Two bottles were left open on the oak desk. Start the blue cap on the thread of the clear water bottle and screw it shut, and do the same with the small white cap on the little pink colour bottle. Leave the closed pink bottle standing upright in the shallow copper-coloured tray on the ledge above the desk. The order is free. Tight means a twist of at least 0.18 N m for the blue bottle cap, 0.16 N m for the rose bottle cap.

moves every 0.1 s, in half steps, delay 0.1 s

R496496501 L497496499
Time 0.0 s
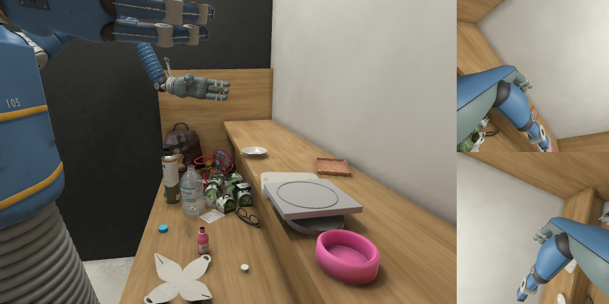C517 R470463370567489573573530438154t526483696i537667699m507668700r478668694e342469254 L474505534542497409411479459154t526517696i537333699m507332700r478331694e362414576

hold
Li502500500m501500500r500517502
L497498502i503500500m502500500r500566490
Li504500500m503500500r502592454
L497498502i503499500m503500500r504574417
Lr504532430
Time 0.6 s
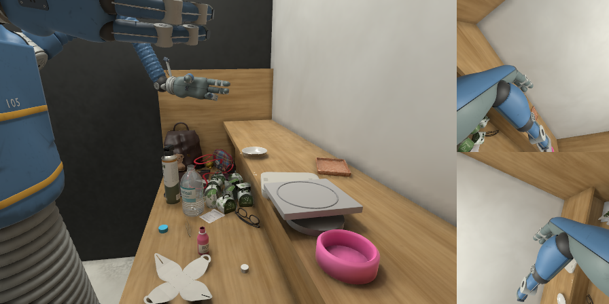C517 R470463370567489573573530438154t526483696i537667699m507668700r478668694e342469254 L474505534542497409411479459154t526517696i541333699m510332700r479420661e362414576

hold
Lr500500491
hold
hold
Ri501500500m501500500r500484502
Ri503500500m502500500r500434490
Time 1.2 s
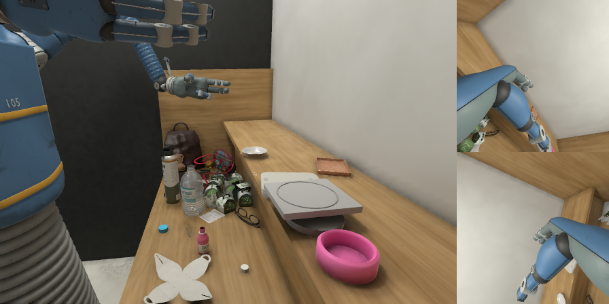C517 R470463370567489573573530438154t526483696i537667699m507668700r478668694e342469254 L474505534542497409411479459154t526518696i542332698m511332700r482436607e362414576

Ri504500500m503500500r502408454
Rm503500500r504425417
Rr504468430
hold
Rr500501491
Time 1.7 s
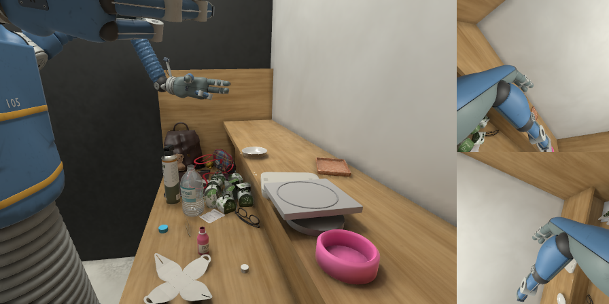C517 R470463370567489573573530438154t526482696i541667699m511668700r482564611e342469254 L474505534542497409411479459154t526518696i542332698m511332700r481436607e362414576

Rt500501500i501498501m500499500 Lt500499500i500503501m500501500
R503524505496500501500t500509502i500487501m500491500r500500499 L486512480508500504500t500491502i500512501m500509500
R511568512489498502500t500515502i500485501m500488500 L468536449519500514500t500485502i500514501m500512500
R514608517482496502500t500513501i500489499m500488500 L450558420529500521500t500487501i500511500m500512500
R512630518476492504500i500490499m500488500 L443570403534498525500i500511500m500512500
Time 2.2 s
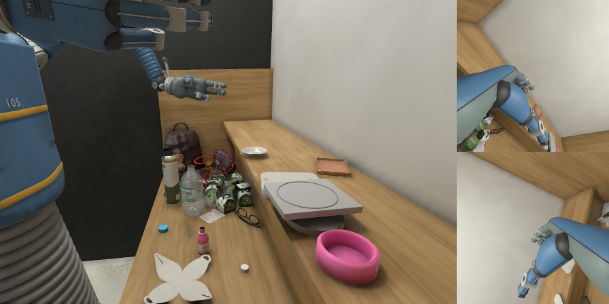C517 R471469372567492574573528437136t527493698i541652700m511657700r482564607e343469254 L472509530542504410412478458137t526507698i542346700m511343699r481436607e363412574

R505636518467490505500i500490500m500488500 L440574398536498528500i500511500m500512500
R496634519461486507500m500489500 L440576398538500527500i500511500m500512500e545448375
R486628519456484511500t500504498m500495500 L440576398538500527500t500496498i500511500m500512500e550452354
R482622520454482510500t500510500m500497500 L440578398538500527500t500489500i500511500m500512500e555460336
R478614517454478510500t500507501i500496500m500496500r500500498 L440580398536500528500t500488500i500511500m500512500e554468320
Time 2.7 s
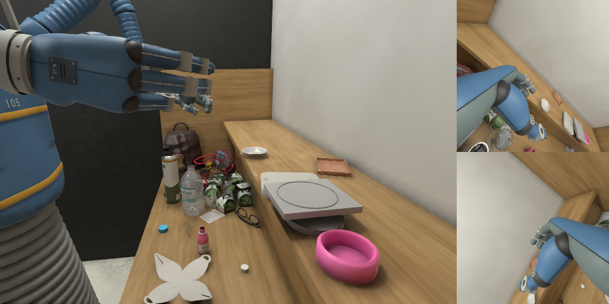C517 R472498376560513579578515439114t527502698i541641700m511642700r482564607e347471255 L460527509541535416418474449109t527498698i542364700m511363700r481436607e369400553

R476608519455474509500t500503500i500499500m500499500r500501500 L442580397536498528500t500488500i500511500m500512500e542476328
R474604518458472509500t500505500i500498500m500498500r500500499 L442580397538498527500t500489500i500512500m500512500e530484349
R474600518460470508500t500514500i500494500m500494499r500501496 L442580397538498527500t500489500i500512500m500512500e518492364
R472598519461468510500t500501500i501500500m501500500r500500501 L440578398538496527500t500489500i500506500m500505500e515498359
R472596519462466509500i500503500m500503500 L440580398538496527500t500489500i500504500m500505500e510506345
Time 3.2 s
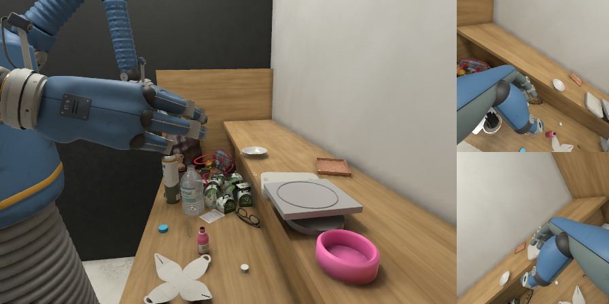C517 R467522379543540581588503452095t527515698i541636700m511636699r482565603e347472255 L449545489534563430425473439071t527479698i542383700m511382700r481436607e376394519

R474596518465464509500i500505500 L442582397538496527500t500489500i500502500e506516329
R475598520467462508500 L443586399537496526500t500501500m500501500e500528316
R480578516474470508500 L449582409533496523500t500494499i500505499m500505499r500499498e494538325
R485546510483482504500 L459574426528496520500t500496500i500501500m500501500r500500499e492542348
R492514506 L468566442525496515500t500495500i500499500e497544386
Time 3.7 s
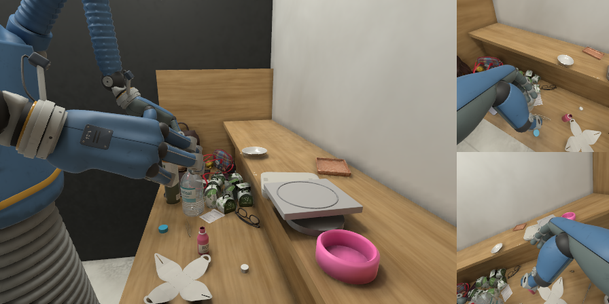C517 R461544382520559578597500475105t527509698i542641700m511640699r482565607e352470257 L438564469524584451433478429055t527468698i542388699m511387699r481435606e377397482

L473560450522496514500t500497500i499500500m500501500e511544432
L476564454522496514500i500499500m500499500e530550470
L481570455522496514500e545558491
L481580455522496514500e558574499
R498498501 L483596454525496515500e573598503
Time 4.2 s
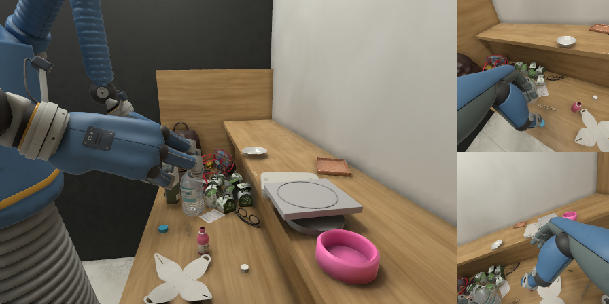C517 R460545383519561577597500476105t527509698i542641700m511640699r482565607e353468257 L433579460516593467437484424053t527464698i542387700m511386699r482436606e379406467

L483612454529494517500e585626507
L486626459531494517500e592650510
L489632466531494517500e587668510
L492630471527494515500e577678513
L495628475526494514500e562682509
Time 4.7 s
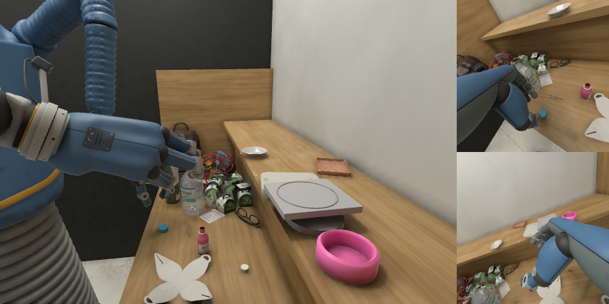C517 R460545382519561577597500476105t527509698i542641700m511640699r482565607e353468257 L430603451505599489442494419053t527464698i542386700m511386699r482436606e395431467

L496598481518496509500e542646508
L497556492e522590504
L497520499502500499500
L499500503
hold
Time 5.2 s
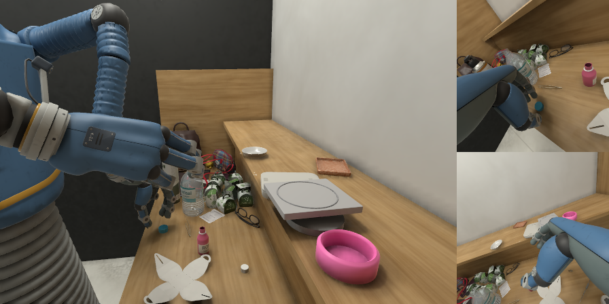C517 R460545383519561577597500476105t527509698i542641700m511640699r482565607e353468257 L430619449500600501445500417053t527464698i542386700m511386699r482436606e403456468

hold
hold
hold
R495494503 L498496504
hold
L497494502
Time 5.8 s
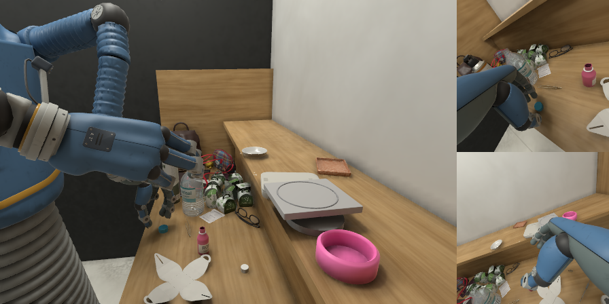C517 R460545383519561577597500476105t527509698i542641700m511640699r482565607e353468257 L430619449500600500445500417053t527464698i542386700m511386699r482436606e403456469

L497496502
hold
hold
L507520514t500496500i500505500m500505500e517542532
L515544526e529574560
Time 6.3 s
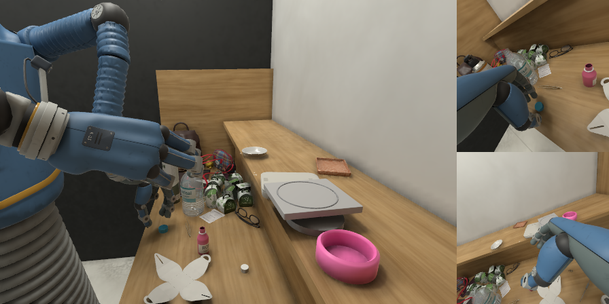C517 R460544383519561577597500476105t527509698i542641700m511640699r482565607e353468257 L430619449500600500445500417053t527464698i542386700m511386699r482436606e403455469

R498496504 L518558529t499496500i500504500m500504500e533592577
L513556523t499499500m500501500e526592567
L506544513t500492499i500505499m500504499r500499497e518580551
L499534506t500499500i500501500m500501500r500499500e511562534
L497520502t501493499i500504499m500504499r500500498e506542523
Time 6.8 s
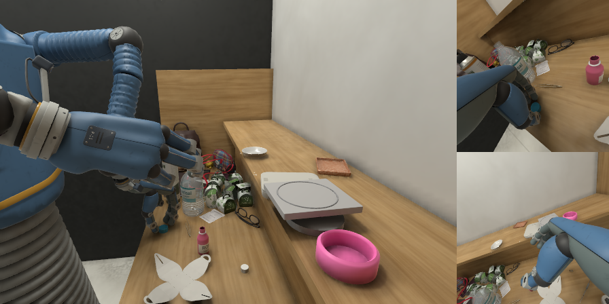C517 R460544383519561577597500476105t527509698i542641700m511640699r482565607e353468257 L433629453499600500444500417037t527456697i542394699m511393699r481435604e408470481

Lt500503501i500498501m500499501r500501502
hold
Lr500500502
Lt500501500i500499500
hold
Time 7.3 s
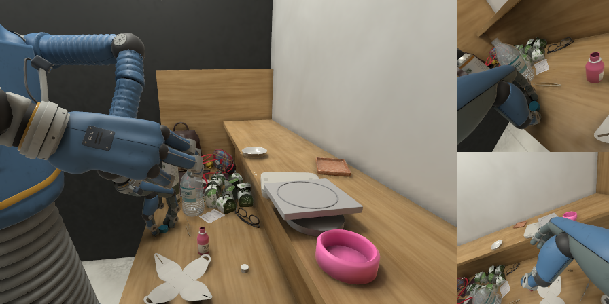C517 R460544383519561577597500476105t527509698i542641700m511640699r482565607e353468257 L433631453500600500445500417040t527458698i542393700m511392700r482436606e409474484

Lt500494500i500506500m500506500
Lt500495500
Lt500495500i500507500m500506500
Lt500496500i500507500m500506500
Lt500496500i500507500m500506500
Lt500499499i500502499m500501499
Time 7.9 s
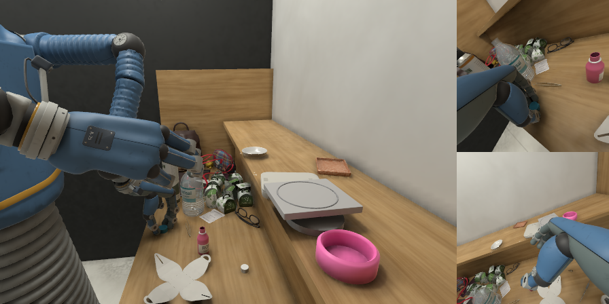C517 R460544383519561577597500476105t527509698i542641700m511640699r482565607e353468257 L433631453500600500445500417028t527453698i542400700m511400700r482436607e409474484

Lt500495498i499503498m500501498r500500498
Lt501490497i499504498m500503498r500500495
Lt501488497i499505498m500504498
Lt501489498r500500495
L497486499m500504499r500500495e502504506
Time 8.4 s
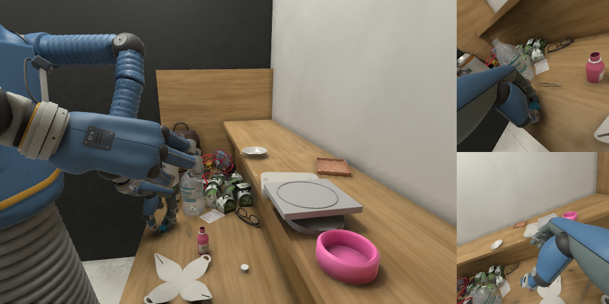C517 R460544383519561577597500476105t527509698i542641700m511640699r482565607e353468257 L433632453500600500445500417025t527452697i542402700m511401699r482435602e409474484

L496464498500498500500i499506499r500499495e505498525
L497434502500490500500r500499496e506476537
L499404513500480500500r500499496e506454544
R496510519 L503384522500468500500m500505498r500499496e504436548
R492534552e576484533 L508374533500460500500
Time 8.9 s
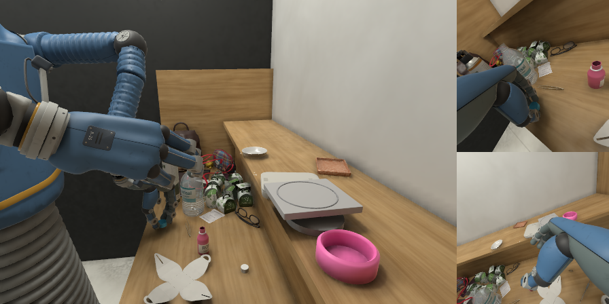C517 R460544383519561577597500476105t527509698i542641700m511640699r482565607e353468257 L432623453501600500448500414025t527452698i542401700m511401700r481434595e410470489

R489560583e617484553 L512374538499456503500r500498497
R486572604e636498567 L515378543499454503500
R486576611e635520573 L516382545499452503500
R484576611e628536580 L518384544501452502500e490434538
R483576609e621548584 L522392546501452502500e487436533
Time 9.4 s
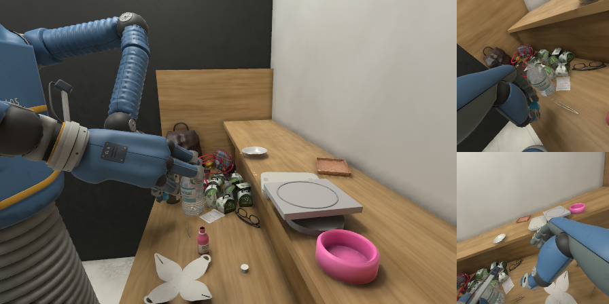C517 R459556398519562577597500476105t527509698i542641700m511641699r482565607e373467267 L435598460501600500477500403025t527452698i542401700m511401699r481432591e409454500

R483576609e615556593 L526396548501454502500
R483576609e610558597 L533406552501452502500
R485578609e601566601 L540414555499452503500
R485578609e591570605 L548426559499452503500
R485578609e582576609 L557438562500452500500
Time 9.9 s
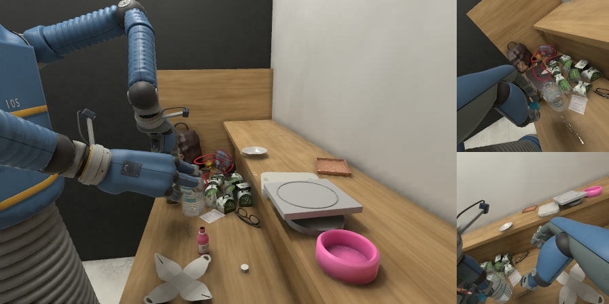C517 R456571418519561577597500476105t527509698i542641700m511641699r482565607e396478285 L440580469501600500507500400025t527452698i542401700m511401699r481432590e406442509

R484578608e573574610 L562452566500454500500
R484578608e564576611 L568464567500454500500
R486576607e555578615 L561486560500460500500
R486578607e546578614 L545514544502470499500
R486578607e538578615 L524530527
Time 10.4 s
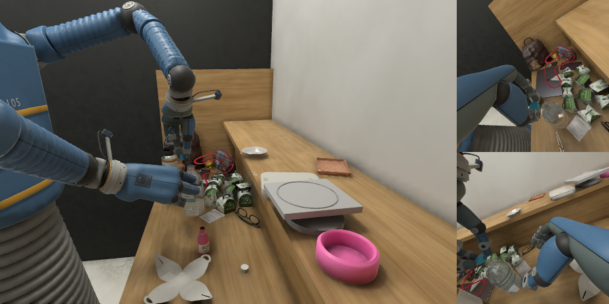C517 R454589442518561577597500477106t527509698i542641700m511641699r482565607e411494307 L454569483499600499542500409025t527452698i542401700m511401699r481432590e406443517

R485578605e530578618 L509524513502492496500
R488564586e520562596 L501510504
R491538554e511538563
Re505516528
hold
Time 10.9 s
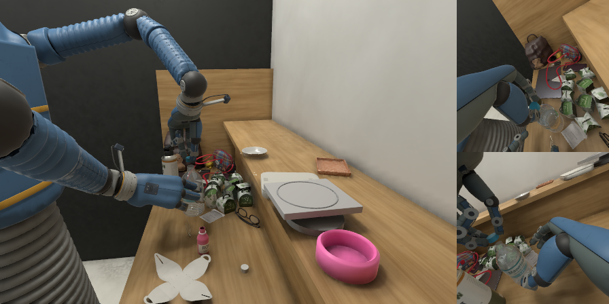C517 R451604462519561577597500477106t527509698i542641700m511641699r482565607e416508328 L458573486500600500550500413025t527452698i542401700m511401699r481432590e407448516

R500498500498500501500
R500498500
hold
hold
hold
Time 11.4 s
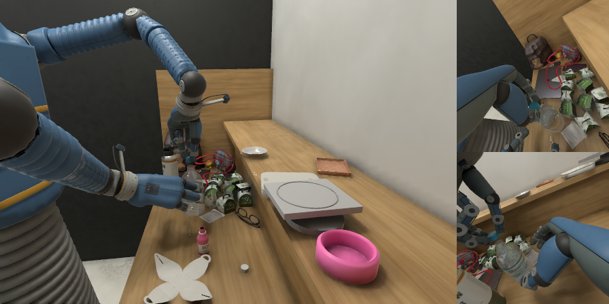C517 R451604462518561577597500476106t527509698i542641700m511641699r482565607e416509329 L458573486500600500549500413025t527452698i542401700m511401699r481432590e407448516

hold
R499498498 L496496501
hold
hold
R497496499
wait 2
R507512539t500504500i500495500m500495500 L497506502
R516528576 L498516504
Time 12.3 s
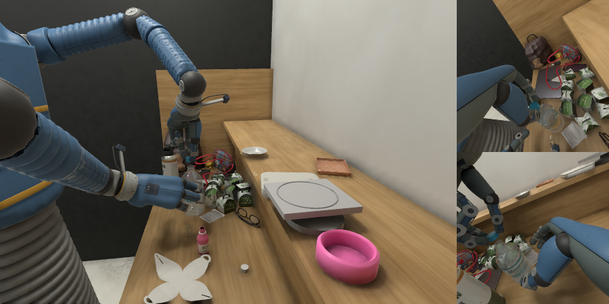C517 R451604462519562577597500476106t527509698i542641700m511641699r482565607e416508329 L458573486500600500549500413025t527452698i542401700m511401699r481432590e407448516

R522536606t500504500i500495500m500496500 L498524504
R524534610t500501500i500499500m500499500r500500499e510538607 L497524507
R520524593t500505500i500498500m500498500r500500497e505532591 L498518504
R514514573t499500500i500499500m500499500r500499500 L496512501
R508506543t500504500i500497500m500497500r500500499 L496510498
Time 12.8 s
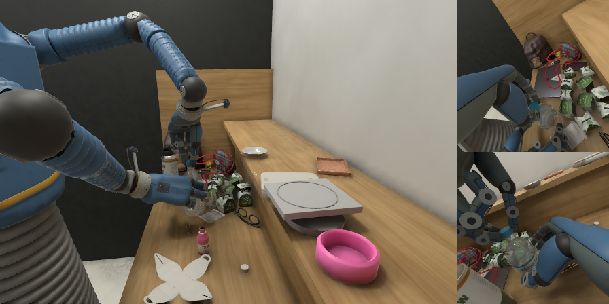C517 R455611478518561577597500477096t527513698i542635700m511636699r482565606e418514345 L458577487500600500549500413025t527452698i542401700m511401699r481432590e408451516

Rt500499500i500501500m501500500r500500501 L496510498
Ri500501500m500501500r500500501 L497512499
L497512499
hold
L497502499
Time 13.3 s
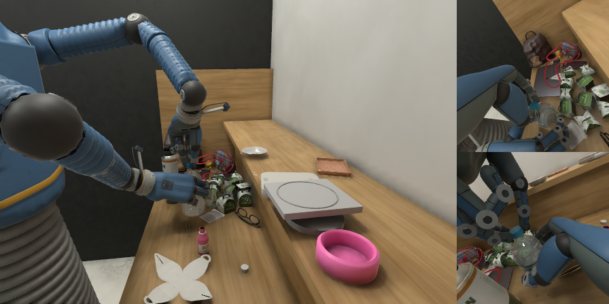C517 R457612485518562577597500477094t527515698i542635700m511635699r482564606e418516351 L457581487500600500549500413025t527452698i542401700m511401699r481432590e408452515

hold
hold
Rt500504500i500495500m500495500
hold
Rt500504500i500495500m500495500
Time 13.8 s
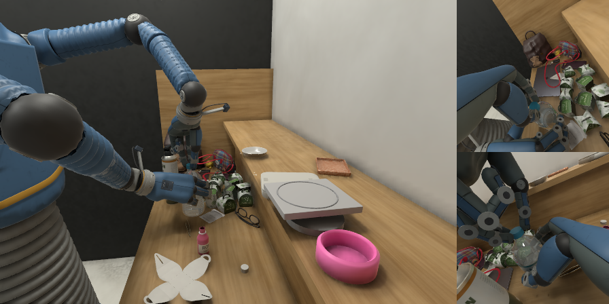C517 R457612485518562577597500476092t527515698i542634700m511634699r482564606e418516351 L458581487500600500549500413025t527452698i542401700m511401699r481432590e408453515

Rt500504500i501500500m500495500
Rt500501500i500499500m500499500
Rt500507500i500496500m500498500r500501497
R498496501t500513499i499493500m500495499r500500495
Rt501515499m500494499r500500495
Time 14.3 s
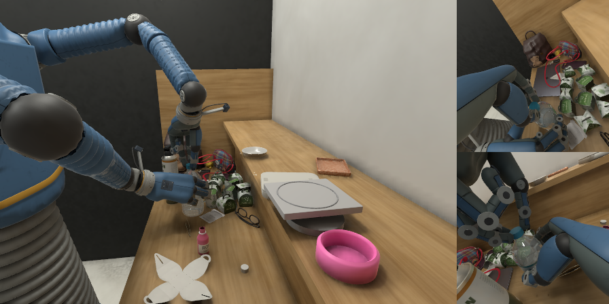C517 R457612485518562577597500476085t527518698i542630700m511629700r482565606e418516351 L457581487500600500549500413025t527452698i542401700m511401699r481432590e408453515

Rt501516499i499492500m500492499r500500495
Ri500491499m500492499r500500495
Rr500501495 Lm500503499r500499499
Rt501515498r500501496
Rr500501496
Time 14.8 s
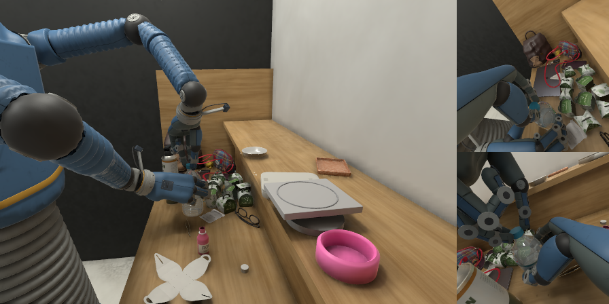C517 R457612485518562577597500476079t527521698i542627700m511626699r482565597e418516351 L457581487500600500549500413025t527452698i542401700m511401699r481432590e408453515

Rr500501496
Lt501487497i499507498m500505499r500500501
Rr500502498 L498500501500502500500t502480494i498511496m499508497
L498500501500512500500t502477493i498512496m499510496
L498500501500548500500t502477493i498513496
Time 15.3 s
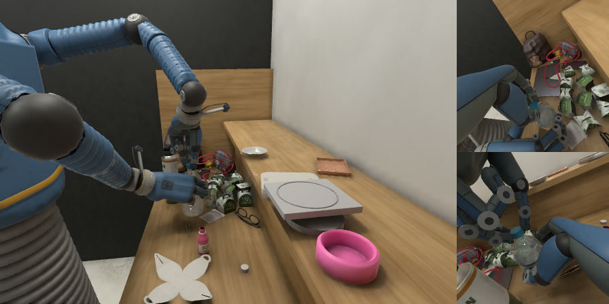C517 R457612485518562577597500476077t526523698i542626700m511626699r482567591e418516351 L458581487500600500549500413024t527451698i542402700m511401699r481431590e408453515

L497500499500588500500m500510497
L497500499500620500500
L497500499500634500500
L497500499500638500500
L497500499500638500500
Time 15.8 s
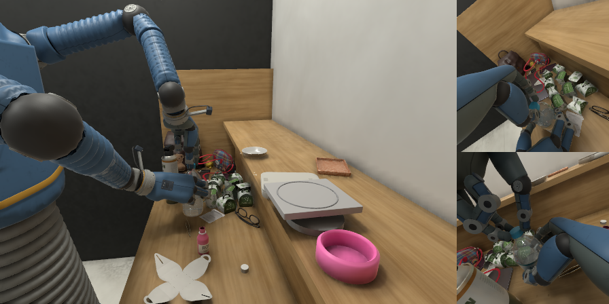C517 R457612485518562577597500476077t527523698i542626700m511626699r482568591e418516351 L458581487501600500492500400023t527451697i542402700m511402699r481431591e406443519

L494500499500638500500
L493500497500638500500
L491500497500638500500e456470613
Rt498512499m500494499r499501499 L491500497500638500500e453484622
L491500497500636500500e451496623
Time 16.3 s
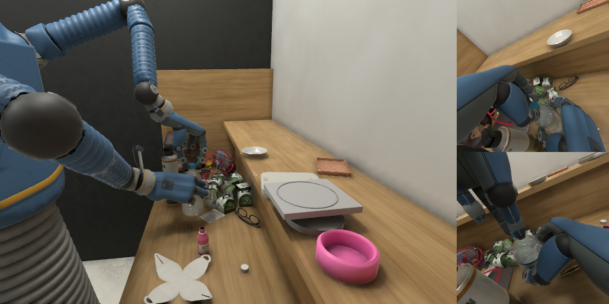C517 R457612485518562577597501476077t528524698i542627700m511626699r482568591e419516351 L459581487500600500417500444023t527451697i542402700m511402699r481431591e398430535

L492500498499632498500e453504612
L493500500499628498500
L493500500497624499500
L493500500497622499500
L492500503499620498500
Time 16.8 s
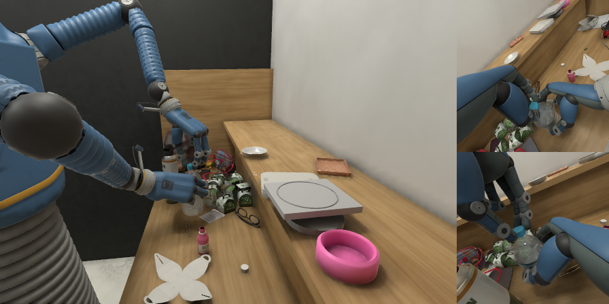C517 R457612485518562577597501476077t528524698i542627700m511626699r481569590e418516351 L458581486500600501407499536023t527451697i542402700m511402699r481431591e388427554

L492502503499618498500e515562526
L493502505499618498500e529572507
L493502505497618499500e542580483
L495502503498620501500e553588461
R498498497 L497500502500622500500
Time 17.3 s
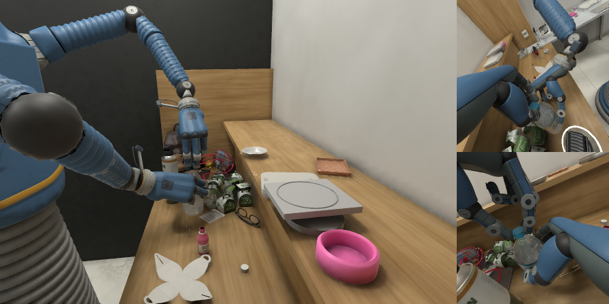C517 R457612486518561577597500476077t527523698i542626699m511626699r481569590e418516351 L458581486500600501467500594023t527451697i542402700m511402700r481431591e391436558

L496500501500626500500
L496502501502632499500
L496502501503634501500
L497500499503636501500
L496500498506624501500
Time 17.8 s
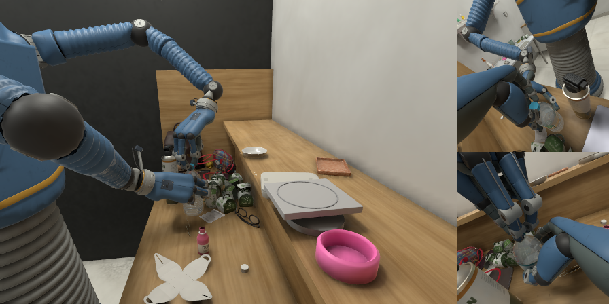C517 R457612486519562577597500476077t527523698i542626699m511626699r481569590e418516351 L457581487501600498563501578023t528451697i542402700m511402700r481431591e402452543

L498498497506606501500
L496498498506572501500t497477493r500500499
hold
L496498501504516499500
Lt494477493m500506497
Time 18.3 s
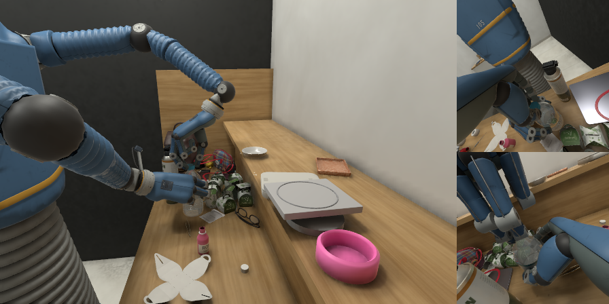C517 R457612485519562576597500476077t527523698i542626699m511625699r481569590e418516352 L457582486500600499597500522023t532451698i542402700m510404699r481431590e408459524

hold
hold
Rt499508500i500497500m500497500 Lt496486497i499508498m500504499
Rt500501500i500499500m500499500 Lt499498500i500501500m500501500
Rt500499500i500501500m500501500 Lt500501500i500499500m500499500
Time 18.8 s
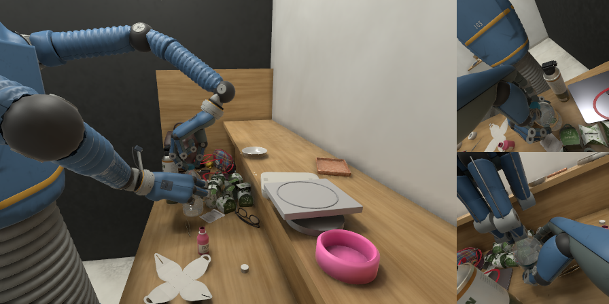C517 R457612485520562576597500475078t527522698i542626699m511625699r481569590e418516352 L457581486500600500598500521023t532451698i542401700m510404699r481431590e409458523

Rt500498500i500503500m500503500 Lt500502500i500498500m500497500
Rt500497500i500504500m500504500 Lt499503500i500497500m500496500
Rt500495500i500506500m500506500r500499502 Lt498506499i500492499m500491500r500501503
Rt500488500i500512500m500512500r500498508 Lt496512500i500487500m501485500r500502508
Rt500491500r501498508 Lt496508500i500490500m501483500r500502508
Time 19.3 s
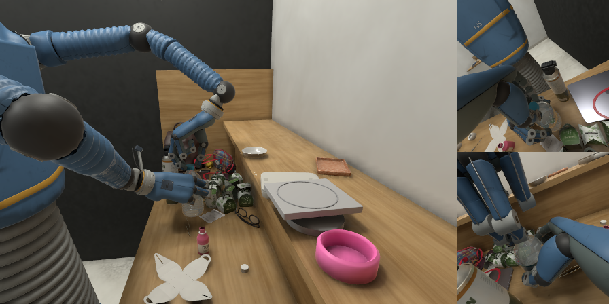C517 R457612485519562577597500476090t526516698i542633699m511632699r481568591e418516351 L457582487500600500598500520037t532458698i542394700m510396699r481432592e409459522

Rr501499509 L497496499t496504500m501491500r500501509
Ri500501500r500498508 Lm500499500r500502508
R496496491r500498507 L497490499r500502507
R491490472 L497474499
R485484447 L497454499
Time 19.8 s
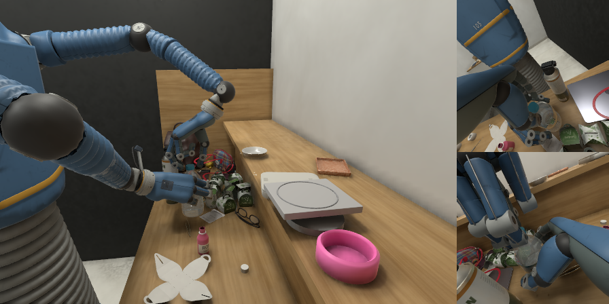C517 R457612485518562577597500476106t526508698i542641699m511640699r481565605e418516351 L457582487500600500598500520052t527464698i542386700m511385699r482435605e409459522

R479474420 L497434499
R474466402e492472406 L497432499500482500500
R470456389e486464388 L494450499500440500500
R473456400 L497472499498398501500
R482468435 L498486504498370501500e462468614
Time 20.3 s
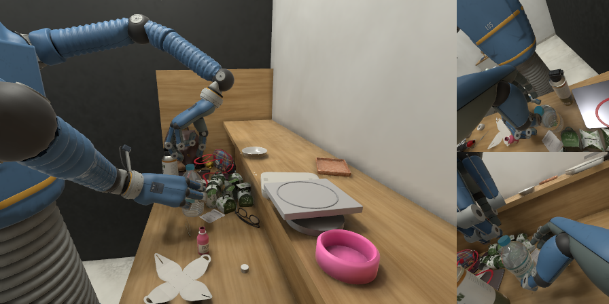C517 R453607469519562576597500476106t526508698i542641699m511640699r482565606e418511336 L457571486501600501595499530052t527464698i542386700m511386699r482436606e407450526

R490484471 L498490504496360501500e449454624
L498490504494360499500
R497496499 L497490502494364499500
L497490502494368499500
L497490499494372499500
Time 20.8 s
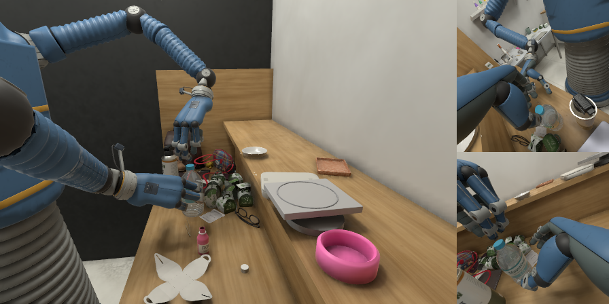C517 R451603461519562577597500476106t526508698i542641699m511640699r482565606e416508327 L457570487500600502522498598052t527464698i542386700m511386699r482436606e395437550

L497490499496374498500
L496490498496376498500
L497490499498376497500
L497492499499376498500
L497492502500374500500e502450436
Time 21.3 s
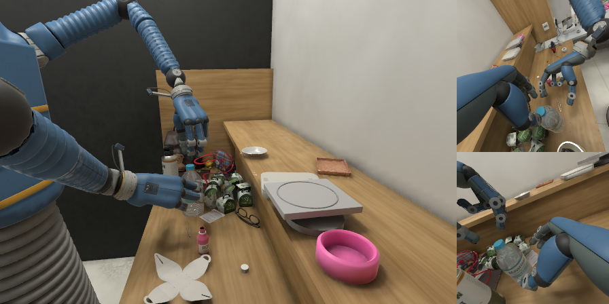C517 R451603461518562577597500477106t526508698i542641699m511640699r482565606e416508327 L458569486500600500436500577052t527464698i542386700m511386699r482436606e383421558

L497494502500372500500e519458407
L495496506503378501500
L492498506503414501500
hold
hold
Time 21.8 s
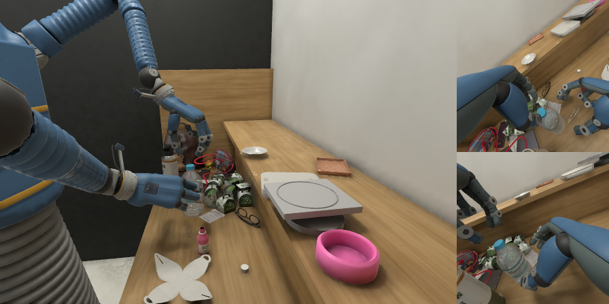C517 R451603461518562577597500477106t526508698i542641699m511640699r482565606e416508327 L457567486501600498400501506052t527464698i542386700m511386699r482436606e384412543

L498500504
hold
hold
hold
R510488462487496499500t500505500i500494500m500495500 L494510470493490493500t500502500i500499499m500499500e524546520
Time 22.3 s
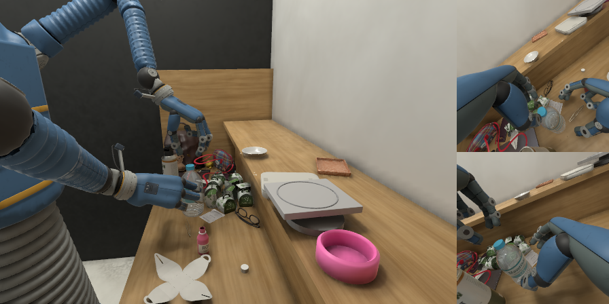C517 R451603461519562577597500476106t526508698i542641699m511640699r482565606e416508327 L457568487500600499400500504052t527464698i542386700m511386699r482436606e385411540

R524476423473494499500t500512500i500487500m500488500 L492524442484478484500e541586535
R537468392463490499500t500512500i500487500m500488500 L488536419475470478500i500499500e556618539
R541466382458488499500t500511500i500488500m500488500 L489540410470468474500
R545470382457486501500t500509500i500488500m500489500 L489540406466468475500
R549476384454486500500t500509500i500488500m500489500 L490540407464470476500
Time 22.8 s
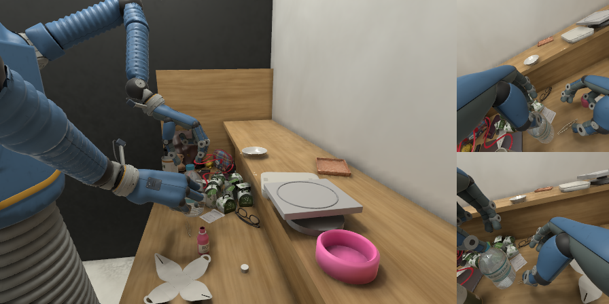C517 R457600444516575564598495482075t526523698i542624700m511624699r482565606e417493320 L457573474513598488402512487055t527466698i542385700m511385699r482436606e392425545

R558484390453486503500t500509500i500488500m500489500 L488544409464470479500
R566494394453486503500t500510500i500490500m500489500e506382513 L491546412464470479500
R576506402453486503500t500510500i500495500m500496500e511398534 L490552415462470480500
R585518408453486503500t500510500i500497500m500496500e517414556 L491556419460472481500
R591532421456486503500t500502499i500498500m500498500e525428582 L492562425459472482500
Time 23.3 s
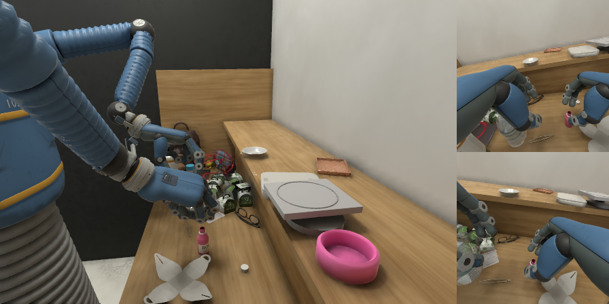C517 R468600422509590542600493493047t527536698i542608700m511610699r482565606e417468317 L457581456531591472409520464055t527466698i542385700m511385699r482436606e403452541

R597542433457488505500t500502500i500499500e530450601 L494568431457474483500
R600550444459488504500t500503500i500499500e535470622 L495576440455474485500
R604554453461488503500t500510498i499496499m500497499r500500496e534488632 L497584449457476486500
R603558459463488503500t500502500i500499500m500499500r500500501 L499596460455476487500
R599556464465490502500i500501501 L501608470455478487500
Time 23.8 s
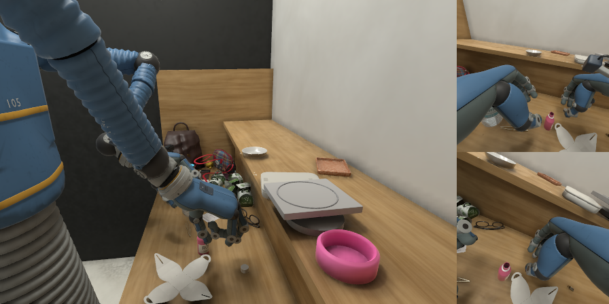C517 R489612405501599513600498507033t527546697i541604699m511606699r482565604e422458334 L458597440549574454421515440055t527466698i542385700m511385699r482436606e407484533

R571538476476492500500t500496501 L504620481453480488500
Ri500501500 L503620491456482489500
R511502498492500496500t500499500 L501588497468486493500e462612494
hold
hold
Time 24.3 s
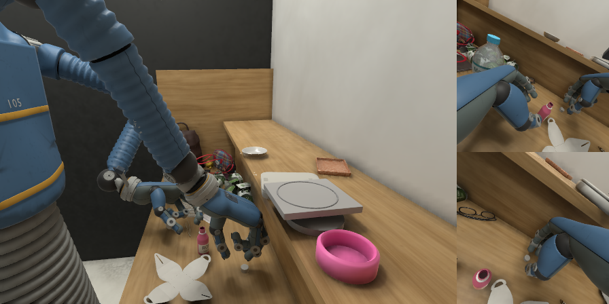C517 R501619400499600501599501512038t526543698i542606700m511606699r482565607e426459353 L460617435560556443430502429055t527466698i542385700m511385699r482436606e401515529

R497498502 L497502502
R497498502499500498500
hold
hold
hold
hold
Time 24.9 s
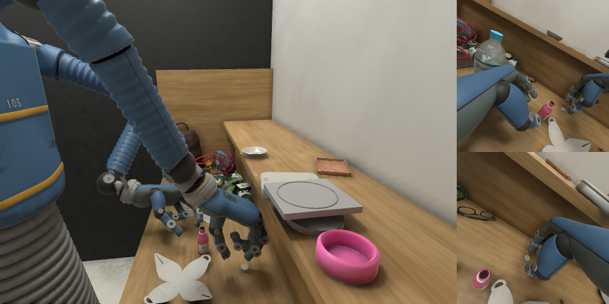C517 R501619401500600500599500511038t526543698i542606700m511606699r482565607e426459353 L460619435561555443431500427055t527466698i542385700m511385699r482436606e400518529

hold
R496496501 L499496503
hold
hold
L498496501
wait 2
R514520503t500504500i500496500m501496500 L519516482t500498500i500501500
R529544504 L538536464t500491499i499504499m500503499r500500498
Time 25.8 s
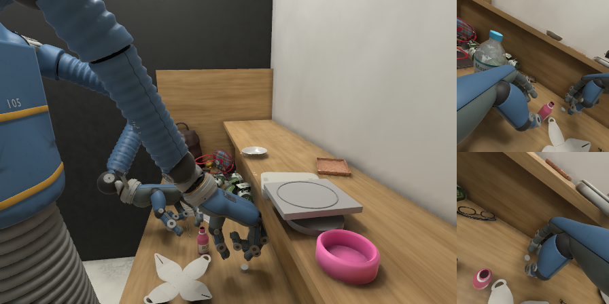C517 R501619401500600500599500511037t526543698i542606700m511606699r482565607e426459353 L460619435561555443431500427055t527466698i542385700m511385699r482436606e400518529

R532558505t500501500i500499500m500501500 L553542449t500498500i499501500m500501500r500500501
R524554503t500506499i500497499m500499500r500500498 L554534448t500491498i499505499m500504499r500500498
R511542502t500502500i500498500r500500499 L544518455500500500500t499502501i500501501m500501501r500500501
R501530502t500506498i499496499m500496499r500500497 L534508465t500497500i500501500m500501500r500500499
R496518501t501510497i499494498m499494498r500500495 L520502479t501490498i500505499m500505499r500499496
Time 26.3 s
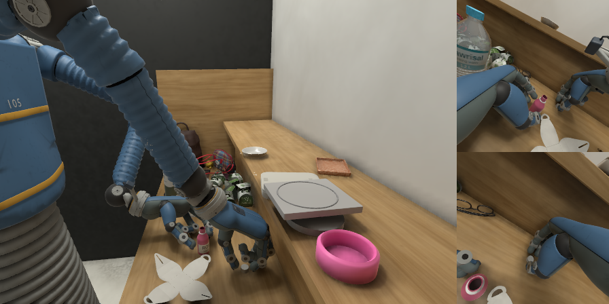C517 R506630401499600500599501511027t527549697i542601699m511603699r482565606e427469358 L471626426561554442431500428046t526460697i541389700m511388699r482436605e399523519

Rt500497501i500502501m500500501r500500501 Lt500502500i501499500m500500501r500500501
Rt499494502i501504501 L502498499m500499501
Lt499508502
Ri500501500 Li500499500
Rt500498500
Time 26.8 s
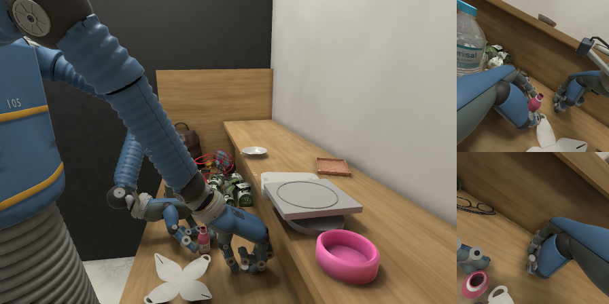C517 R506632401500600500599500511027t526549698i542602699m511602700r482565606e427472358 L473627424561555442431500428048t526462698i542388700m511388700r482436606e399523516

Rt500504500i500496500m500495500 Lt500494500i500505500m500505500
Li500504500
Ri500496500m500494499 Lt500494500i500504500m500505500
R498498501t500504500i500496500m500494500 Lt500495500i500504500m500505500
Ri500496500m500495500 Lt500496500i500504500m500505500
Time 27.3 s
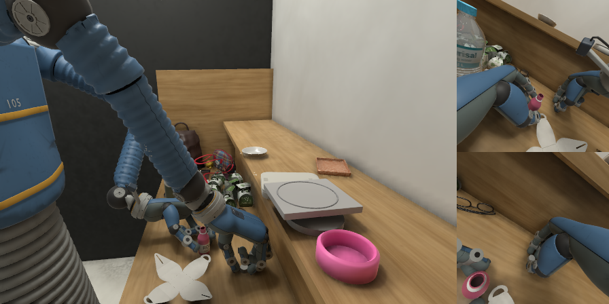C517 R506632401500600500599500511020t526551698i542598699m511597700r482565606e427472358 L473627424561555442431500428038t526456698i542392700m511393700r482436606e399523516

Rt500504500i500495500m500495500 Lt500501500i500505500m501500500
Rt500499500i500496500m500501500 Lt500499499i499500500m500501499
Ri500495500 Lt500494499i499501500m500503499r500500499
Rt500505499i500499500m500497499 Lt501489498i499502499m500505499r500500495
Rt501510498i499498499m499494498r500500496 Lt501488497i500504498m500506498
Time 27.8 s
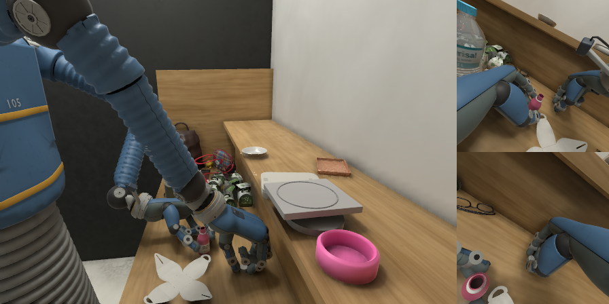C517 R506631401500600500599500511015t526552698i542592700m511594700r482565606e427472358 L473627424561555442431500428034t526455698i541395700m511396699r482436606e399523516

Rt501513497i499497498m499493498r500500495 Lr500500495
Rr500500495 Li500505499r500500495
R493486500t501512497i499495498r500500495 Lr500499495
R484464499500498500500r500501495 Lr500499496
R463442492500492500500t501511497r500501496e495454465 Lr500499496
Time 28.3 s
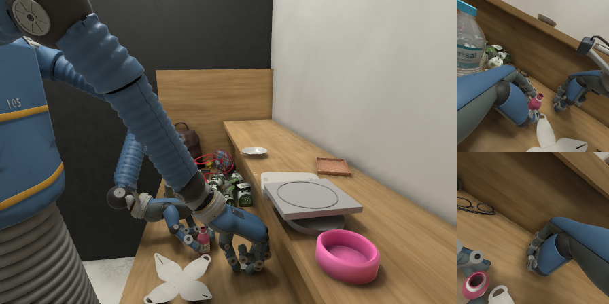C517 R506631401500600500599500511012t527555698i542593699m511591700r482565599e427472358 L473627424561555442431500428032t527453698i542396699m511396699r482435597e399523516

R429430481500480500500r500501496e490444425 Lr500499496
R400432474500468500500r500501496e481442394
R380438473501458502500e474448384 Lr500498497
R383434481499452503500r500502497e469446395
R393424493501450504500 L498496501
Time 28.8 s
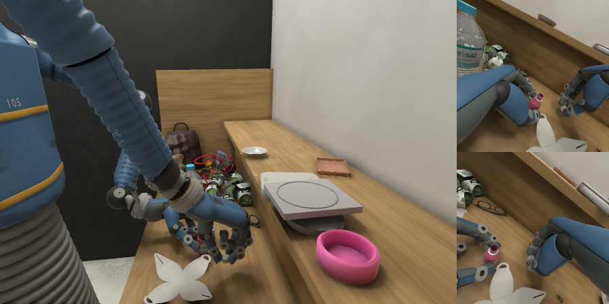C517 R490618397502600500596498529012t527555698i542593699m511591700r481567592e424460340 L473627424561555442431500428032t527453698i542396699m511396699r481432591e399523516

R412408507499450506500 L498484501
R426394517500450507500 L497462499
R438382523499448506500 L492434491500504500500
R447376529499448506500 L482410474500510500500
R451374531499450506500 L474400455501520502500
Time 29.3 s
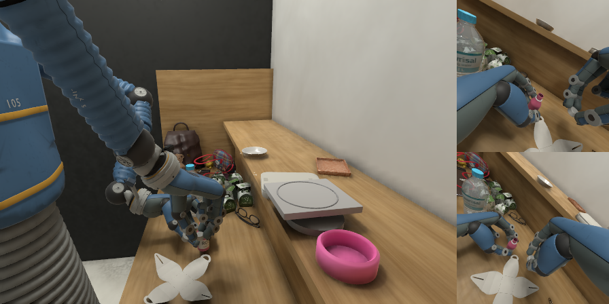C517 R474598399502600500579498561012t527555698i542593699m511591700r481568591e416444325 L472621423560554442431500428032t527453698i542396699m511396699r481432590e401520517

R456376535499450506500 L468400442501530502500e526422521
R461402532499456503500 L471412440500538500500e523422526
R471446525499464503500 L476430444499544498500e516432530
R479486515499476503500 L483452458496540498500
R488502508 L489474476
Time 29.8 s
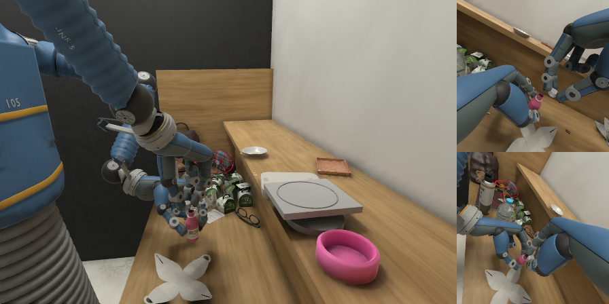C517 R466579405501600500557499582012t527555698i542593699m511591700r481568591e408427322 L466604411546555430416500445032t527453698i542396699m511396699r481432590e406505522

hold
hold
hold
L496494501
hold
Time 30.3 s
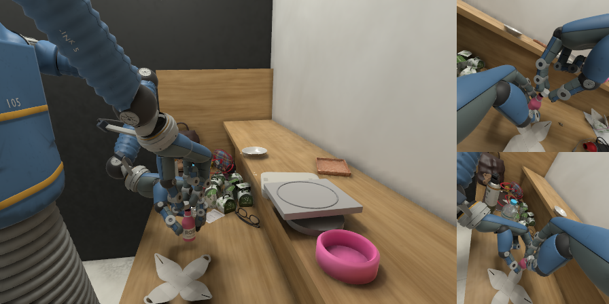C517 R465580406500600500554500584012t527555698i542593699m511591700r481568591e409428322 L465602409540554426412500452032t527453698i542396699m511396699r481432590e406501525

L498496501
R499498503t500511497r500501499
R501498504
hold
R498496504
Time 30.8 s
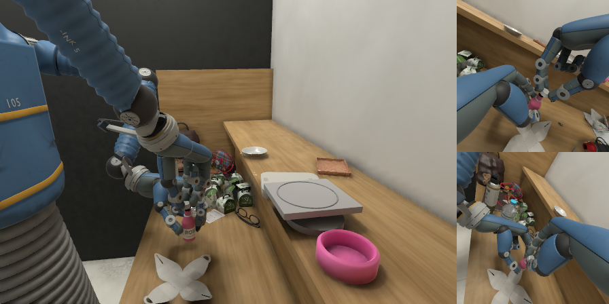C517 R465580406500600500554500584012t526555698i542593699m511591700r481569590e409428322 L465602409540554426412500452032t527453698i542396699m511396699r481432590e406501525

Lt499490498r500499499
hold
hold
R499502503
R503506505
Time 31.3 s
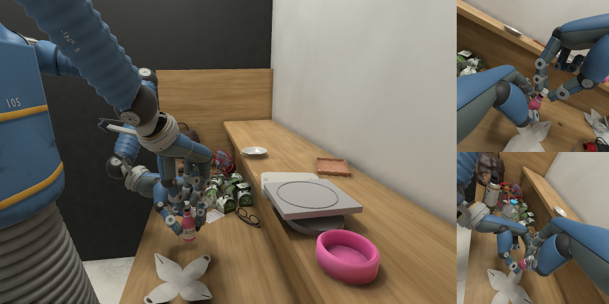C517 R465580406500600500554500584012t526555698i542593699m511591700r481569590e409428322 L465602409540554426412500452032t526453698i542396699m511396699r481431590e406501525

R503508505
R501508504
R497508502
R496508501
R498508501
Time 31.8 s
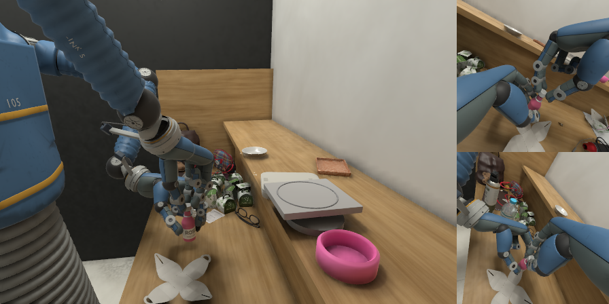C517 R466582407500600500554500584012t526555698i542593699m511591700r481569590e410430323 L465602409540554426412500452032t526453698i542396699m511396699r481431589e406501525

R498508501
R498508501 Lt502489498m499506498
R497508502
R497506502
hold
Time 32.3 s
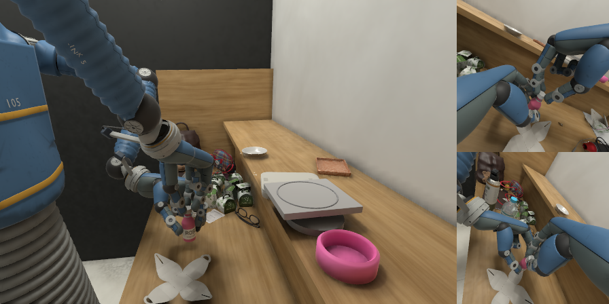C517 R466584407500600500554500584011t526555698i542593699m511591700r481569590e411432322 L465602408540554426412500452031t526453698i542396699m511396699r481431589e406501525

hold
hold
Rt500505499i499497500m500497499 Lt501484496i499508498m500509497r500500501
R498498501t500499500i500499500m500499500 Lt502479494i498510497m500511496
Rt500499500i500501500m500502500
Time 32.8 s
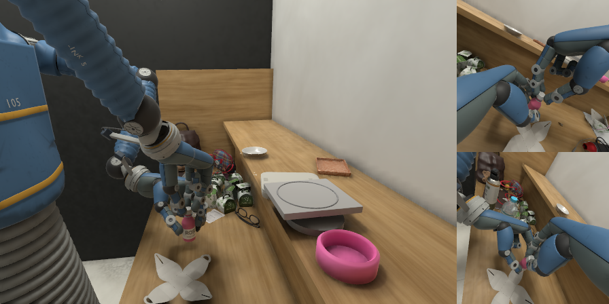C517 R466585407500600500554500584012t526555698i542593700m511591700r481569590e411433322 L465602409540554426412500452031t526453698i542396699m511396699r481431590e406501525

Rt500498500i500503500m500503500
Rt500497500i500504500m500504500 Lm499511496
hold
Rt500499500
hold
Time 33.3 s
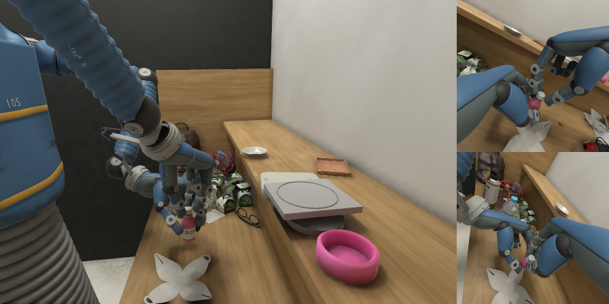C517 R466585407500600500554500584020t526550698i542597700m511596700r481569590e411433322 L465602409540554426412500452030t526452698i541396699m511397699r481431590e406501525

R497500502
R497506502
R497508502
hold
hold
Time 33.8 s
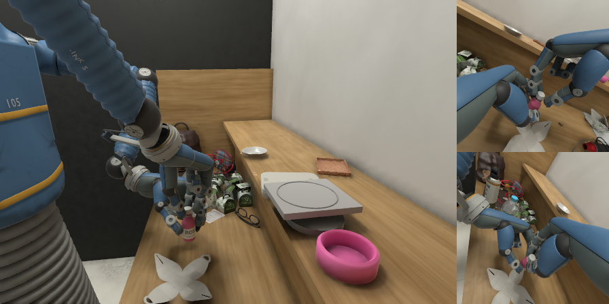C517 R466586407500600500554500584020t526550698i542598700m511596700r481569590e412434322 L465602409540554426412500452030t526452698i541396699m511397699r481431590e406501525

Rm500503500r500497507
Rr500495510
Rt501501500r500496511
Rt501506500i500495500m500494500r500499510
Ri500494500
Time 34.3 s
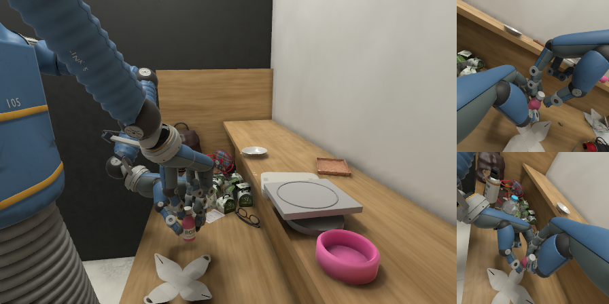C517 R466586407500600500554500584022t526551698i542598700m511599700r482564600e412434322 L465602409540554426412500452030t526452698i541396699m511397699r481431590e406501525

R498498501500502500500t500506500i500494500m500494500
Rt500500499i499500499m500494499
R497498502500510500500t500507498i499495498m500497498
R496496505500542500500t502518495i498490497m500494496r500500496
R496496505500580500500t502524493i498488497m500492496r500500495e512464577
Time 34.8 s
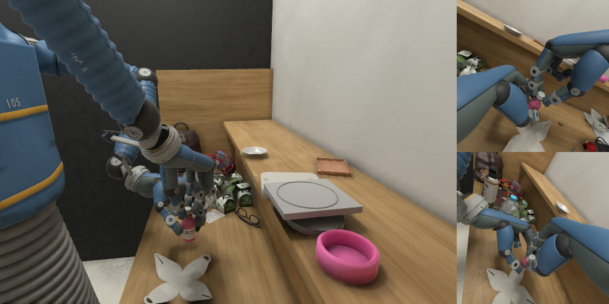C517 R466587407500600500557500582013t526554698i542594700m511591700r482565606e412434322 L465602408540554426412500452030t526452698i541396699m510397699r481431590e406501525

R496496505500610500500t503525492i498487496m499490495r500500495
R497498502497624499500t504527491i497486495m499488495r500500495e523464639
R496498498496626501500t505528490m499488494r500501495 Lt500480495
R498498497496624501500i497486495r500501496
R496498498496620501500r500501496e520502653
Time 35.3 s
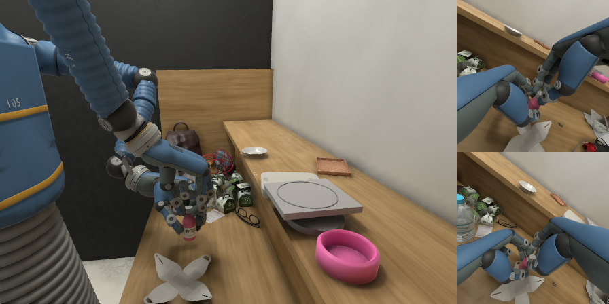C517 R466586408500600502596500527009t525556698i542592700m510591699r482565598e414427341 L465601409540554426412500452030t527452698i541395699m510397699r481431590e406501525

R497498499496618501500m500489495r500501496e523532615
R496498501494620502500r500501496e526548594 L496498501502500499500
R496498501495624503500
R494498502497630502500r500502498
R493498505497634502500
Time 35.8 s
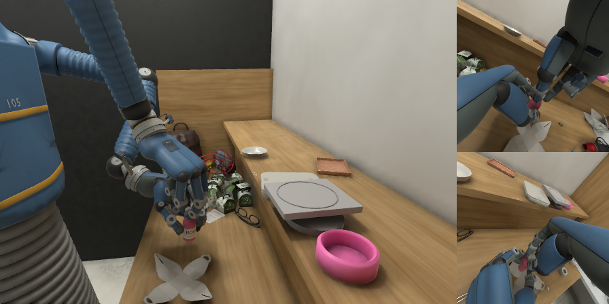C517 R467587407501600501576500435009t526556698i543592700m511591699r481567592e418431364 L465601408540554426412500452030t527452698i541395700m510397699r481431590e406501524

R495498506498636501500
R496498505499636503500
R495498503499636503500
R496498501501636502500
R496496501501636502500
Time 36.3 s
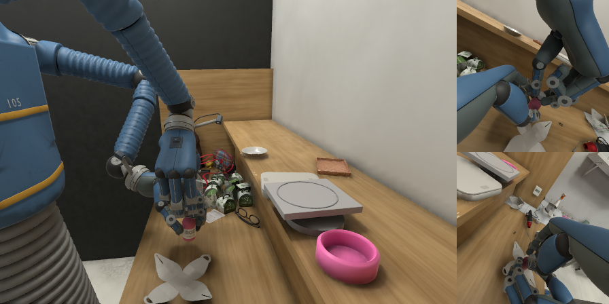C517 R467587407500600500488500401009t526556698i543592700m511591699r481569591e423446375 L465601409540555426412500452030t526452698i541396699m510397699r481431590e406501524

R497496499502636499500
R499496498503636501500
R499496498502636499500
R498496497504636499500
R498496497503636498500e507556401
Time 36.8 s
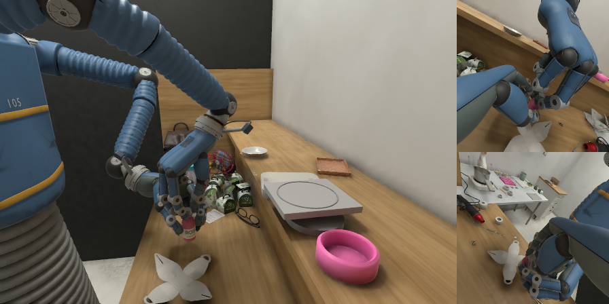C517 R467587408500600498411499455009t526556698i543592700m511591699r481569591e426463372 L465601409540555426412500452030t525453698i541396699m510397699r481431590e406501524

R499496496504636499500t506527490r500500499
R499496496504638499500
R499494496504638499500
R498492497504638499500
R496492498506634498500
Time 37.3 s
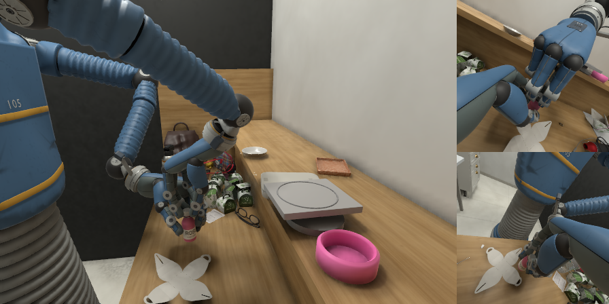C517 R466588407500600497412501548009t525557697i543592700m511591699r481569590e426466347 L465602408540555426412500453030t524452698i541397699m511396700r481431590e406501524

R497492499506620498500e456490351
R497492499506600498500e456508368
R500492500506564498500t512526492i496486495m499485494e468520411
R500492500506534498500e483524451 Lt505480495m500513495
hold
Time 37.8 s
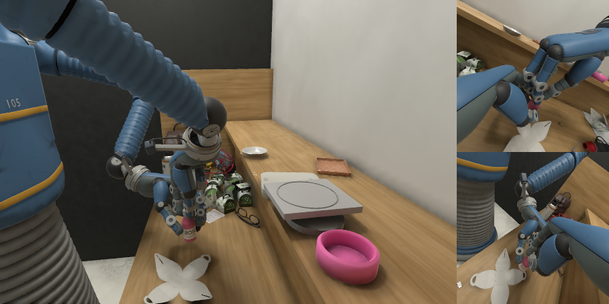C517 R466588407500600498465501594008t520558697i543591700m511594700r481569590e418461319 L465601409540554426412500453030t523452698i541396699m511396700r481431590e406501525

Rt515526492m499484493
hold
hold
Rt516526491m498483492
hold
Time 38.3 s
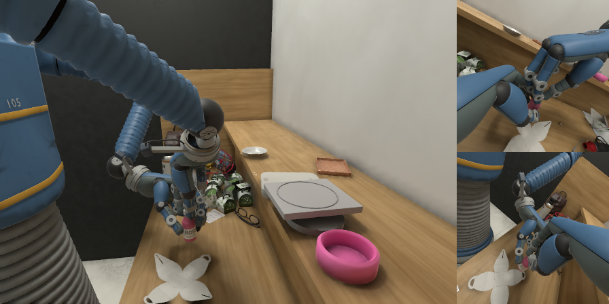C517 R466587407500600500468500595008t521558697i543591700m511594700r481569590e416462316 L465602409539554426412500453030t524452698i541396699m511396700r481431590e406501525

R498492501
Rt517526491m500484493
hold
hold
Rt512519494i497490496m499489495 Lt505482495m499512495
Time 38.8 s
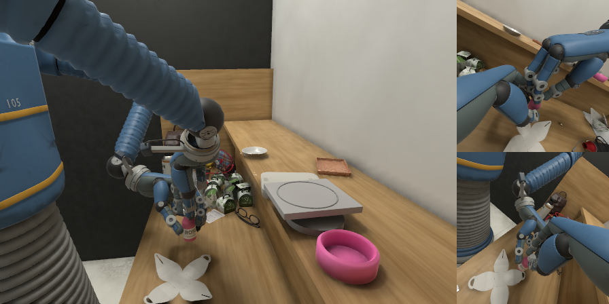C517 R466587406500600500468500595009t522558697i543591700m511593700r481569590e416462316 L465601409539554426412500453030t524452698i541396699m511396700r481431590e406500525

Rt503506499i499497499m499497499 Lt504485496i499508498m499511496r500500499
Rt500499500i500501500m500501500 Lt504487497i499507498m499510496
R497494502t500498500i500502500m500502500 Lt503488497
R497494502t501497500i500504500m500502499 Lt502489498m500509497
Rt501496500i500506500m500503499r500500501 Li499507498m500507497
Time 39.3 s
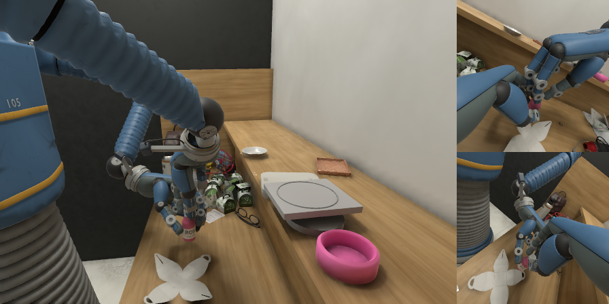C517 R466587407500600500468500595014t521555698i543593700m511597701r481569590e416462316 L465602409540554426412500453031t527453698i541396699m511397699r481431590e406501525

Rt503487500i500512500m500511499r500498507 Li500506499
Rt504490500i499512499m500509499r500496510 Lt500488497i500505499m500506498
Ri499507500m500505500r500496511
Rt502499500i499501500r500499508 Lt500489497
R497490502r500500506
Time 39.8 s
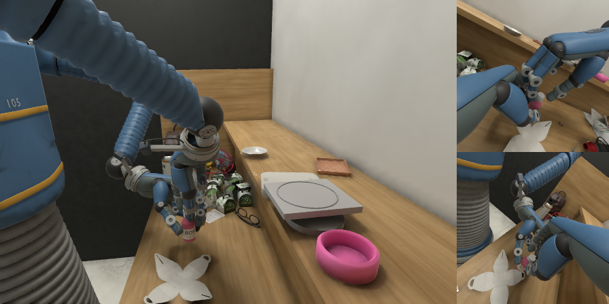C517 R466587407500600500468500595037t526544698i542607700m511606700r482564602e416462315 L465602409540554426412500452031t527454698i542396699m511398699r481431589e406501524

R497466502e499510496 Lm499506498
R496438498500498500500e492508481 L501490502
R495410479500490500500e487506470 L516464506
R494398456500480500500e483496468 L533434509
R492406432500470500500 L551406514500498500500
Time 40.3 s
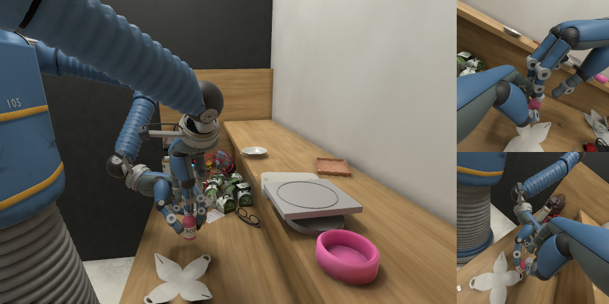C517 R466577405500600500466500594037t526544698i542606700m511606700r482564606e414461312 L466599409540554426412500452031t527454698i542396699m511398699r481431589e406500525

R492420414498462501500 L562390516
R490438405498456501500 L566382515501498502500
R490448400497454502500 L569380516
R490458397497454502500 L573382518500498500500
R490462400497454502500e510504510 L576382518500496500500e499418513
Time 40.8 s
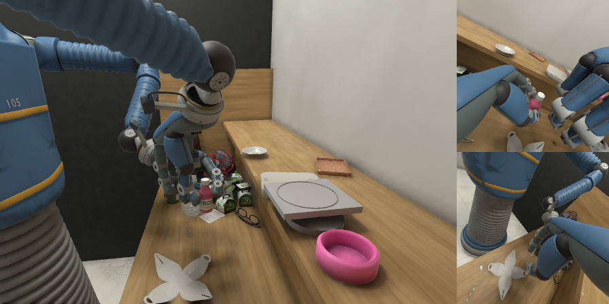C517 R465563387502600501441500581037t526544698i542606700m511606700r482564606e409458304 L480578412541555427413499451031t527454698i542396699m511398699r481431589e408482529

R490464397497454502500 L580386521
R489466399495454503500 L584392520502494499500
R489466399495454503500 L592398522501492497500
R489468399495454503500 L595404522501492497500
R489468399496454501500 L602410525501490497500
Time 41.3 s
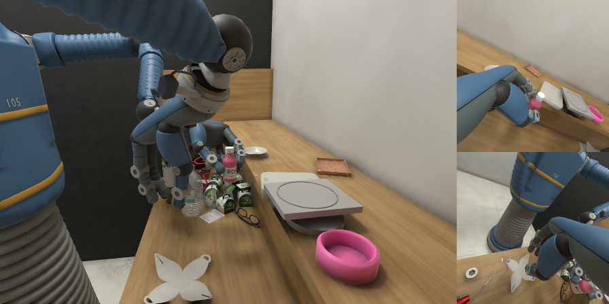C517 R464556366501600502418500557037t526544698i542606700m511606700r482564606e407456301 L498556416543555429415499448031t527454698i542396699m511398699r481431589e408464532

R489470406496458501500 L605414525502490499500
R492476435496470501500 L609422525502488499500e503470462
L612426525502486499500e506482455
R496494491 L615434526501486497500e509494446
L617436529499484498500e509496438
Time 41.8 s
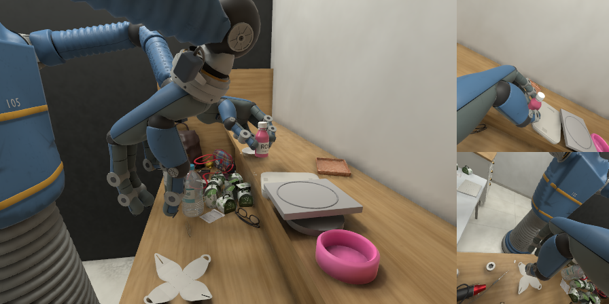C517 R462552351501600502407500537037t526544698i542606700m511606700r482564606e405454298 L521541420547556432418499442031t527454698i542396699m511398699r481431589e407454527

L617438529501484497500e509500431
L616436527501484497500e511510424
L615436526501484497500
L615438526501484497500t499489497m500505498
L613440527499484496500
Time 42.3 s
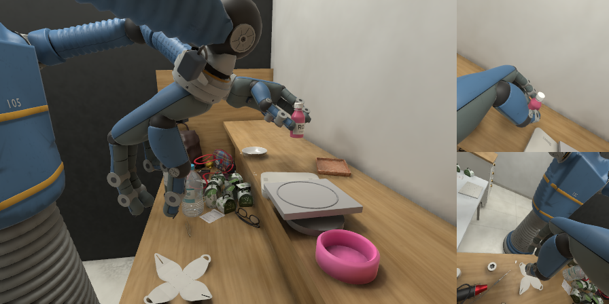C517 R463552351500600500407500537037t526544698i542606700m511606700r482564606e405454299 L544530425553556436423499436031t527454698i542396699m511398699r481431589e408451517

L610442526501484494500
L597446525501486494500
L582450521499486496500
L556464518
L528478512
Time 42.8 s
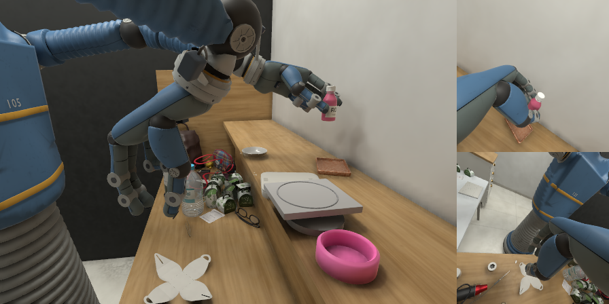C517 R463552351500600500407500537037t526544698i542606700m511606700r482564606e405454299 L569518430558556440429498430031t525453698i542396699m511397699r481431589e410457501

L506492508
hold
hold
R497496502
hold
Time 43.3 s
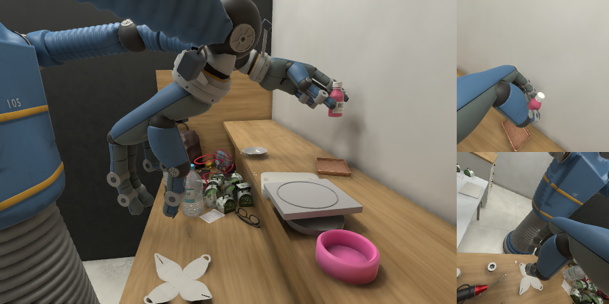C517 R463552351500600500407500537037t526544698i542606700m511606700r482564606e405454299 L572516431560555442431499428031t525453698i542396699m511397699r481431589e410461496

hold
R495498503
hold
Lt501489498m500506498
hold
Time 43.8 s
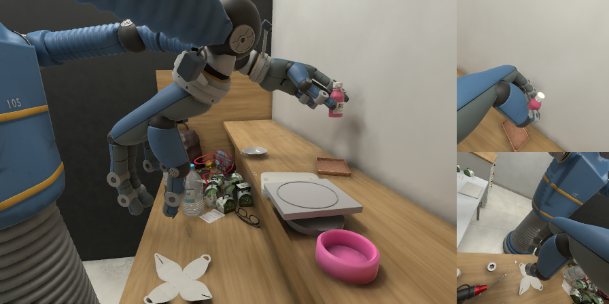C517 R462552351500600500407500537037t526544698i542606700m511606700r482564606e405454299 L572517431560555442431499428031t525453698i542396699m511397699r481431589e410462495

hold
R496498501
R496506501e515520519 L488504503e501542477
R497518502e515534519 L488518503e501556477
R497536502e516550520 L488536503e501574477
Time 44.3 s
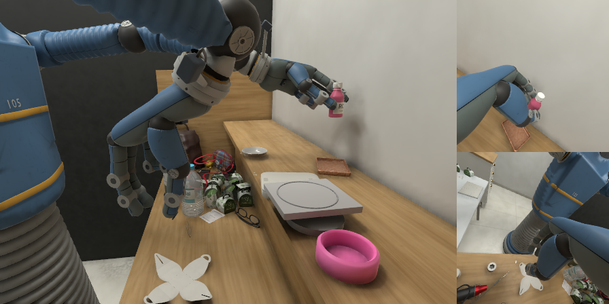C517 R462553351500600500407500537037t526544698i542606700m511606700r482564606e405454299 L572517431560555442431500428031t526453698i542397699m511397699r481431589e410462495

R498550501e515564519 L489552505e501588477
R498564501e515574519 L491564504e501596477
R497568502e517576518 L489568502e500598476
R497562502e515572519 L489560502e500594476
R496558501e514570517 L488556503e501590477
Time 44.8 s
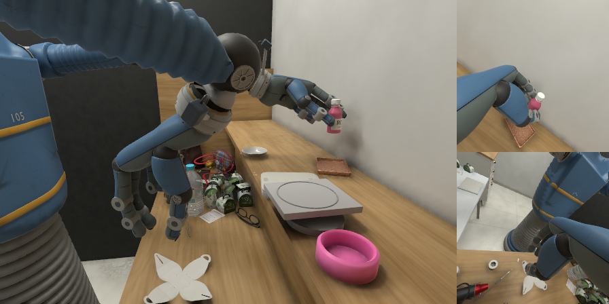C517 R462565351500600500407500537037t526544698i542606700m511606700r482564606e405465299 L572530431560555442431499428031t526453698i542397699m511397699r481431589e410473495

R496554501e514570517 L486552505e500590478
R496554501500500500500e514570517 L486552505e500590478
R497554502e514572517 L488554503e500590478
R497556502e514572517 L489556502e501592477
R497552502e513568515 L489552502t502489498i499505499e500588478
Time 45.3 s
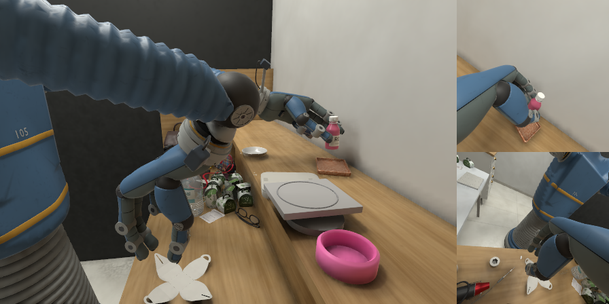C517 R462577351500600500407500537037t526544698i542606700m511606700r482564606e406477299 L572542431560555442431500428031t526453698i542397699m511397699r481431589e410485495

R497542502e513562515 L488540503e501580480
R497524502e510546515 L488522503e500562483
hold
hold
hold
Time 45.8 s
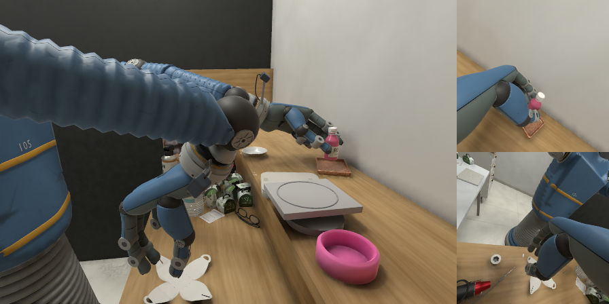C517 R462584351500600500407500537037t526544698i542606700m511606700r482564606e405487299 L572549431561554442431500428031t526453698i542396699m511397699r481431589e410494495

hold
hold
hold
L489512502503500498500
L488526503507500495500
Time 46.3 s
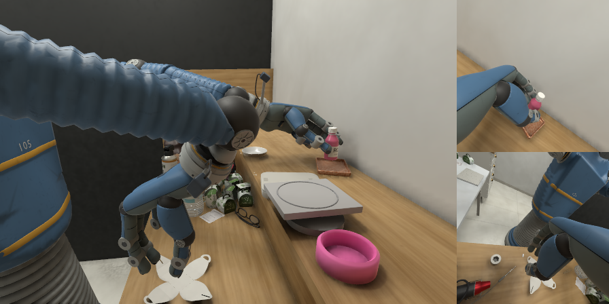C517 R462585351500600500407500537037t526544698i542606700m511606700r482564606e405487299 L572549431560555442431500428031t526453698i542396699m511397699r481431589e410494495

L488534503508500494500
L488530503
L489522502
L488516503502498499500
hold
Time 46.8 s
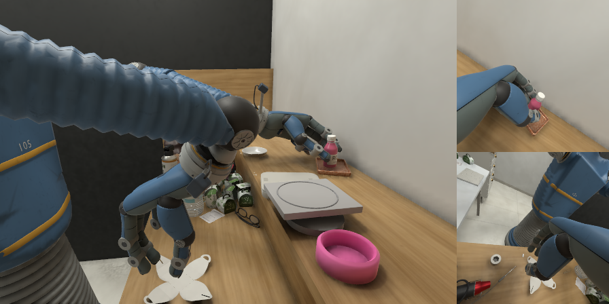C517 R462585351500600500407500537037t526544698i542606700m511606700r482564606e405487299 L572555431562555444431504428031t526453698i542396699m511397699r481431589e410497494

hold
hold
L491502504
hold
hold
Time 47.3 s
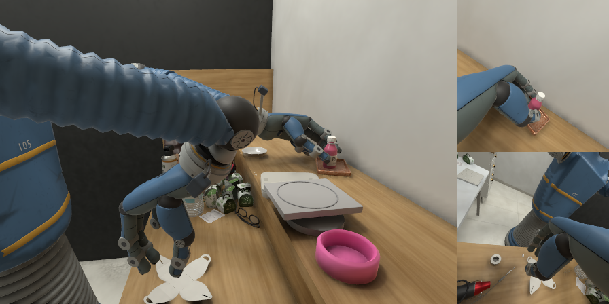C517 R462584351500600500407500537037t526544698i542606700m511606700r482564606e405487299 L572556431562555445431505427031t528453698i542396700m511397699r481431589e410498493

hold
Lt499495498i500503499m500503499
Lt499500500i500501500m500500501
Lt500501500i500499500m500498500
Lt500502500i500497500m500497500
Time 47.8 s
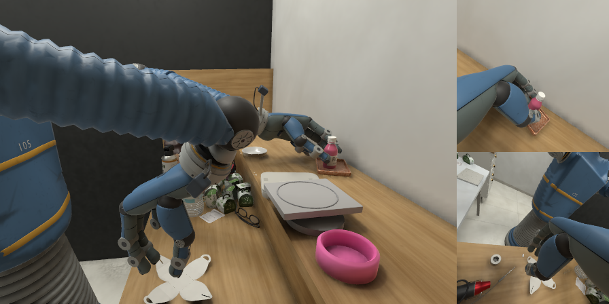C517 R462585351500600500407500537037t526544698i542606700m511606700r482564606e405487299 L572556431562555445431505427033t528455698i542395700m511397700r481431589e410498493

Lt500503500i500496500m500496500
Lt500509500i500492500m500493500r500502504
Lt499509500m500492500r500502508
Lt499505500r500502508
Lr500501509
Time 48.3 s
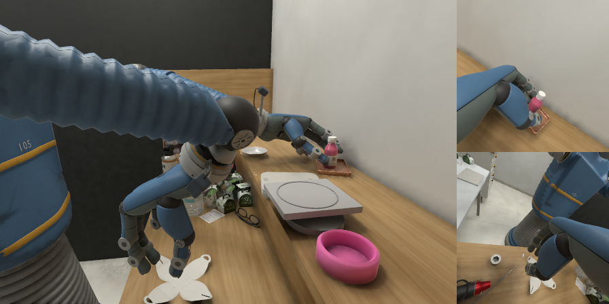C517 R462585351500600500407500537037t526544698i542606700m511606700r482564606e405487299 L572557431562556445431505427050t527463699i542387700m511389700r482433594e410498493

Lr500501508
L482492510r500501506
L471486522r500501504
L457474539
L441462555
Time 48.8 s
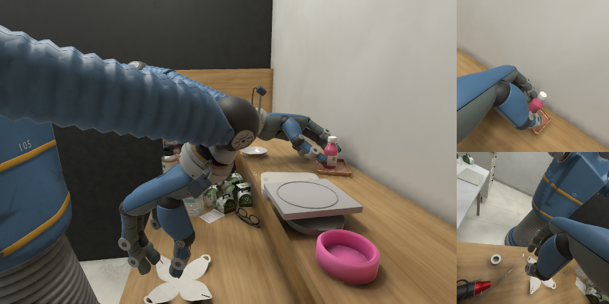C517 R462585351500600500407500537037t526544698i542606700m511606700r482564606e405487299 L571556432562555445432505427053t527464699i542386700m511386700r482435606e410496495

L428450569500502500500
L418442578
L413436582
L411432583
L424440569
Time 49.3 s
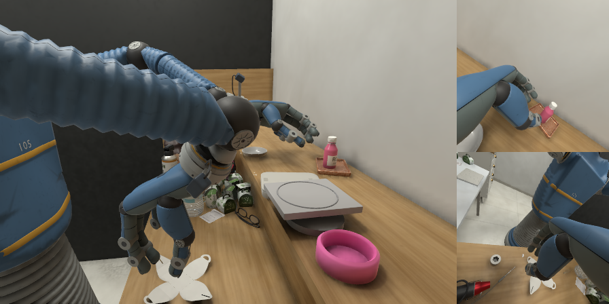C517 R462584351500600500407500537037t526544698i542606700m511606700r482564606e405487299 L558546445564554445432506427053t527464699i542386700m511386700r482435607e406477517

L451460546
L476482521
hold
hold
hold
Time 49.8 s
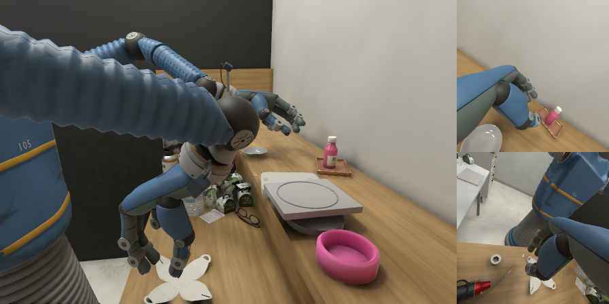C517 R462585351500600500407500537037t526544698i542606700m511606700r482564606e405487299 L548539453563555445431505428053t527464699i542386700m511386700r482435607e401466529

hold
hold
L493496505
L493496505
hold
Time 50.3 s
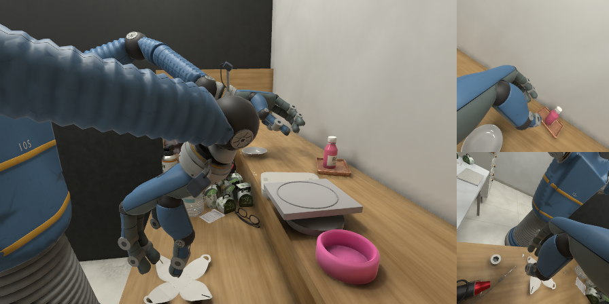C517 R462584351500600500407500537037t526544698i542606700m511606700r482564606e405487299 L548539454562555444431505428053t527464699i542386700m511386700r482435607e401466529

hold
hold
hold
hold
hold
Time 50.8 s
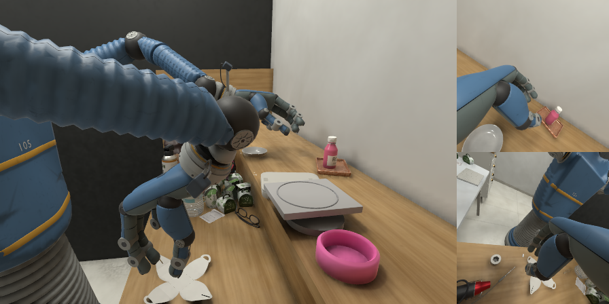C517 R462585351500600500407500537037t526544698i542606700m511606700r482564606e405487299 L548539454562555444431505428053t527464699i542386700m511386700r482435607e401466530

hold
hold
hold
hold
hold
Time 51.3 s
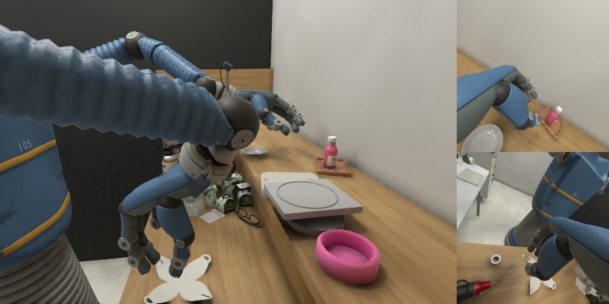C517 R462585351500600500407500537037t526544698i542606700m511606700r482564606e405487299 L548539454562555444431505428053t527464699i542386700m511386700r482435607e401466530

done
